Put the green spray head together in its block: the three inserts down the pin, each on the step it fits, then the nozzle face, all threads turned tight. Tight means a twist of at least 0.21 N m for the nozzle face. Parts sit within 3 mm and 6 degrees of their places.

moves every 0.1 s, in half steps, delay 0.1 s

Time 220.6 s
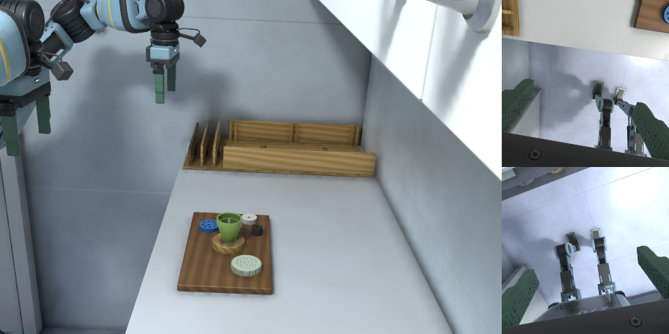C522 R398585488500600501491501400110e383554415 L446589592500600500491500400110e380550629

hold
B504501500
B513504500
B525507500
B538510500
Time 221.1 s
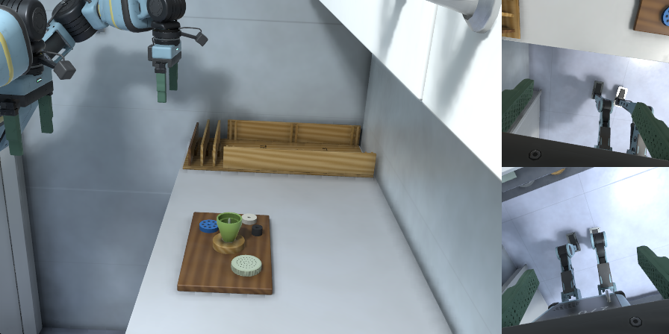C522 R400585488501600501491501400110e386554416 L448589593500600500491500400110e382550630

B548513500
B555515501
B560517501
B561517500
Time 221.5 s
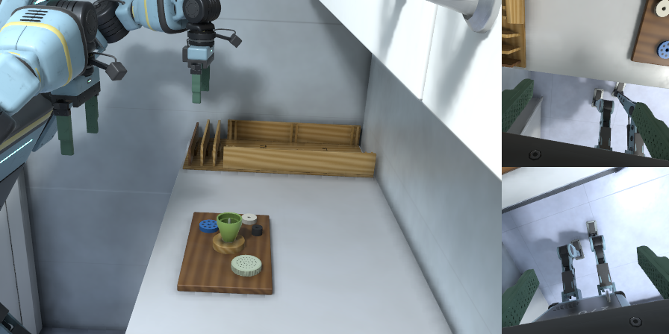C522 R423585492500600501491501400110e406554419 L471589597500600500491500400110e402550633

B559516500
B554515500
B547513500
B537510500
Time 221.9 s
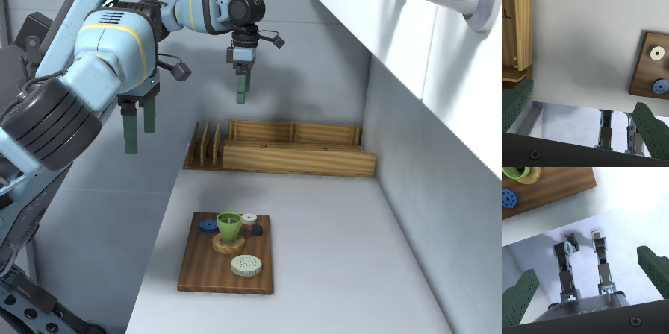C522 R449585497500600501491501400110e432554424 L497590601500600500491500400110e428550638

B525507501
B513504500
hold
hold
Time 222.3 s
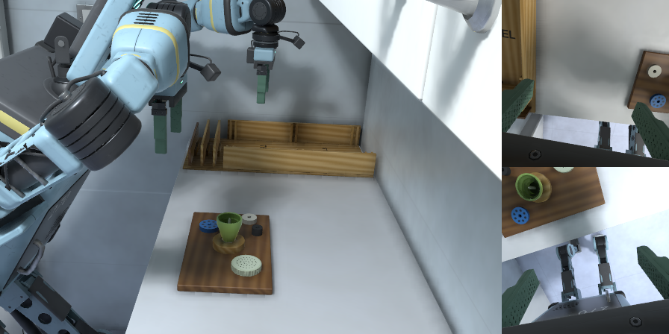C522 R459585499500600500491500400110e444554426 L507590603499600500491500400110e440550640

hold
hold
hold
hold
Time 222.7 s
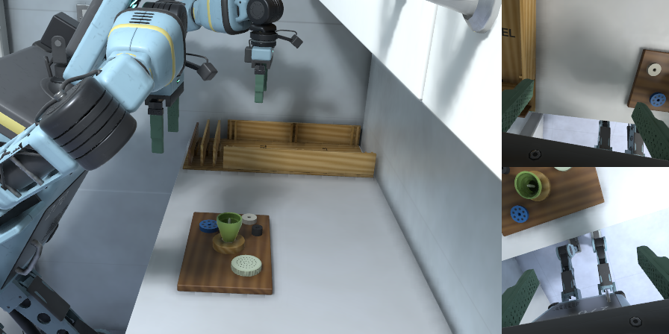C522 R458585499500600501491501400110e444554426 L506589603500600500491500400110e440550640

hold
R502502502500500500460
R521510519500500500460
R544522537500500500460
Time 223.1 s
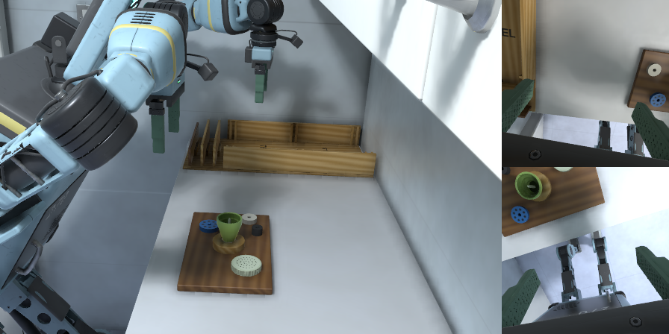C522 R458585499500600501491501400100e444554426 L506589603500600500491500400110e440550640

R559534552500500500460
R566542558500500500466
R568546559e536518562
R568552559e532518562
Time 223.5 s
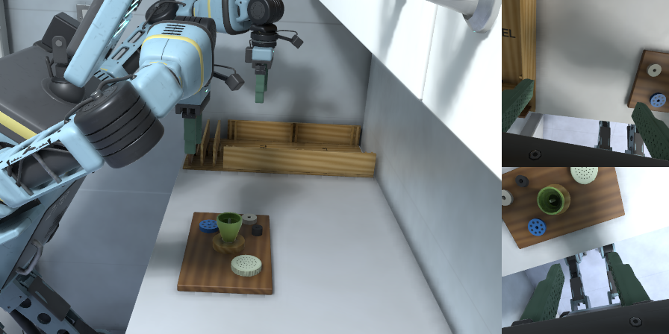C522 R471593511499600500491500400045e451557436 L506589603500600500491500400110e440550640

R566556556500500498500
R565560554
R561564554
R559568552
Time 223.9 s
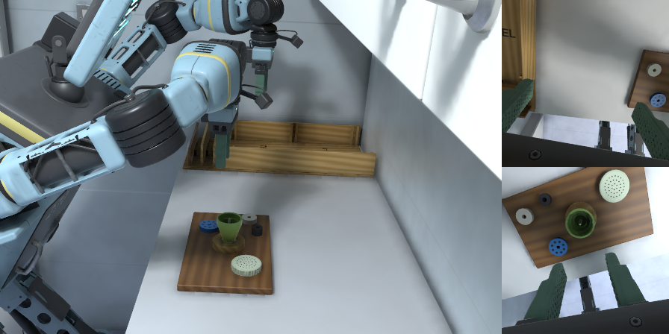C522 R485605523500600500491500400045e458563450 L506589603500600500491500400110e440550640

R555572548
R551578543
R546584539
R538588533498500498500
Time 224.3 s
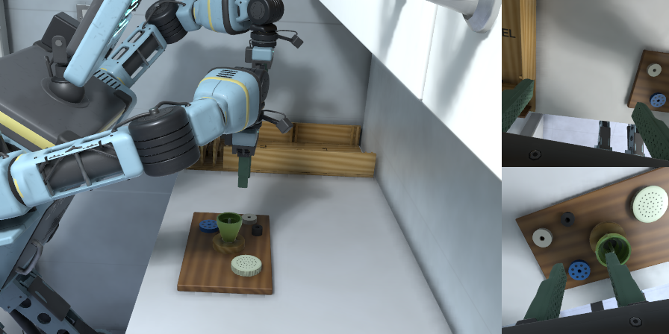C522 R497621533499600500491500400045e463572462 L506589603500600500491500400110e440550640

R529588524
R521584517e509542523
R511568511e505530512
R504550504
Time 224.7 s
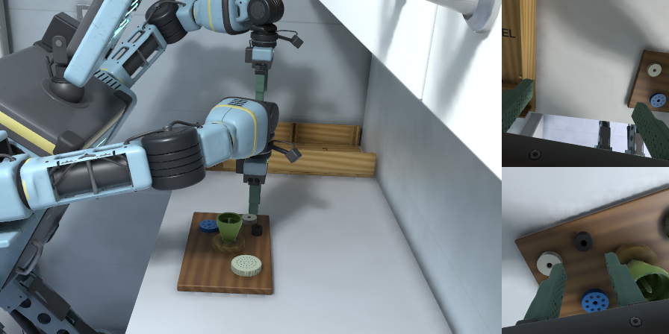C522 R503639538500600499491499400045e466582470 L506589603500600500491500400110e440550640

R502526500
hold
R500500500
hold
R500502500
R506518496
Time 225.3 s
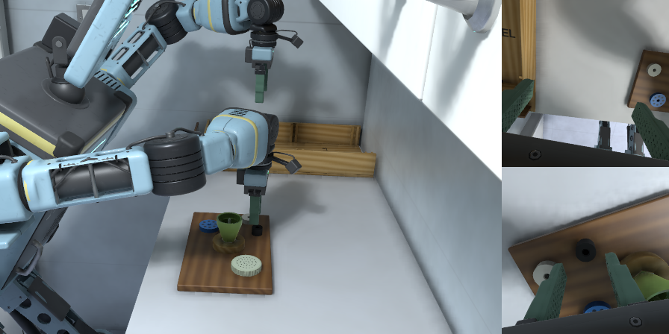C522 R503644538500600500491500400045e466585470 L506589603500600500491500400110e440550640

R512536495
R510536495
R504524498
R500510500
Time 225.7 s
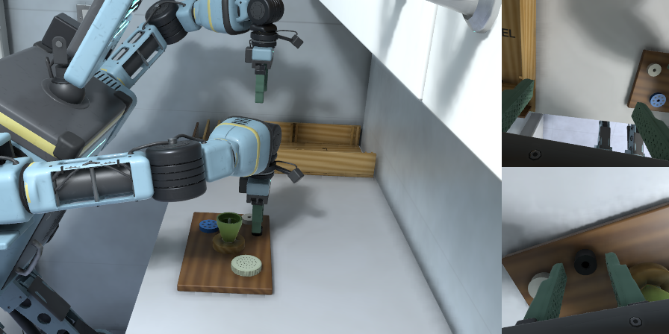C522 R505650537500600500491500400045e467589470 L506589603500600500491500400110e440550640

hold
R498500500
hold
hold
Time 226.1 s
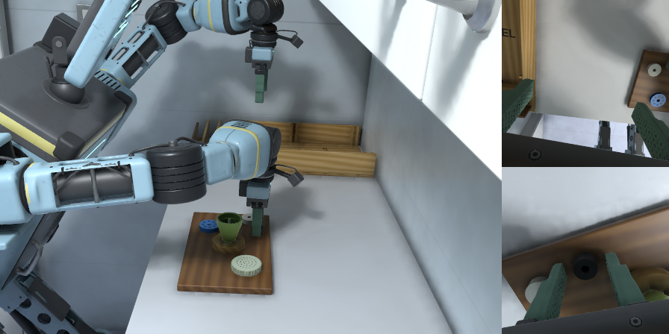C522 R505651537500600500491500400045e467590470 L506589603500600500491500400110e440550640

R502500500500502500475
hold
hold
hold
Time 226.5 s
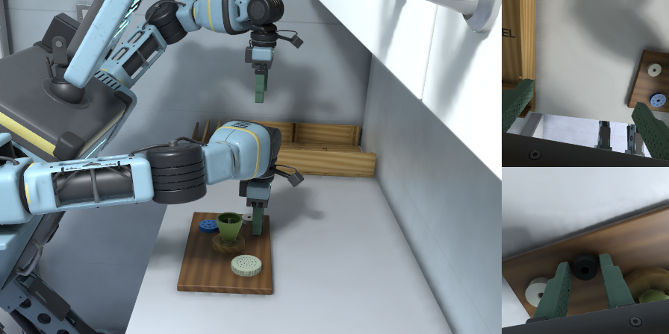C522 R505651537500600500490500401025e467590470 L506589603500600500491500400110e440550640

R498494500
R496466498
R492434493500500500494
R479414479
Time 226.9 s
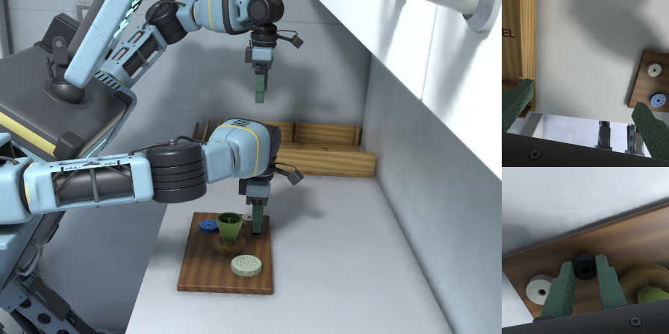C522 R504648537500600500490500401024e467588470 L506589603500600500491500400110e440550640

R464414464500500502500
R449436449
R440466442e487468421
R447496450e488484431
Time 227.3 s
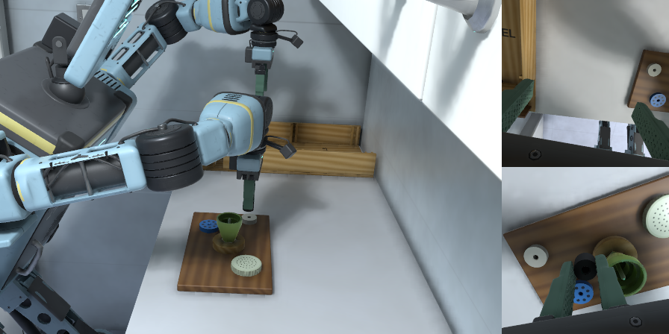C522 R497632530500600500490500401024e465578460 L506589603500600500491500400110e440550640

R462514465e493498453
R481516485500500502500
hold
R500502500
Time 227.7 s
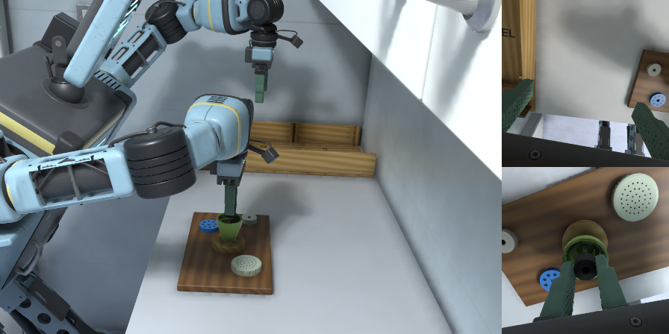C522 R489632522500600500490500401024e464576449 L506589603500600500491500400110e440550640

hold
hold
R500504500
R502506502
R502508502
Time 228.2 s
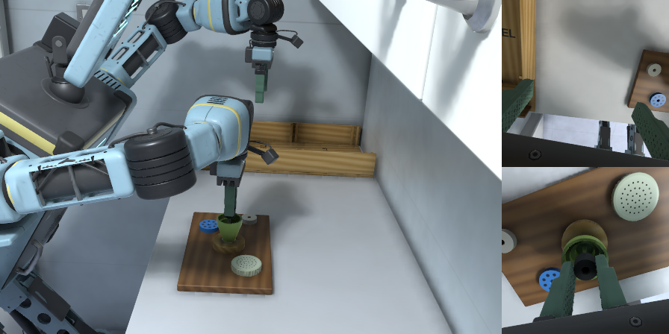C522 R489633522500600500490500401024e464577449 L506589603500600500491500400110e440550640

R500510500
R500512500
R500512500
R500510500
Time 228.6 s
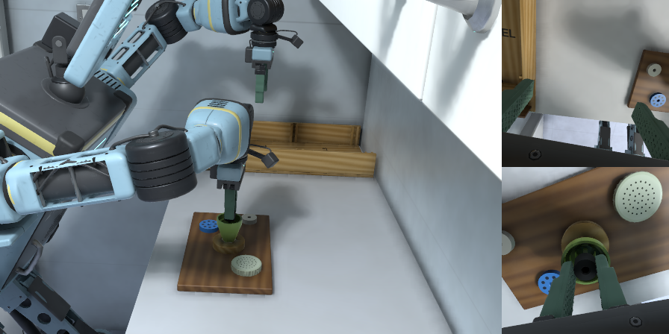C522 R489635522500600500490500401024e464578449 L506589603500600500491500400110e440550640

hold
hold
R500500500500500500534
hold
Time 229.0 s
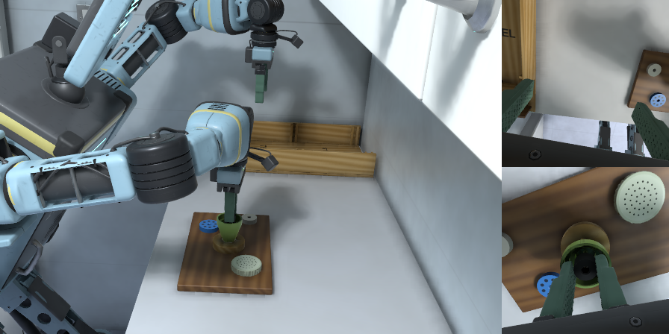C522 R489636522500600500490500401024e464578449 L506589603500600500491500400110e440550640

hold
hold
hold
hold
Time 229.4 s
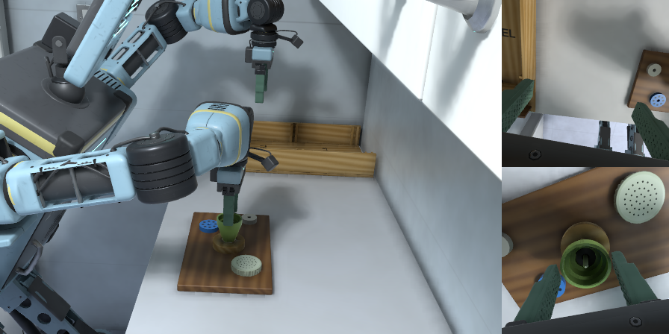C522 R489636522500600500490500401058e464579449 L506589603500600500491500400110e440550640

hold
Re502512496
Re506532494
R500502502e508538499
R509494519500500498500
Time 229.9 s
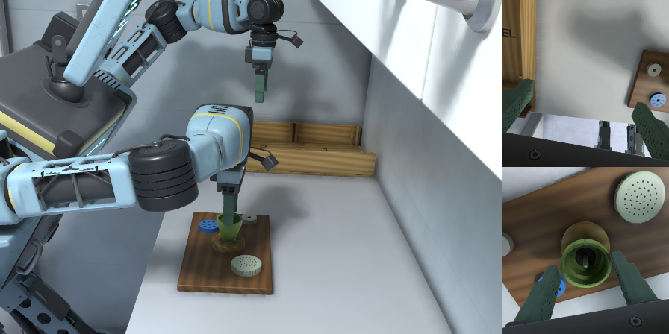C522 R489636522500600500490500401058e465582449 L506589603500600500491500400110e440550640

R519482541500500494500
R530484564499500492500
R537492581499500492500
R538508587499500492500
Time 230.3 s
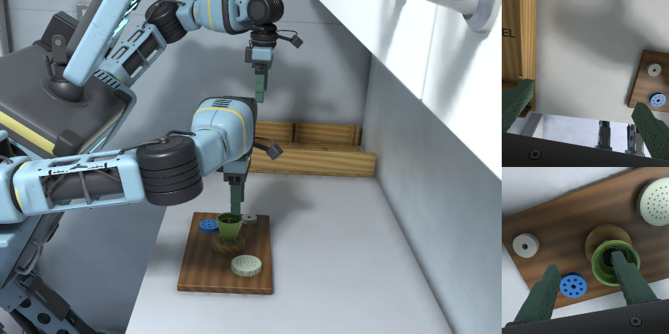C522 R494634533504600500490500401058e466583457 L506589603500600500491500400110e440550640

R539522585499500492500
R534540570501500492500
R527554554501500490500
R518556531501500490500e500542532
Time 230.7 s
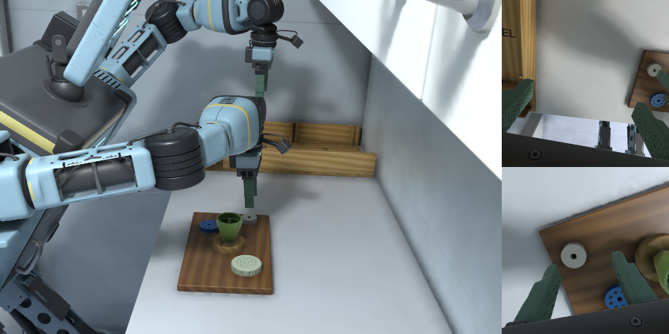C522 R501639549509600499490500401058e466586477 L506589603500600500491500400110e440550640

R509546515501498492500e503540512
R504528504
R500510502500500496500
hold
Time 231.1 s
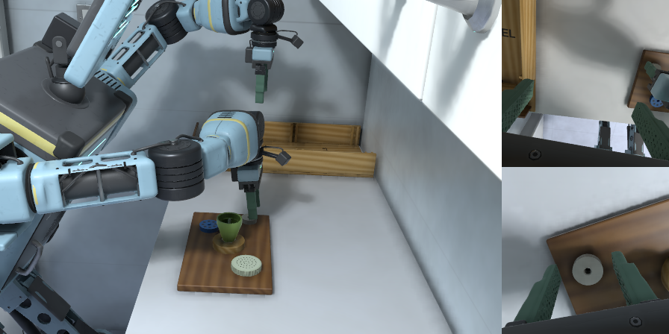C522 R503648552513599499490500400058e466593482 L506589603500600500491500400110e440550640

hold
R492512499
R484524501
R488524501
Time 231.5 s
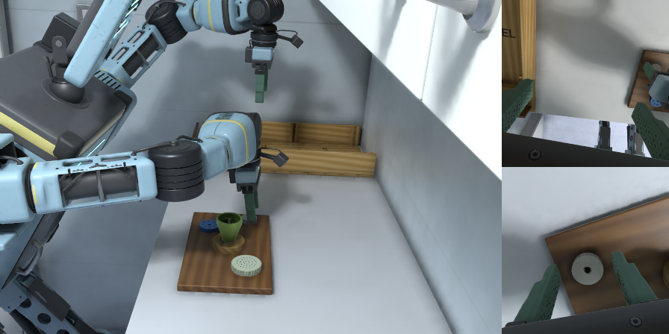C522 R502649552514599499490500401058e466593481 L506589603500600500491500400110e440550640

R496516500
R500508500
hold
hold
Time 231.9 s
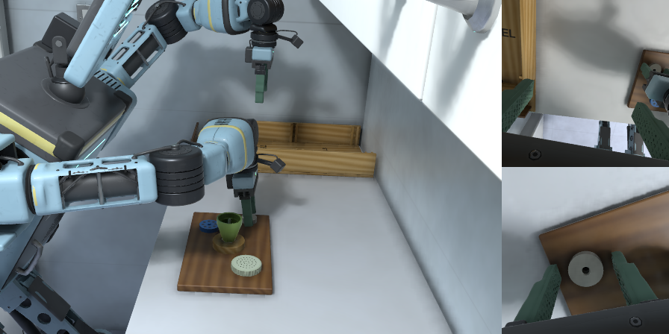C522 R501652553514599499490500401058e466595481 L506589603500600500491500400110e440550640

hold
R500500500500500502475
hold
R500500500500500500500
hold
R500500500500500500495
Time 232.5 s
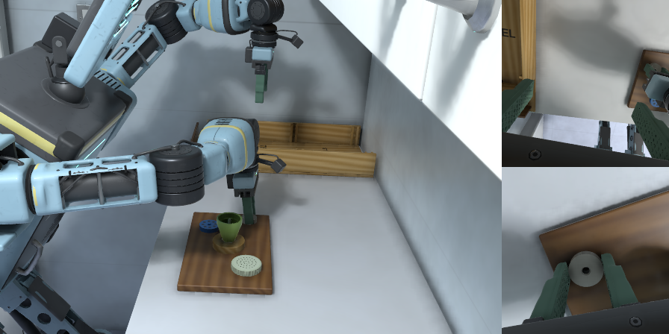C522 R501652553513599499490500401036e466595481 L506589603500600500491500400110e440550640

hold
R498486496
R495458490
R490436473
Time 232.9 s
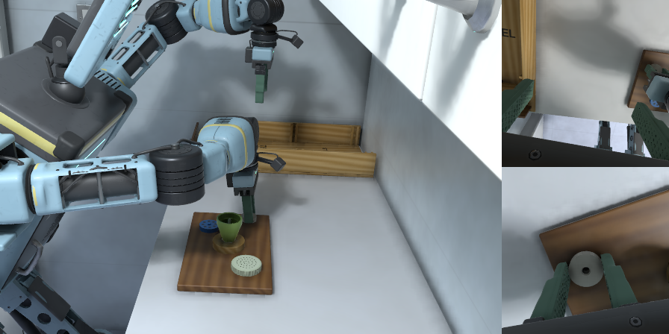C522 R500650552513599499490500400036e466594481 L506589603500600500491500400110e440550640

R483428453
R476434432
R471446420
R467462416
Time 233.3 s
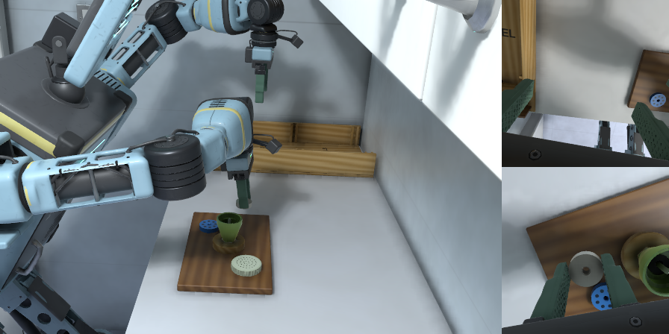C522 R496636541514599499490500400036e467586470 L506589603500600500491500400110e440550640

R467474418
R472492430
R481510451
R490516471
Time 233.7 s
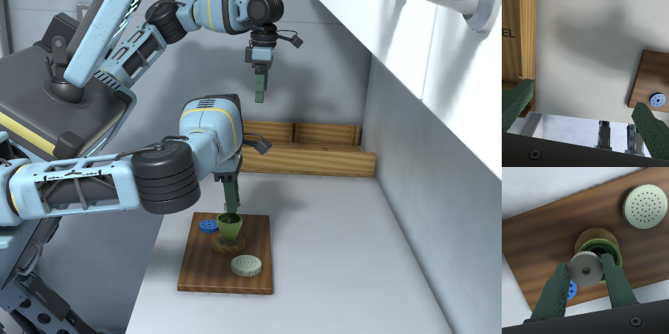C522 R490632524514599499490500400036e466583451 L506589603500600500491500400110e440550640

R497510490
hold
hold
hold
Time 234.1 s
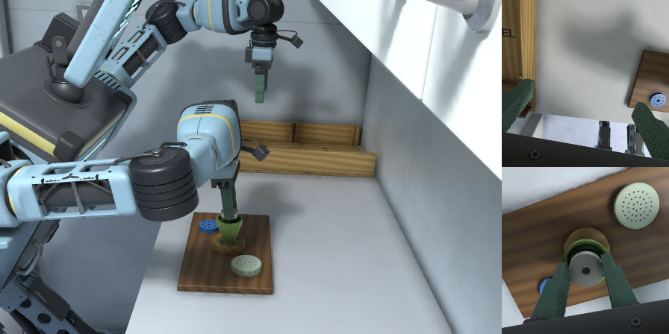C522 R489633522514599499490500400036e465584448 L506589603500600500491500400110e440550640

hold
R500504500
R500508500
R500510500
R500510500
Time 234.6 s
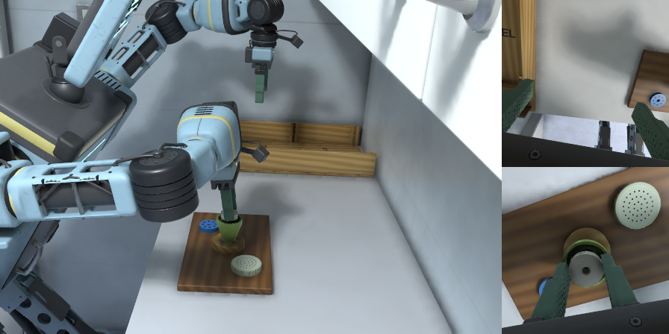C522 R489634522514599499490500400036e465585448 L506589603500600500491500400110e440550640

R500508500
hold
hold
R500500500500500500532
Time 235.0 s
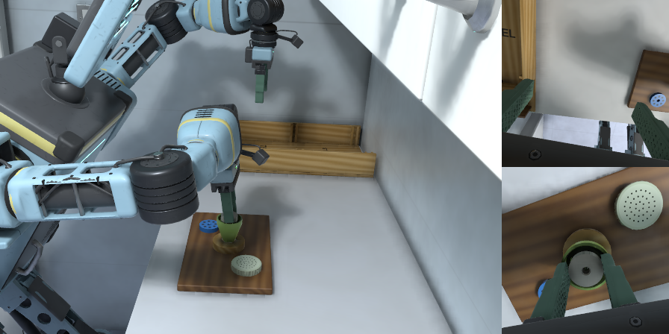C522 R489636522514599499490500400036e465586447 L506589603500600500491500400110e440550640

hold
hold
hold
hold
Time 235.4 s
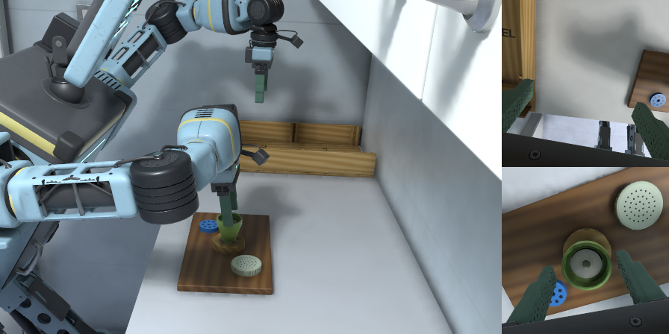C522 R489636522514599499490500400068e465586447 L506589603500600500491500400110e440550640

hold
R493478514500500504500
R484458529500500506500
R472458554502500506500
R465478570501500508500
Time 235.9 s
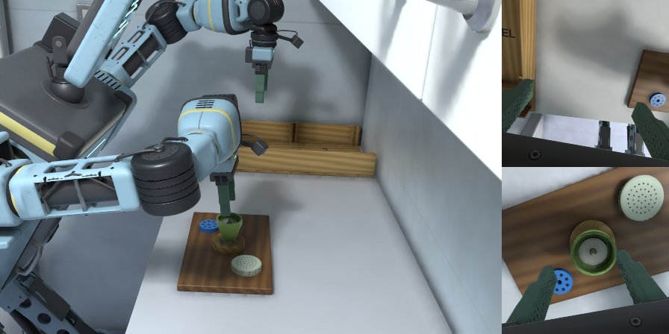C522 R487630526511599499490500400068e465583451 L506589603500600500491500400110e440550640

R465516570501500508500
R472552556500500506500
R480574535500500506500
R489574517501500508500
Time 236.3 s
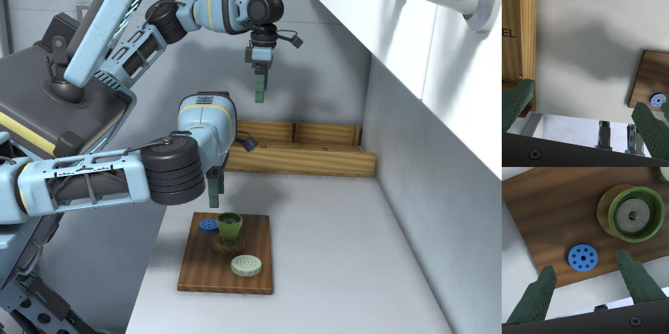C522 R480636540505600499490499400068e467585463 L506589603500600500491500400110e440550640

R493562508501500508500
R496546504502500506500
R498524502
hold
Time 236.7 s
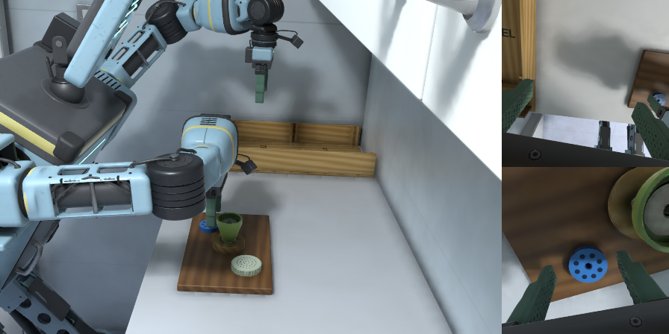C522 R479648542500600500490500401068e468593465 L506589603500600500491500400110e440550640

hold
hold
R492512499
R484524497
R488524497
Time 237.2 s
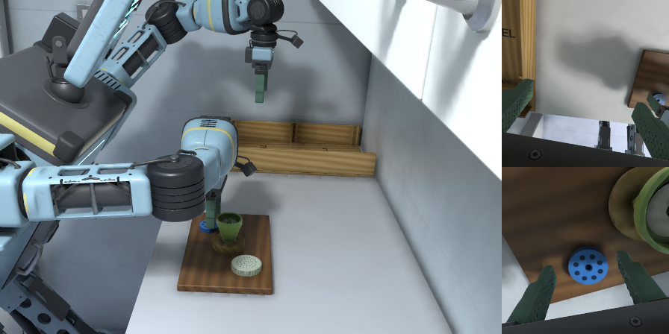C522 R478649542500600500490500400068e468594465 L506589603500600500491500400110e440550640

R496516500
hold
hold
R500500500
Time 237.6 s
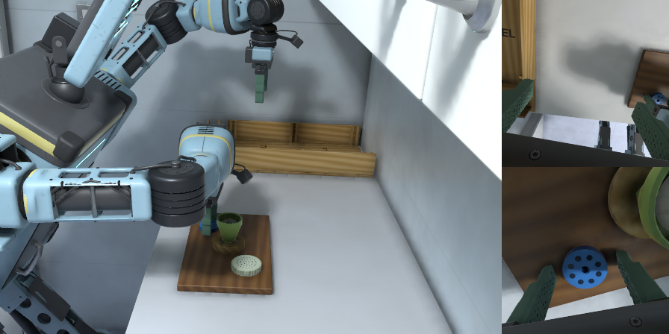C522 R477653541500600500490500401068e468596465 L506589603500600500491500400110e440550640

hold
R500500500500500502475
hold
R500500500500500500500
hold
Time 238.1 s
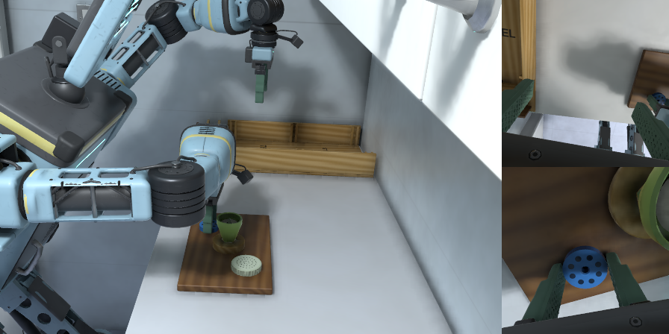C522 R477653541499600500490500401045e468597465 L506589603500600500491500400110e440550640

R500500500500500500496
hold
R500496500
R502474498
R504448496e498466498
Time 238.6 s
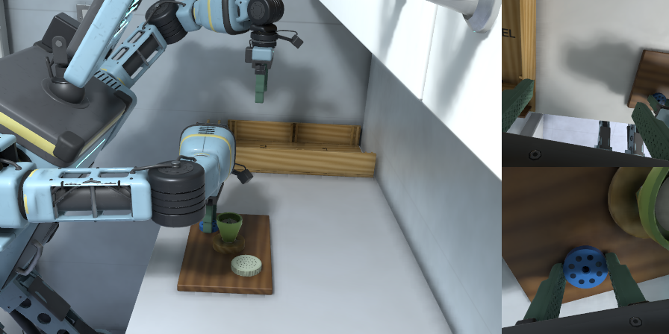C522 R477652541499600500490500401045e468596465 L506589603500600500491500400110e440550640

R509426489e497456492
R514418477e495456482
R525426460e494460466
R536444444
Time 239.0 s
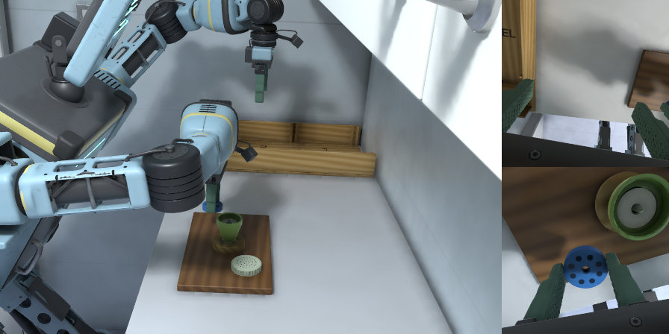C522 R479636538500600500490500400045e467588462 L506589603500600500491500400110e440550640

R540472436
R538496438
R529514452
R518520469
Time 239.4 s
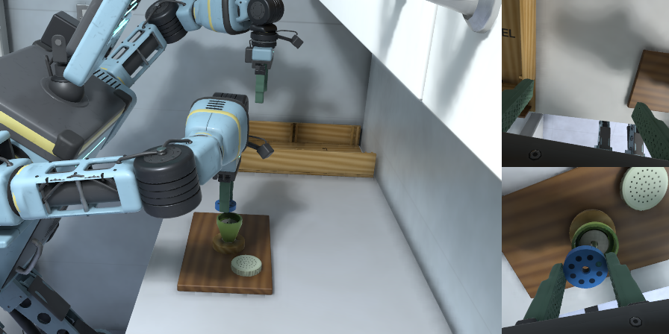C522 R487631525500600500490500400045e466585452 L506589603500600500491500400110e440550640

R509514487
hold
hold
hold
R500502500
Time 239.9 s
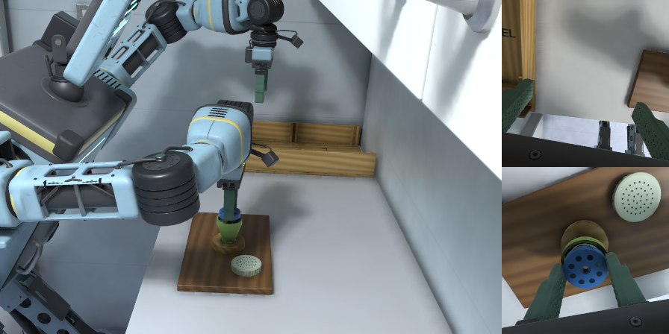C522 R489634522500600500490500400045e466587449 L506589603500600500491500400110e440550640

R500504502
R500508502
R500510500
R498510500
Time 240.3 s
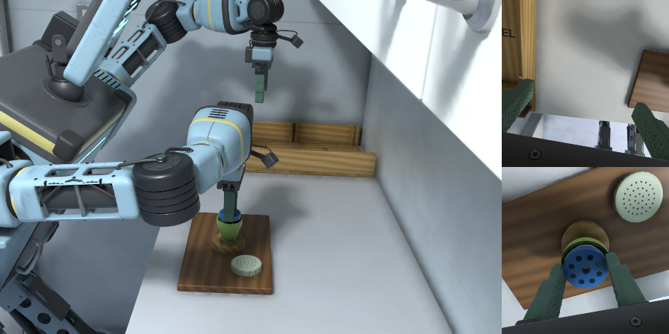C522 R489635522500600500490500400045e466587449 L506589603500600500491500400110e440550640

R498508500
hold
hold
R500500500500500500538
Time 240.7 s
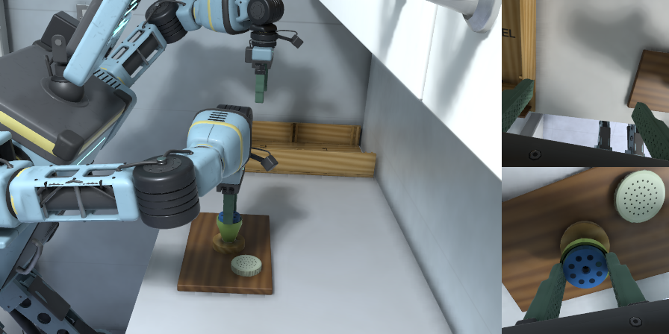C522 R489636522500600500490500400045e466588449 L506589603500600500491500400110e440550640

hold
hold
hold
hold
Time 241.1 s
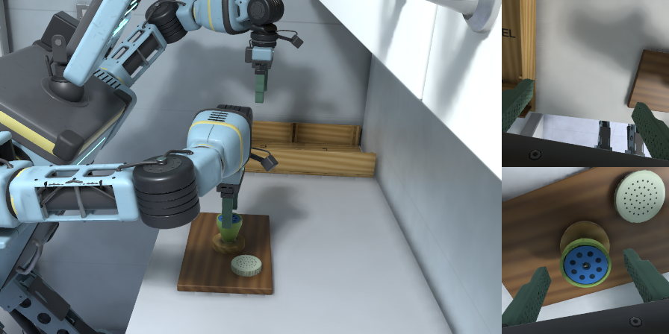C522 R489636522500600500490500400083e466588449 L506589603500600500491500400110e440550640

hold
R514482475
R529468448
R543478423
R548504413
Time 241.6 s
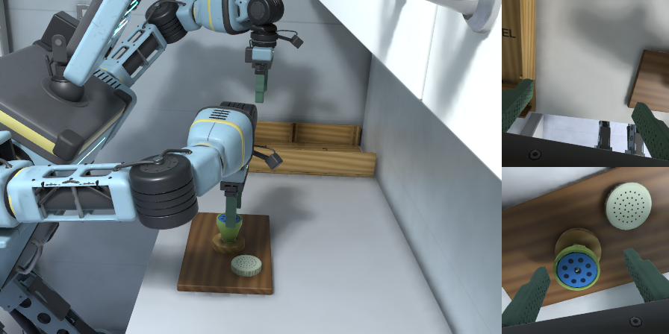C522 R492633517500600500490500400083e465587445 L506589603500600500491500400110e440550640

R541542425
R527570448
R516572473
R507554488
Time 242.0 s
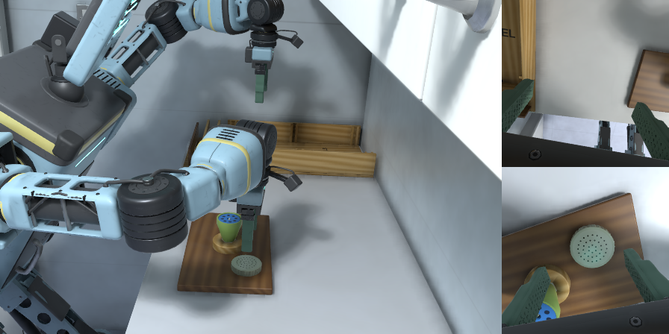C522 R500640502500600500490500400083e463592435 L506589603500600500491500400110e440550640

R500530498
hold
hold
hold
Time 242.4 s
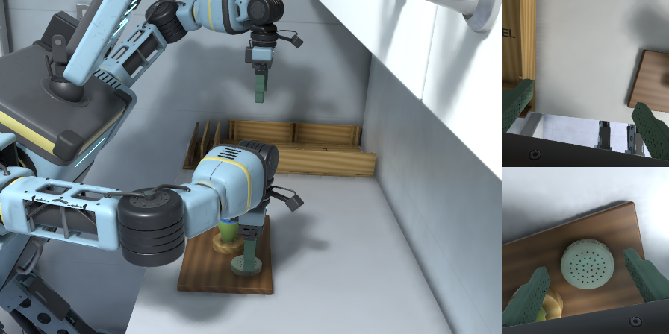C522 R501647500500600500490500400083e462596433 L506589603500600500491500400110e440550640

R492514499
R486528499
R488530499
R496518500
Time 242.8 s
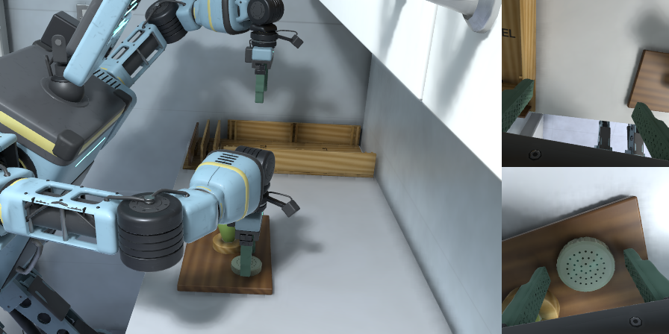C522 R499651500500600500490500400083e462597433 L506589603500600500491500400110e440550640

R500510500
hold
hold
hold
R500500500500500500470
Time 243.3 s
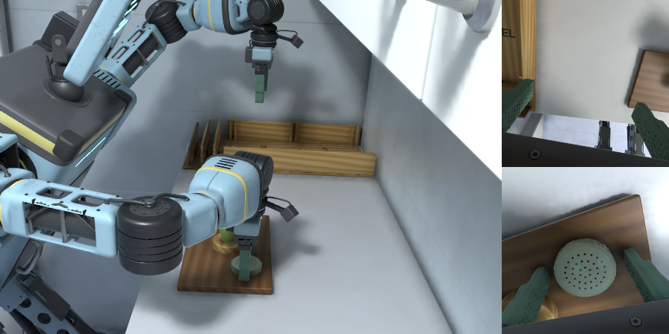C522 R499653500500600500490500401083e462599432 L506589603500600500491500400110e440550640

hold
hold
hold
hold
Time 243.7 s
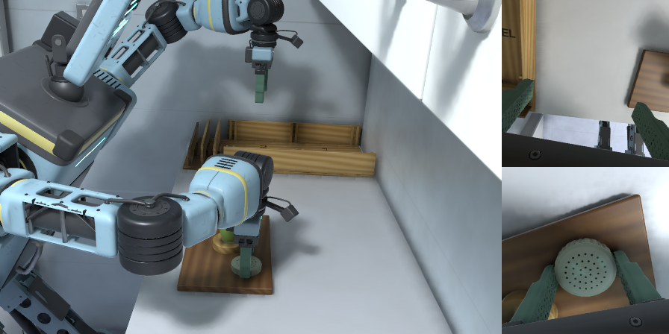C522 R499653500500600500490500401062e462599432 L506589603500600500491500400110e440550640

hold
R500484502
R500456504
R497430510e501456508
R493416520
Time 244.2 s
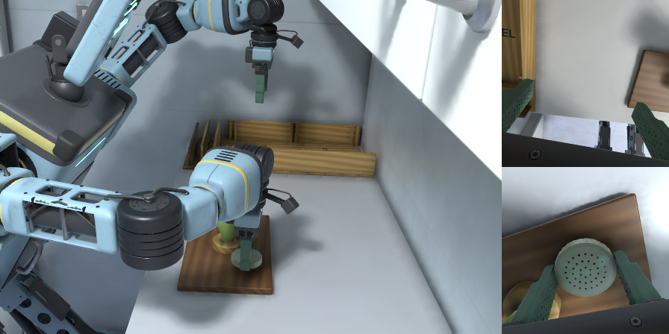C522 R499647501500600500490500401062e462597433 L506589603500600500491500400110e440550640

R484418537
R474430556
R470458568
R465490574
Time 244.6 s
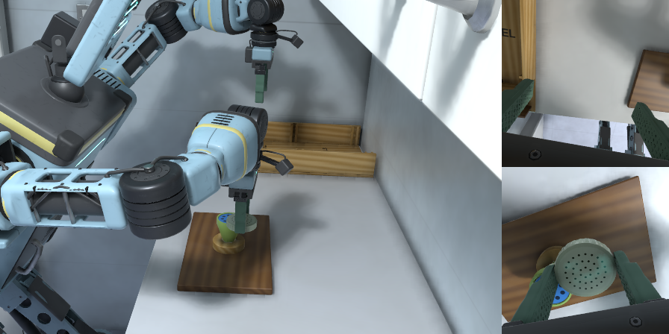C522 R495631510500600500490500400062e463587439 L506589603500600500491500400110e440550640

R470512562
R479522543
R490520523
R497510510
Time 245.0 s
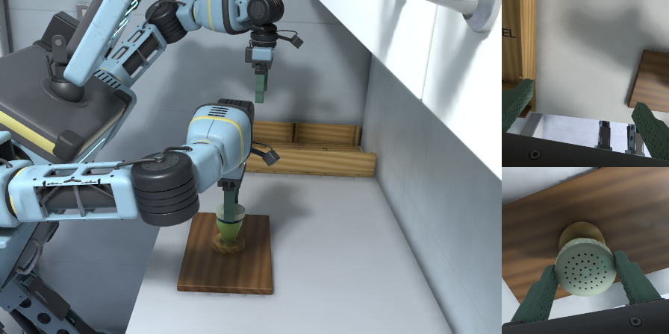C522 R489633522500600500490500400062e466587448 L506589603500600500491500400110e440550640

hold
hold
R498504500
R498508500
R500510500
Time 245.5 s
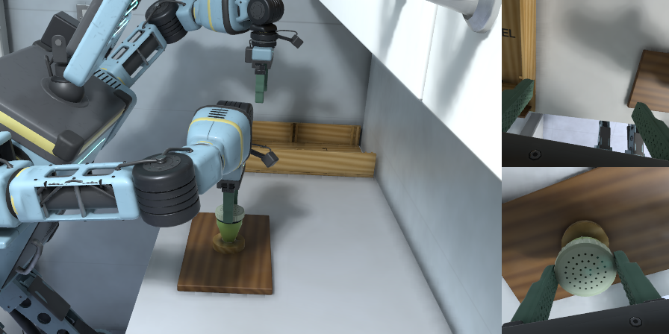C522 R489634522500600500490500400062e466588449 L506589603500600500491500400110e440550640

R500510500
R500510500
R500510500
R500508500
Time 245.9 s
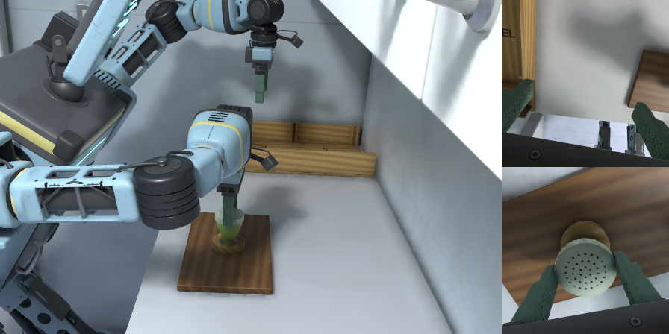C522 R489636522500600500490500400062e466589449 L506589603500600500491500400110e440550640

hold
hold
R500502500500546500500
R500502500500590500500e498488498
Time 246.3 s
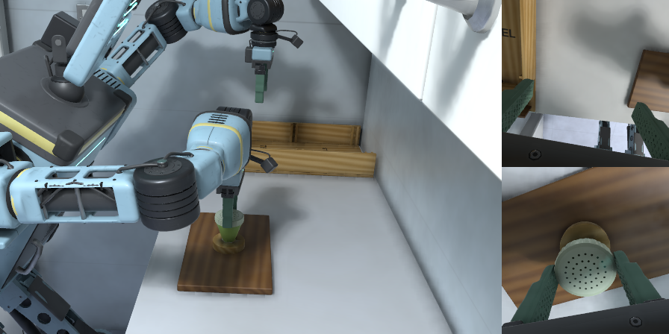C522 R489637522500600500490500400062e466589449 L506589603500600500491500400110e440550640

R500502500500608498500
R500502500500610498500
R502502500500610498500
R502502500500610498500
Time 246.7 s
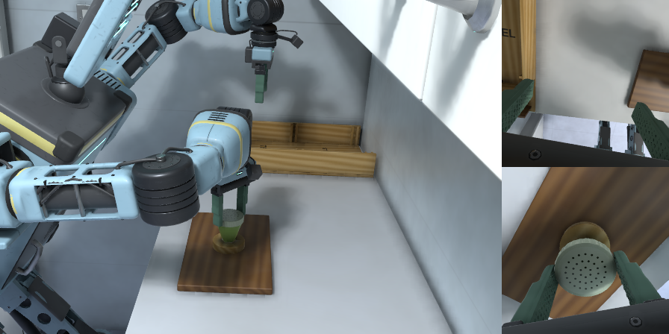C522 R489637522500600500426500433062e466587449 L506589603500600500491500400110e440550640

R502502500500610498500
R502502500500608498500e498486502
R502502500500610498500
R502502500500610498500
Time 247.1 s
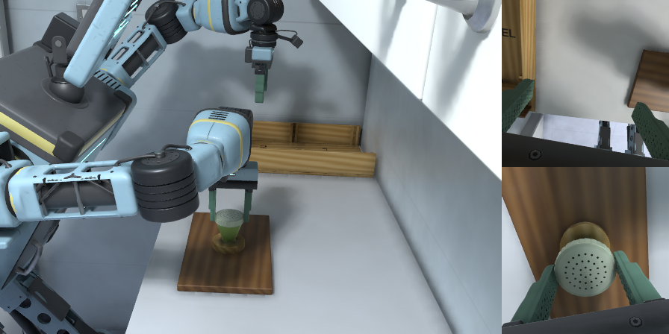C522 R489637522499600500400499507062e465585449 L506589603500600500491500400110e440550640

R502502500498608498500
R502502500498608498500e496480502
R502502500498610496500
R502502500498610496500
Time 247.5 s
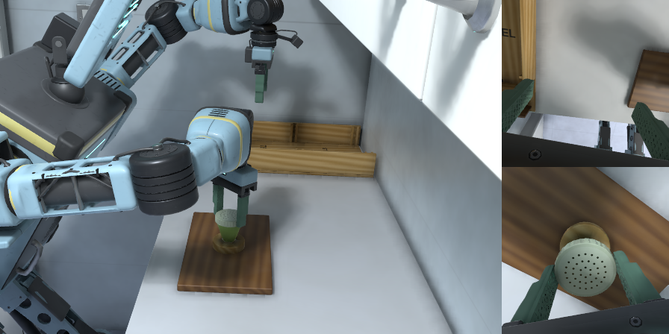C522 R489637522499600500437499577062e465582449 L506589603500600500491500400110e440550640

R504502498498610498500
R504502498498608498500
R502502498498608498500e496478506
R502502498498610498500
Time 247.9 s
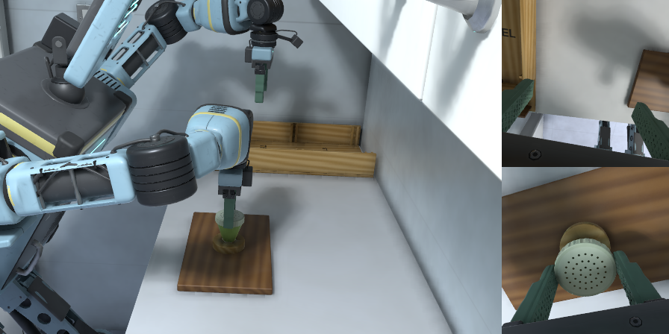C522 R489638522499600501513500599062e464579449 L506589603500600500491500400110e440550640

R502500498498610498500
R502500498498610498500
R502500498498608500500
R502500498498602500500e493476510
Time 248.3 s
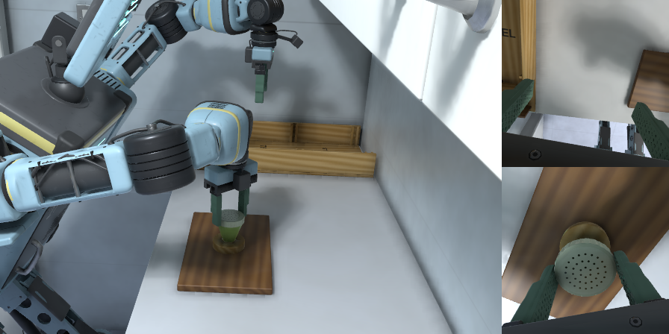C522 R489638523500600501581500559062e463575450 L506589603500600500491500400110e440550640

R502500498498564500500
R500500498498524498500
hold
R500500498500500500500
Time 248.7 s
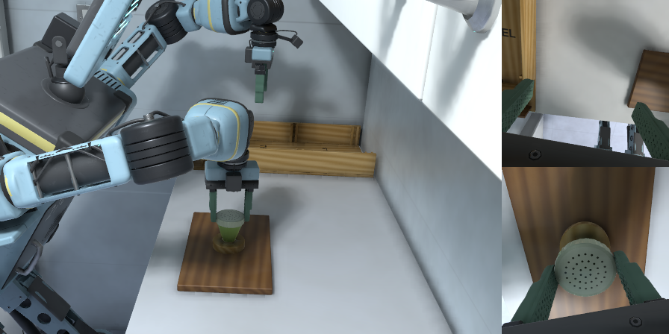C522 R489638523500600500599500514062e462572451 L506589603500600500491500400110e440550640

R502500498500500500512
hold
R500500500
hold
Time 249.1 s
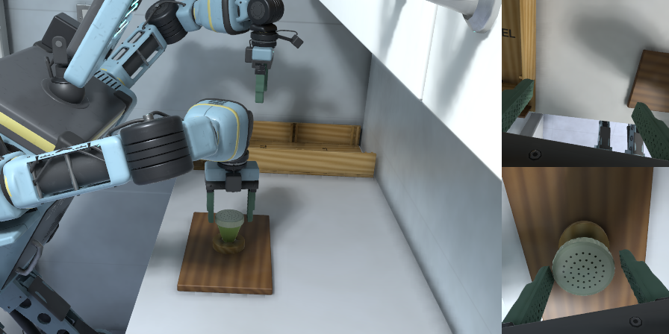C522 R489638522500600500599500514074e462572450 L506589603500600500491500400110e440550640

R500500500500492500500
R500500500500454502500
R500500500500416502500
R500500500500396500500
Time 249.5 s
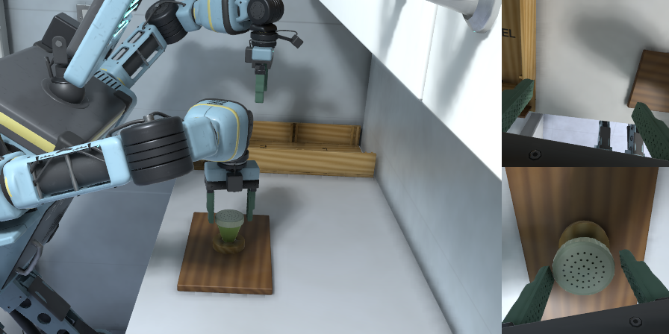C522 R489638522500600500596500528074e462572450 L506589603500600500491500400110e440550640

R500500500500392500500
R498502500500392502500
R500502500500394500500
R500500500500394500500
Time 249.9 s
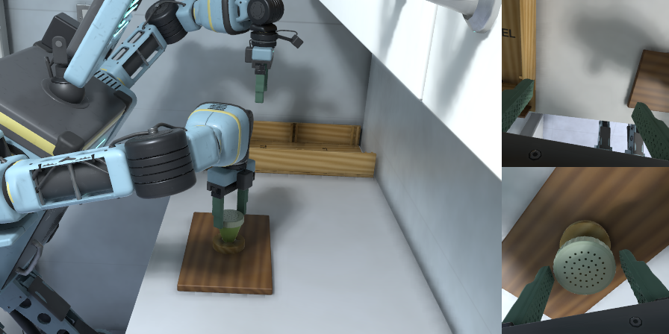C522 R489638522500600500548500588074e464577449 L506589603500600500491500400110e440550640

R500500500500392500500
R500500502500392502500e502508500
R500500500500392502500
R500500500500392500500
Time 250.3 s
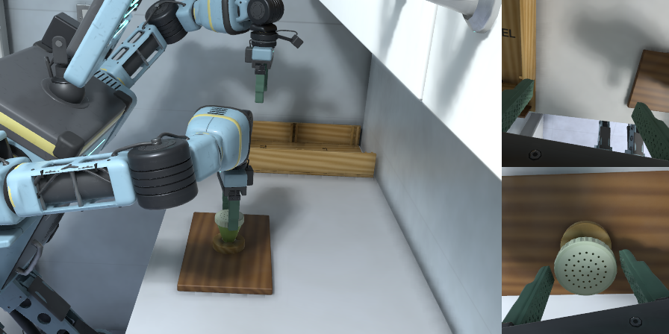C522 R489638522500600500471500596074e465581449 L506589603500600500491500400110e440550640

R500502500500392500500
R500500500500394502500
R500500500500394502500
R498500500500392500500
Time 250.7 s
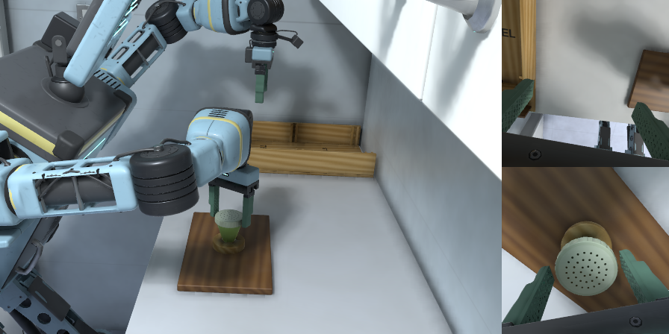C522 R489638522500600500411500546074e465584449 L506589603500600500491500400110e440550640

R500500500500392500500
R500500500500392502500
R500502500500392502500
R500500500500392502500e500504498
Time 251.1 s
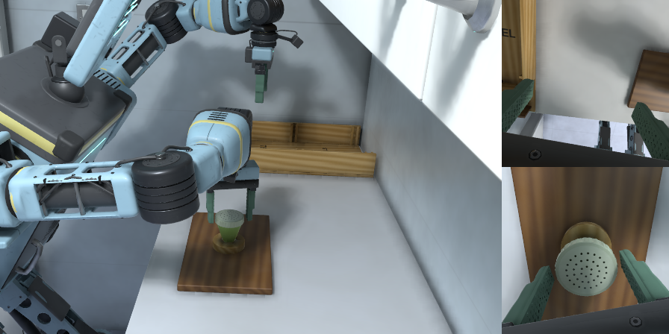C522 R489638522500600500405500468074e466587449 L506589603500600500491500400110e440550640

R500500500500394502500
R500500502500394502500
R500500502502392500500
R500500500500392500500
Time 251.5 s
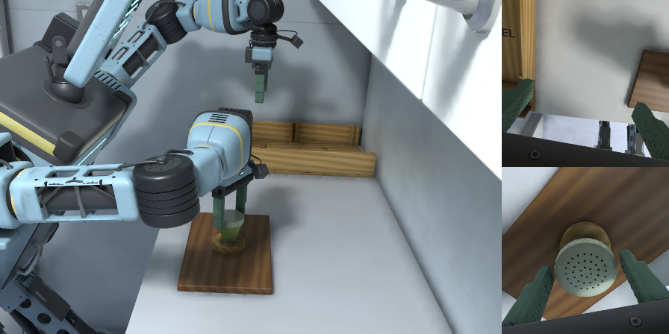C522 R489638522500600500457500410074e466588449 L506589603500600500491500400110e440550640

R500500498500392502500
R500500500500392502500
R500500500500392502500
R500500500500392500500
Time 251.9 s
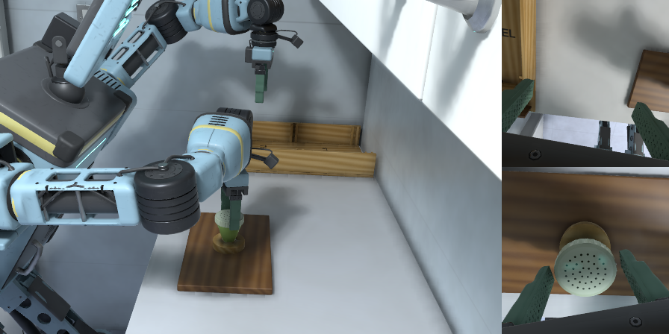C522 R489638522500600500536500407074e466591449 L506589603500600500491500400110e440550640

R500500500500400500500e500500500
R500500500500438500500
R500500500500478500500
hold
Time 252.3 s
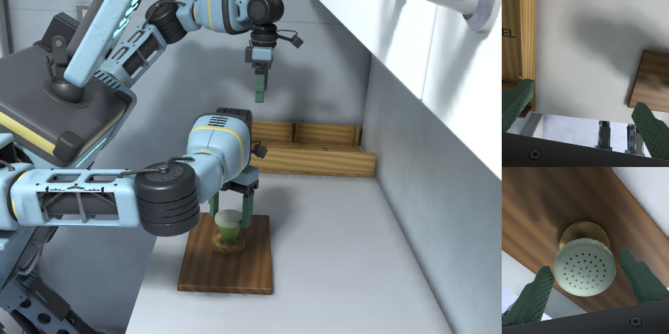C522 R489638522500600500586500449074e466591449 L506589603500600500491500400110e440550640

hold
R500500500500500500479
hold
hold
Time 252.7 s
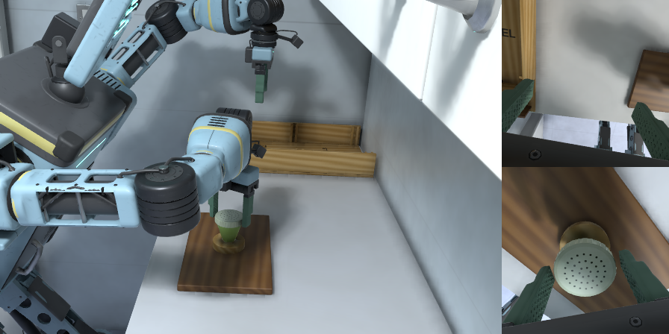C522 R489638522500600500587500450066e466591449 L506589603500600500491500400110e440550640

hold
R500500500500508500500
R500500500500544500500
R500500500500584500500
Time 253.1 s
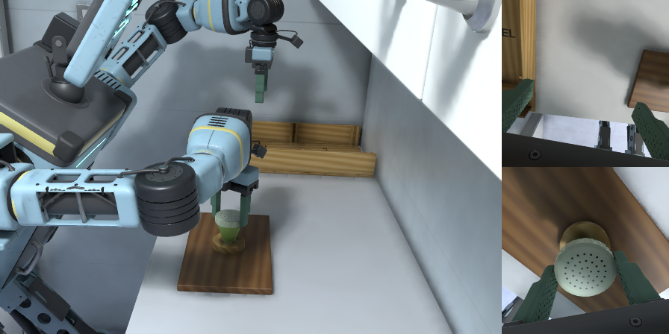C522 R489638522500600500583500445061e466591449 L506589603500600500491500400110e440550640

R500500500500604500500
R500500500500608498500
R500500500500608498500e498488498
R500500500500608498500
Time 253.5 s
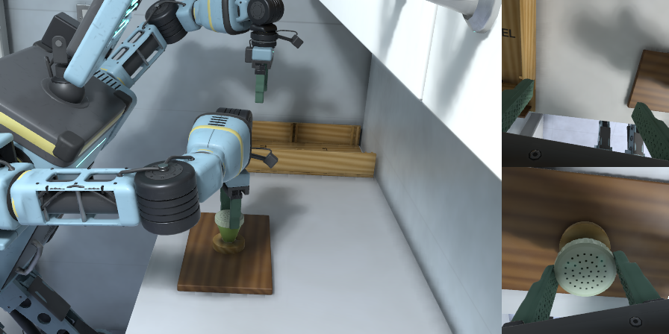C522 R489638522500600500522500403061e466591449 L506589603500600500491500400110e440550640

R502500500500610498500
R502500500500610498500
R502500500500608498500e498488498
R502500500500608498500
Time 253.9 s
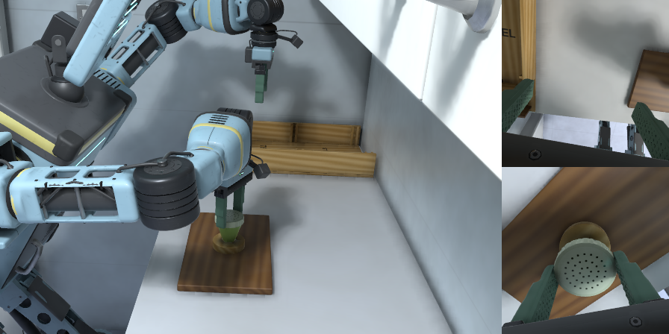C522 R489638522499600500445500417061e466589449 L506589603500600500491500400110e440550640

R502500500500608498500
R502500500498608498500
R502500500498608498500e500486502
R502500500498608496500
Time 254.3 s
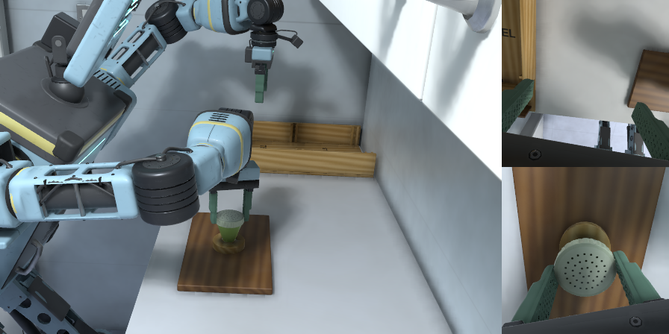C522 R489638522499600500402499482061e466587449 L506589603500600500491500400110e440550640

R502500500498608496500
R502500500500608498500e496484498
R502500498500608498500
R502500498498608498500
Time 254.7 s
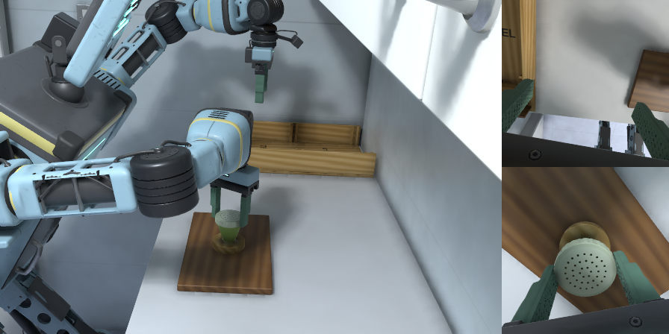C522 R489638522499600501419499558061e465584449 L506590603500600500491500400110e440550640

R502500500498608498500
R502500498498608498500
R502500498498608498500e496478504
R502500498498610498500
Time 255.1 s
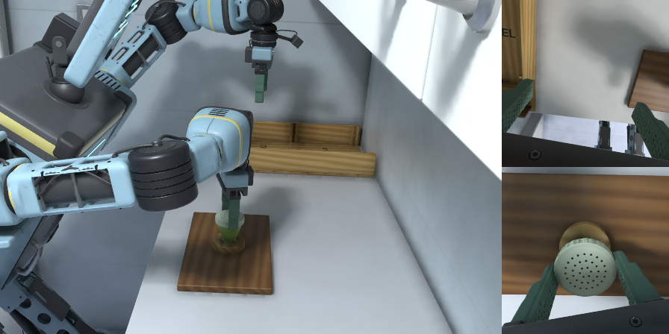C522 R489638522499600501486499599061e465581449 L506589603500600500491500400110e440550640

R502500498498610498500
R502500498498608498500
R502500498498608498500
R500500498498608498500
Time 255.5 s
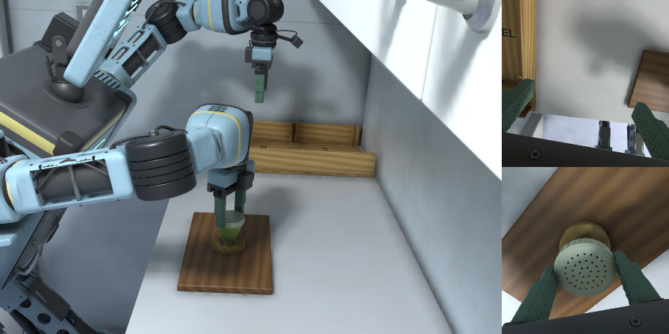C522 R489638522500600501562500578061e464578449 L506589603500600500491500400110e440550640

R500500498498608500500e493474508
R500500498498600500500
R500500500498564500500
R500500500498524500500
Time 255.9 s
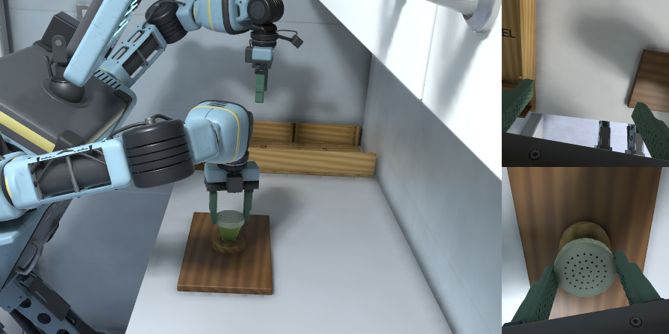C522 R489638522500600500599500516061e463573450 L506589603500600500491500400110e440550640

hold
R500500498500500500500
hold
R500500498500500500513
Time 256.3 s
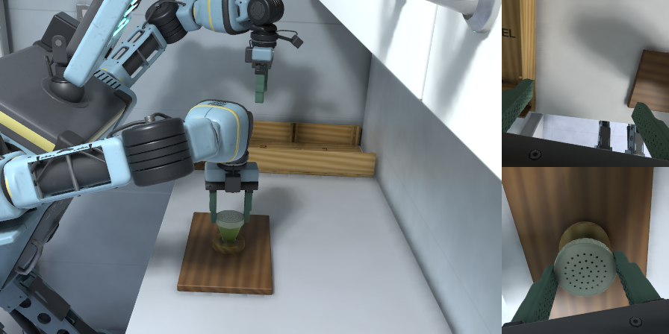C522 R489638522500600500599500511061e463572451 L506589603500600500491500400110e440550640

hold
R500500500
hold
R500500502500492500500
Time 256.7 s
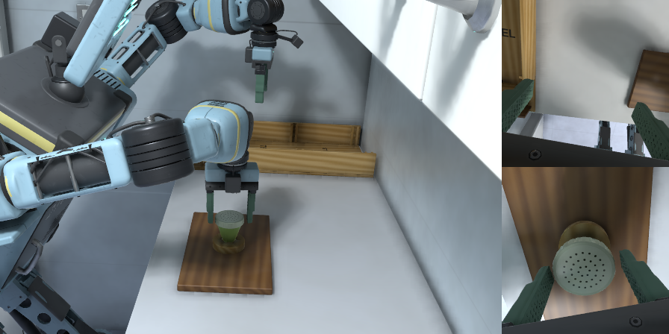C522 R489638522500600500599500511074e463572450 L506589603500600500491500400110e440550640

R500500500500456500500
R500500500500418500500
R500500500500400500500
R500500500500396502500
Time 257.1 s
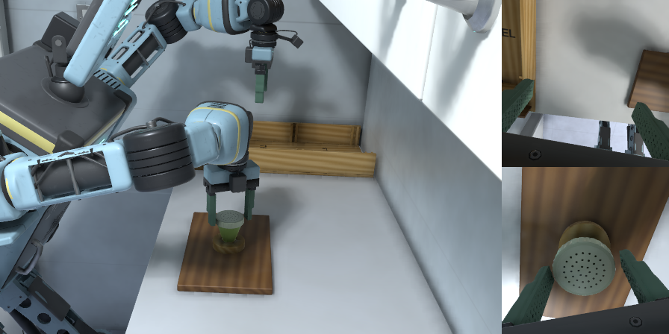C522 R489638522500600500587500550074e463574450 L506589603500600500491500400110e440550640

R500500500500394502500
R500500500500394500500
R500500500500394500500
R500500500500396500500
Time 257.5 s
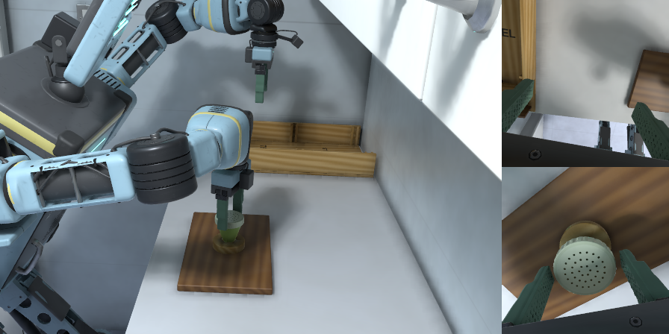C522 R489638522500600500526500597074e464579449 L506589603500600500491500400110e440550640

R500500500500396500500
R500500500500394502500e502510500
R500502500500394502500
R500500500500396500500
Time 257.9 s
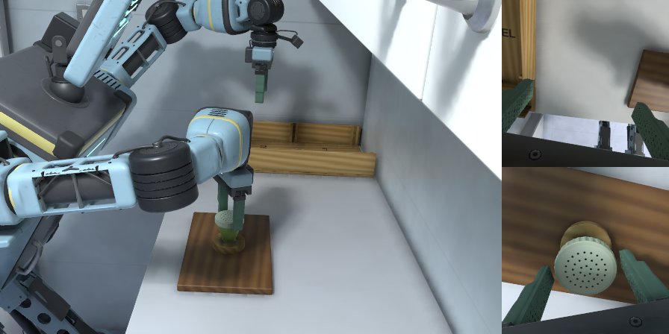C522 R489638522500600500450500586074e465582449 L506589603500600500491500400110e440550640

R500500500500396500500
R500500500500394502500
R500502500500394502500
R500500500500402502500
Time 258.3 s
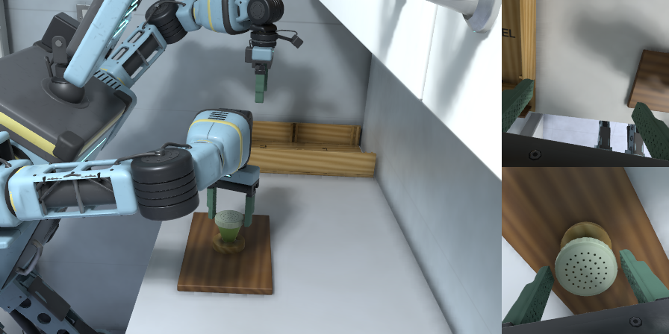C522 R489638522500600500403500526074e465585449 L506589603500600500491500400110e440550640

R500500500500440500500
R500500500500478500500
hold
hold
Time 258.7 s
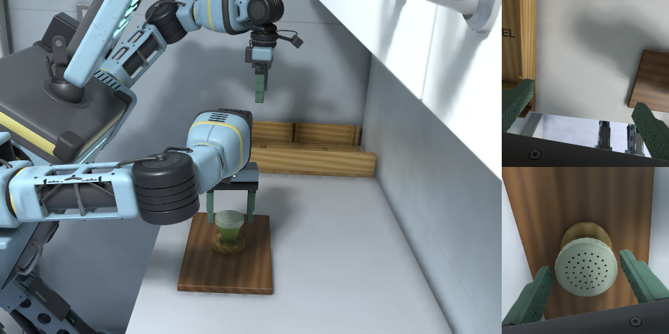C522 R489638522500600500401500489074e466587449 L506589603500600500491500400110e440550640

R500500500500500500479
hold
hold
hold
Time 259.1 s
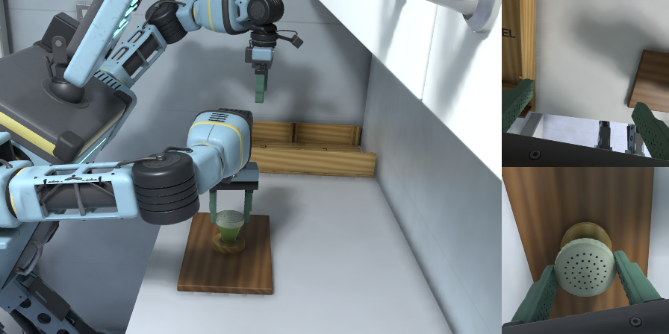C522 R489638522500600500401500489062e466587449 L506589603500600500491500400110e440550640

R500500500500508500500
R500500500500542500500e500490500
R500500500500578500500
R500500500500594498500
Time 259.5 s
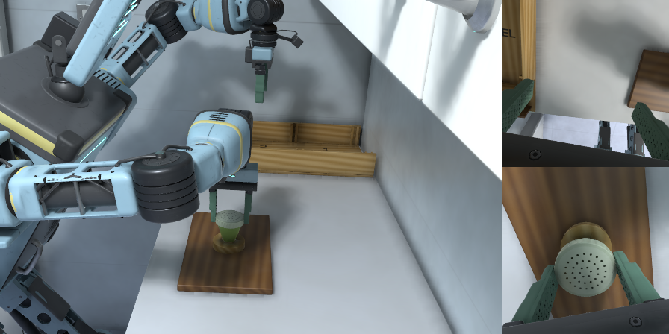C522 R489638522500600500400500510061e466586449 L506589603500600500491500400110e440550640

R500500500500598498500
R500500500500598498500e498484504
R502500500500598498500
R502500500500598498500
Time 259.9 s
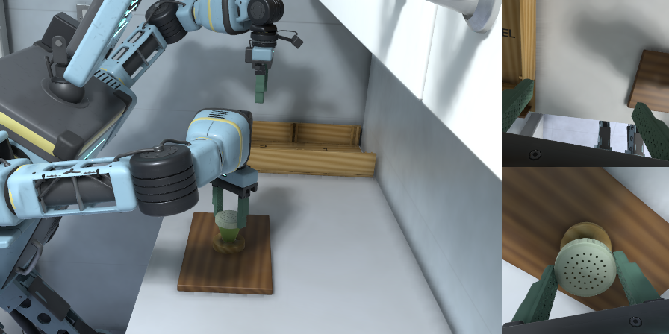C522 R489638522500600500432500573061e465583449 L506590603500600500491500400110e440550640

R502500500500600498500
R502500500500600498500
R502500500500598498500e496480502
R502500500500590498500
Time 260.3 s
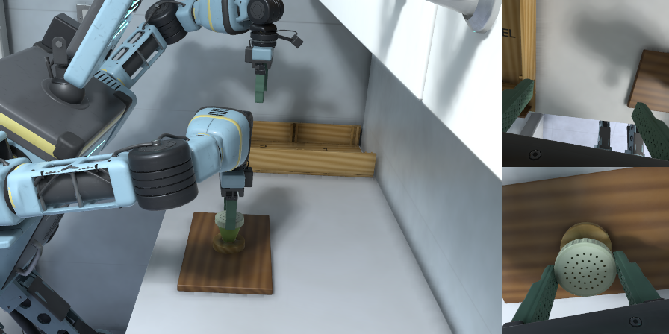C522 R489638522499600500499500600061e465581449 L506589603500600500491500400110e440550640

R502500500500580498500
R502500500500570498500
R502500500498560498500
R502500500498550498500
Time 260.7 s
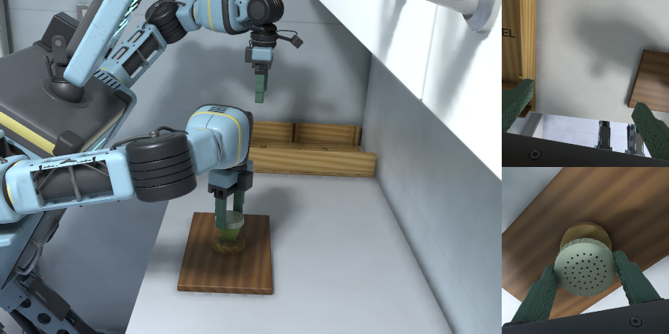C522 R489638522499600500553500585061e464578449 L506589603500600500491500400110e440550640

R502500500500540498500
R502500500500528498500
R502500500500516498500
R502500500500510498500
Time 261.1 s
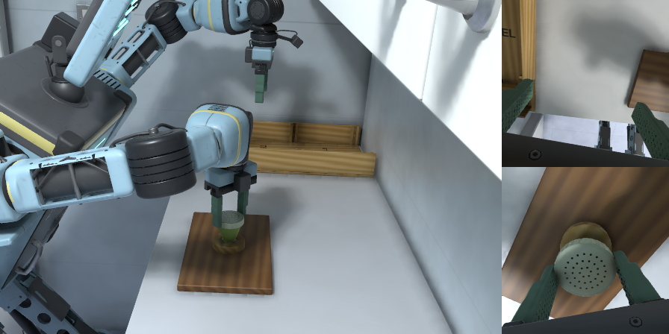C522 R489638522499600500572501569061e464577450 L506589603500600500491500400110e440550640

R502500500500508498500
R502500500500508498500
R502500500500508498500
hold
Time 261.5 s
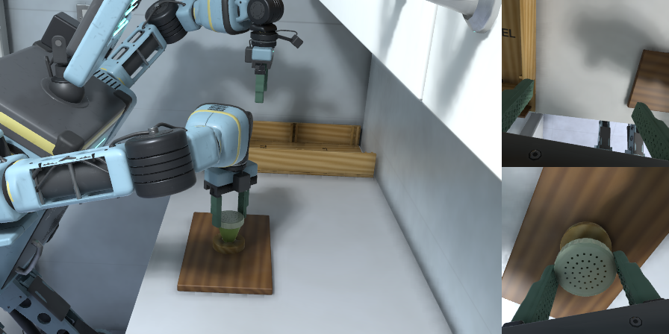C522 R489638522499600500575500566061e464577450 L506589603500600500491500400110e440550640

R500500500500500500500
hold
R500500500500500500500
hold
R500500500500500500490
R500500500500500500524
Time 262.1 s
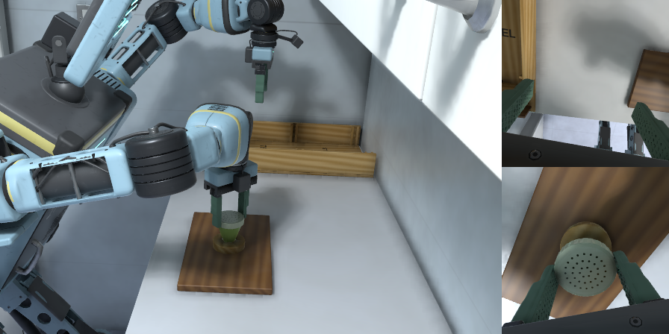C522 R489638522499600500574501567061e464577450 L506589603500600500491500400110e440550640

hold
hold
hold
hold
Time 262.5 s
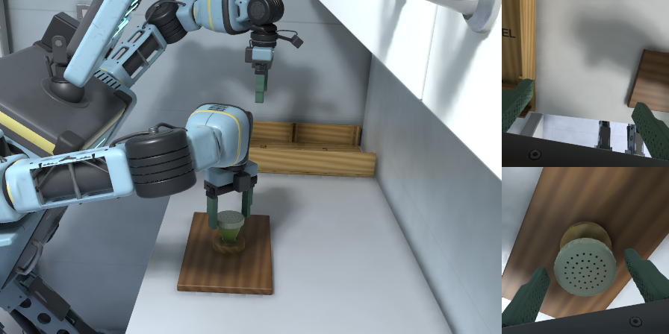C522 R489638522499600500574501567085e464577450 L506589603500600500491500400110e440550640

hold
R500490500
R500464500
R496438498
R490418495
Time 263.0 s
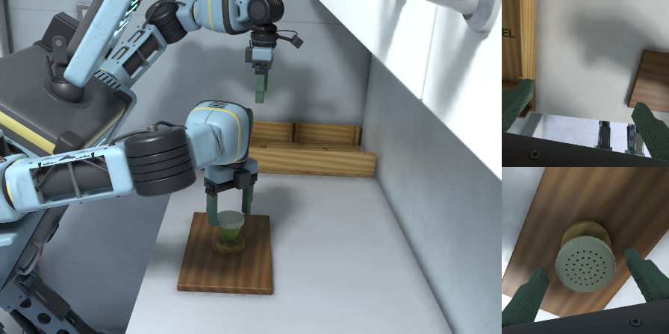C522 R489635522499600500574501567085e463575450 L506589603500600500491500400110e440550640

R483414491
R473420484
R467436482
R469454484
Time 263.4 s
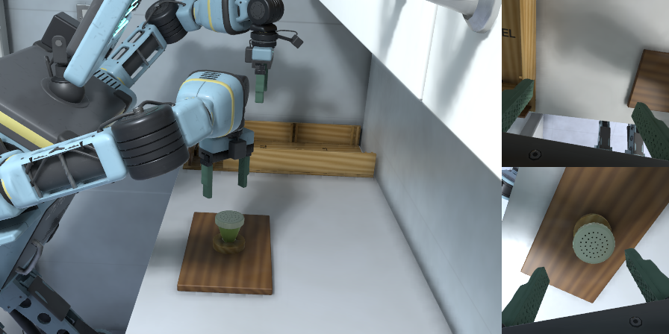C522 R485618520500600500574500567085e460567447 L506589603500600500491500400110e440550640

R477472486
R488490493
hold
hold
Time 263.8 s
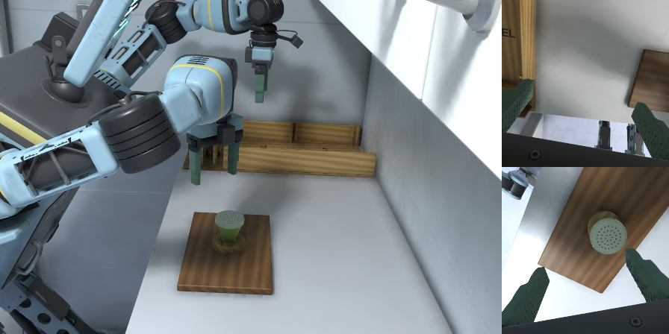C522 R480611517500600500574500567085e457563444 L506589603500600500491500400110e440550640

R500500500500502500500
hold
hold
hold
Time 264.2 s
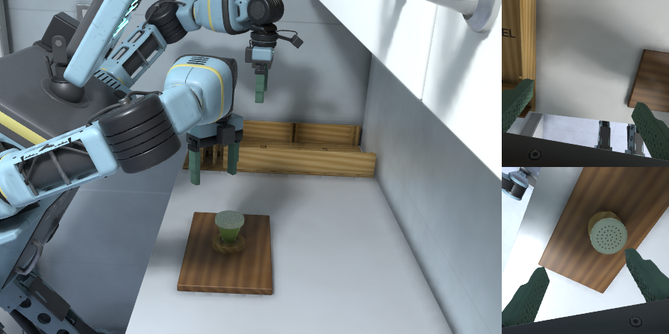C522 R480611517500600500575501566085e457563444 L506589603500600500491500400110e440550640

hold
hold
hold
hold
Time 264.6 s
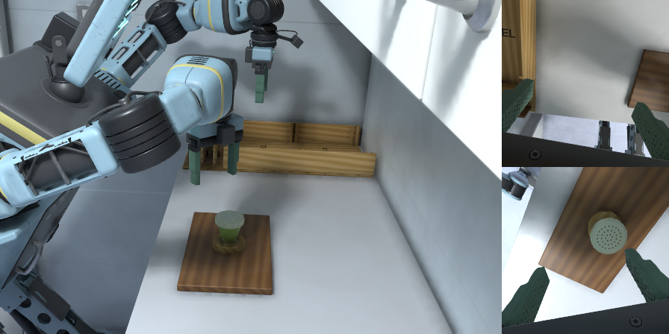C522 R480611517500600500575500566085e457563444 L506589603500600500491500400110e440550640

hold
hold
hold
hold
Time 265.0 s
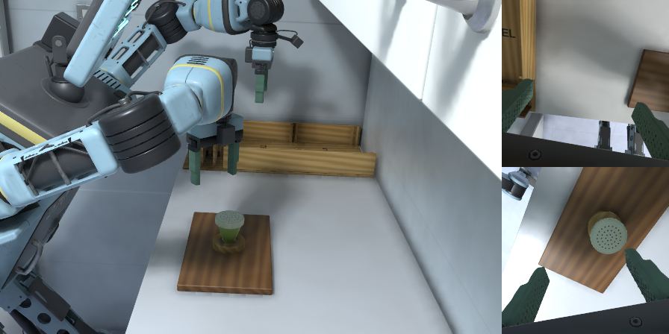C522 R480611517500600500575500566085e457563444 L506589603500600500491500400110e440550640

done
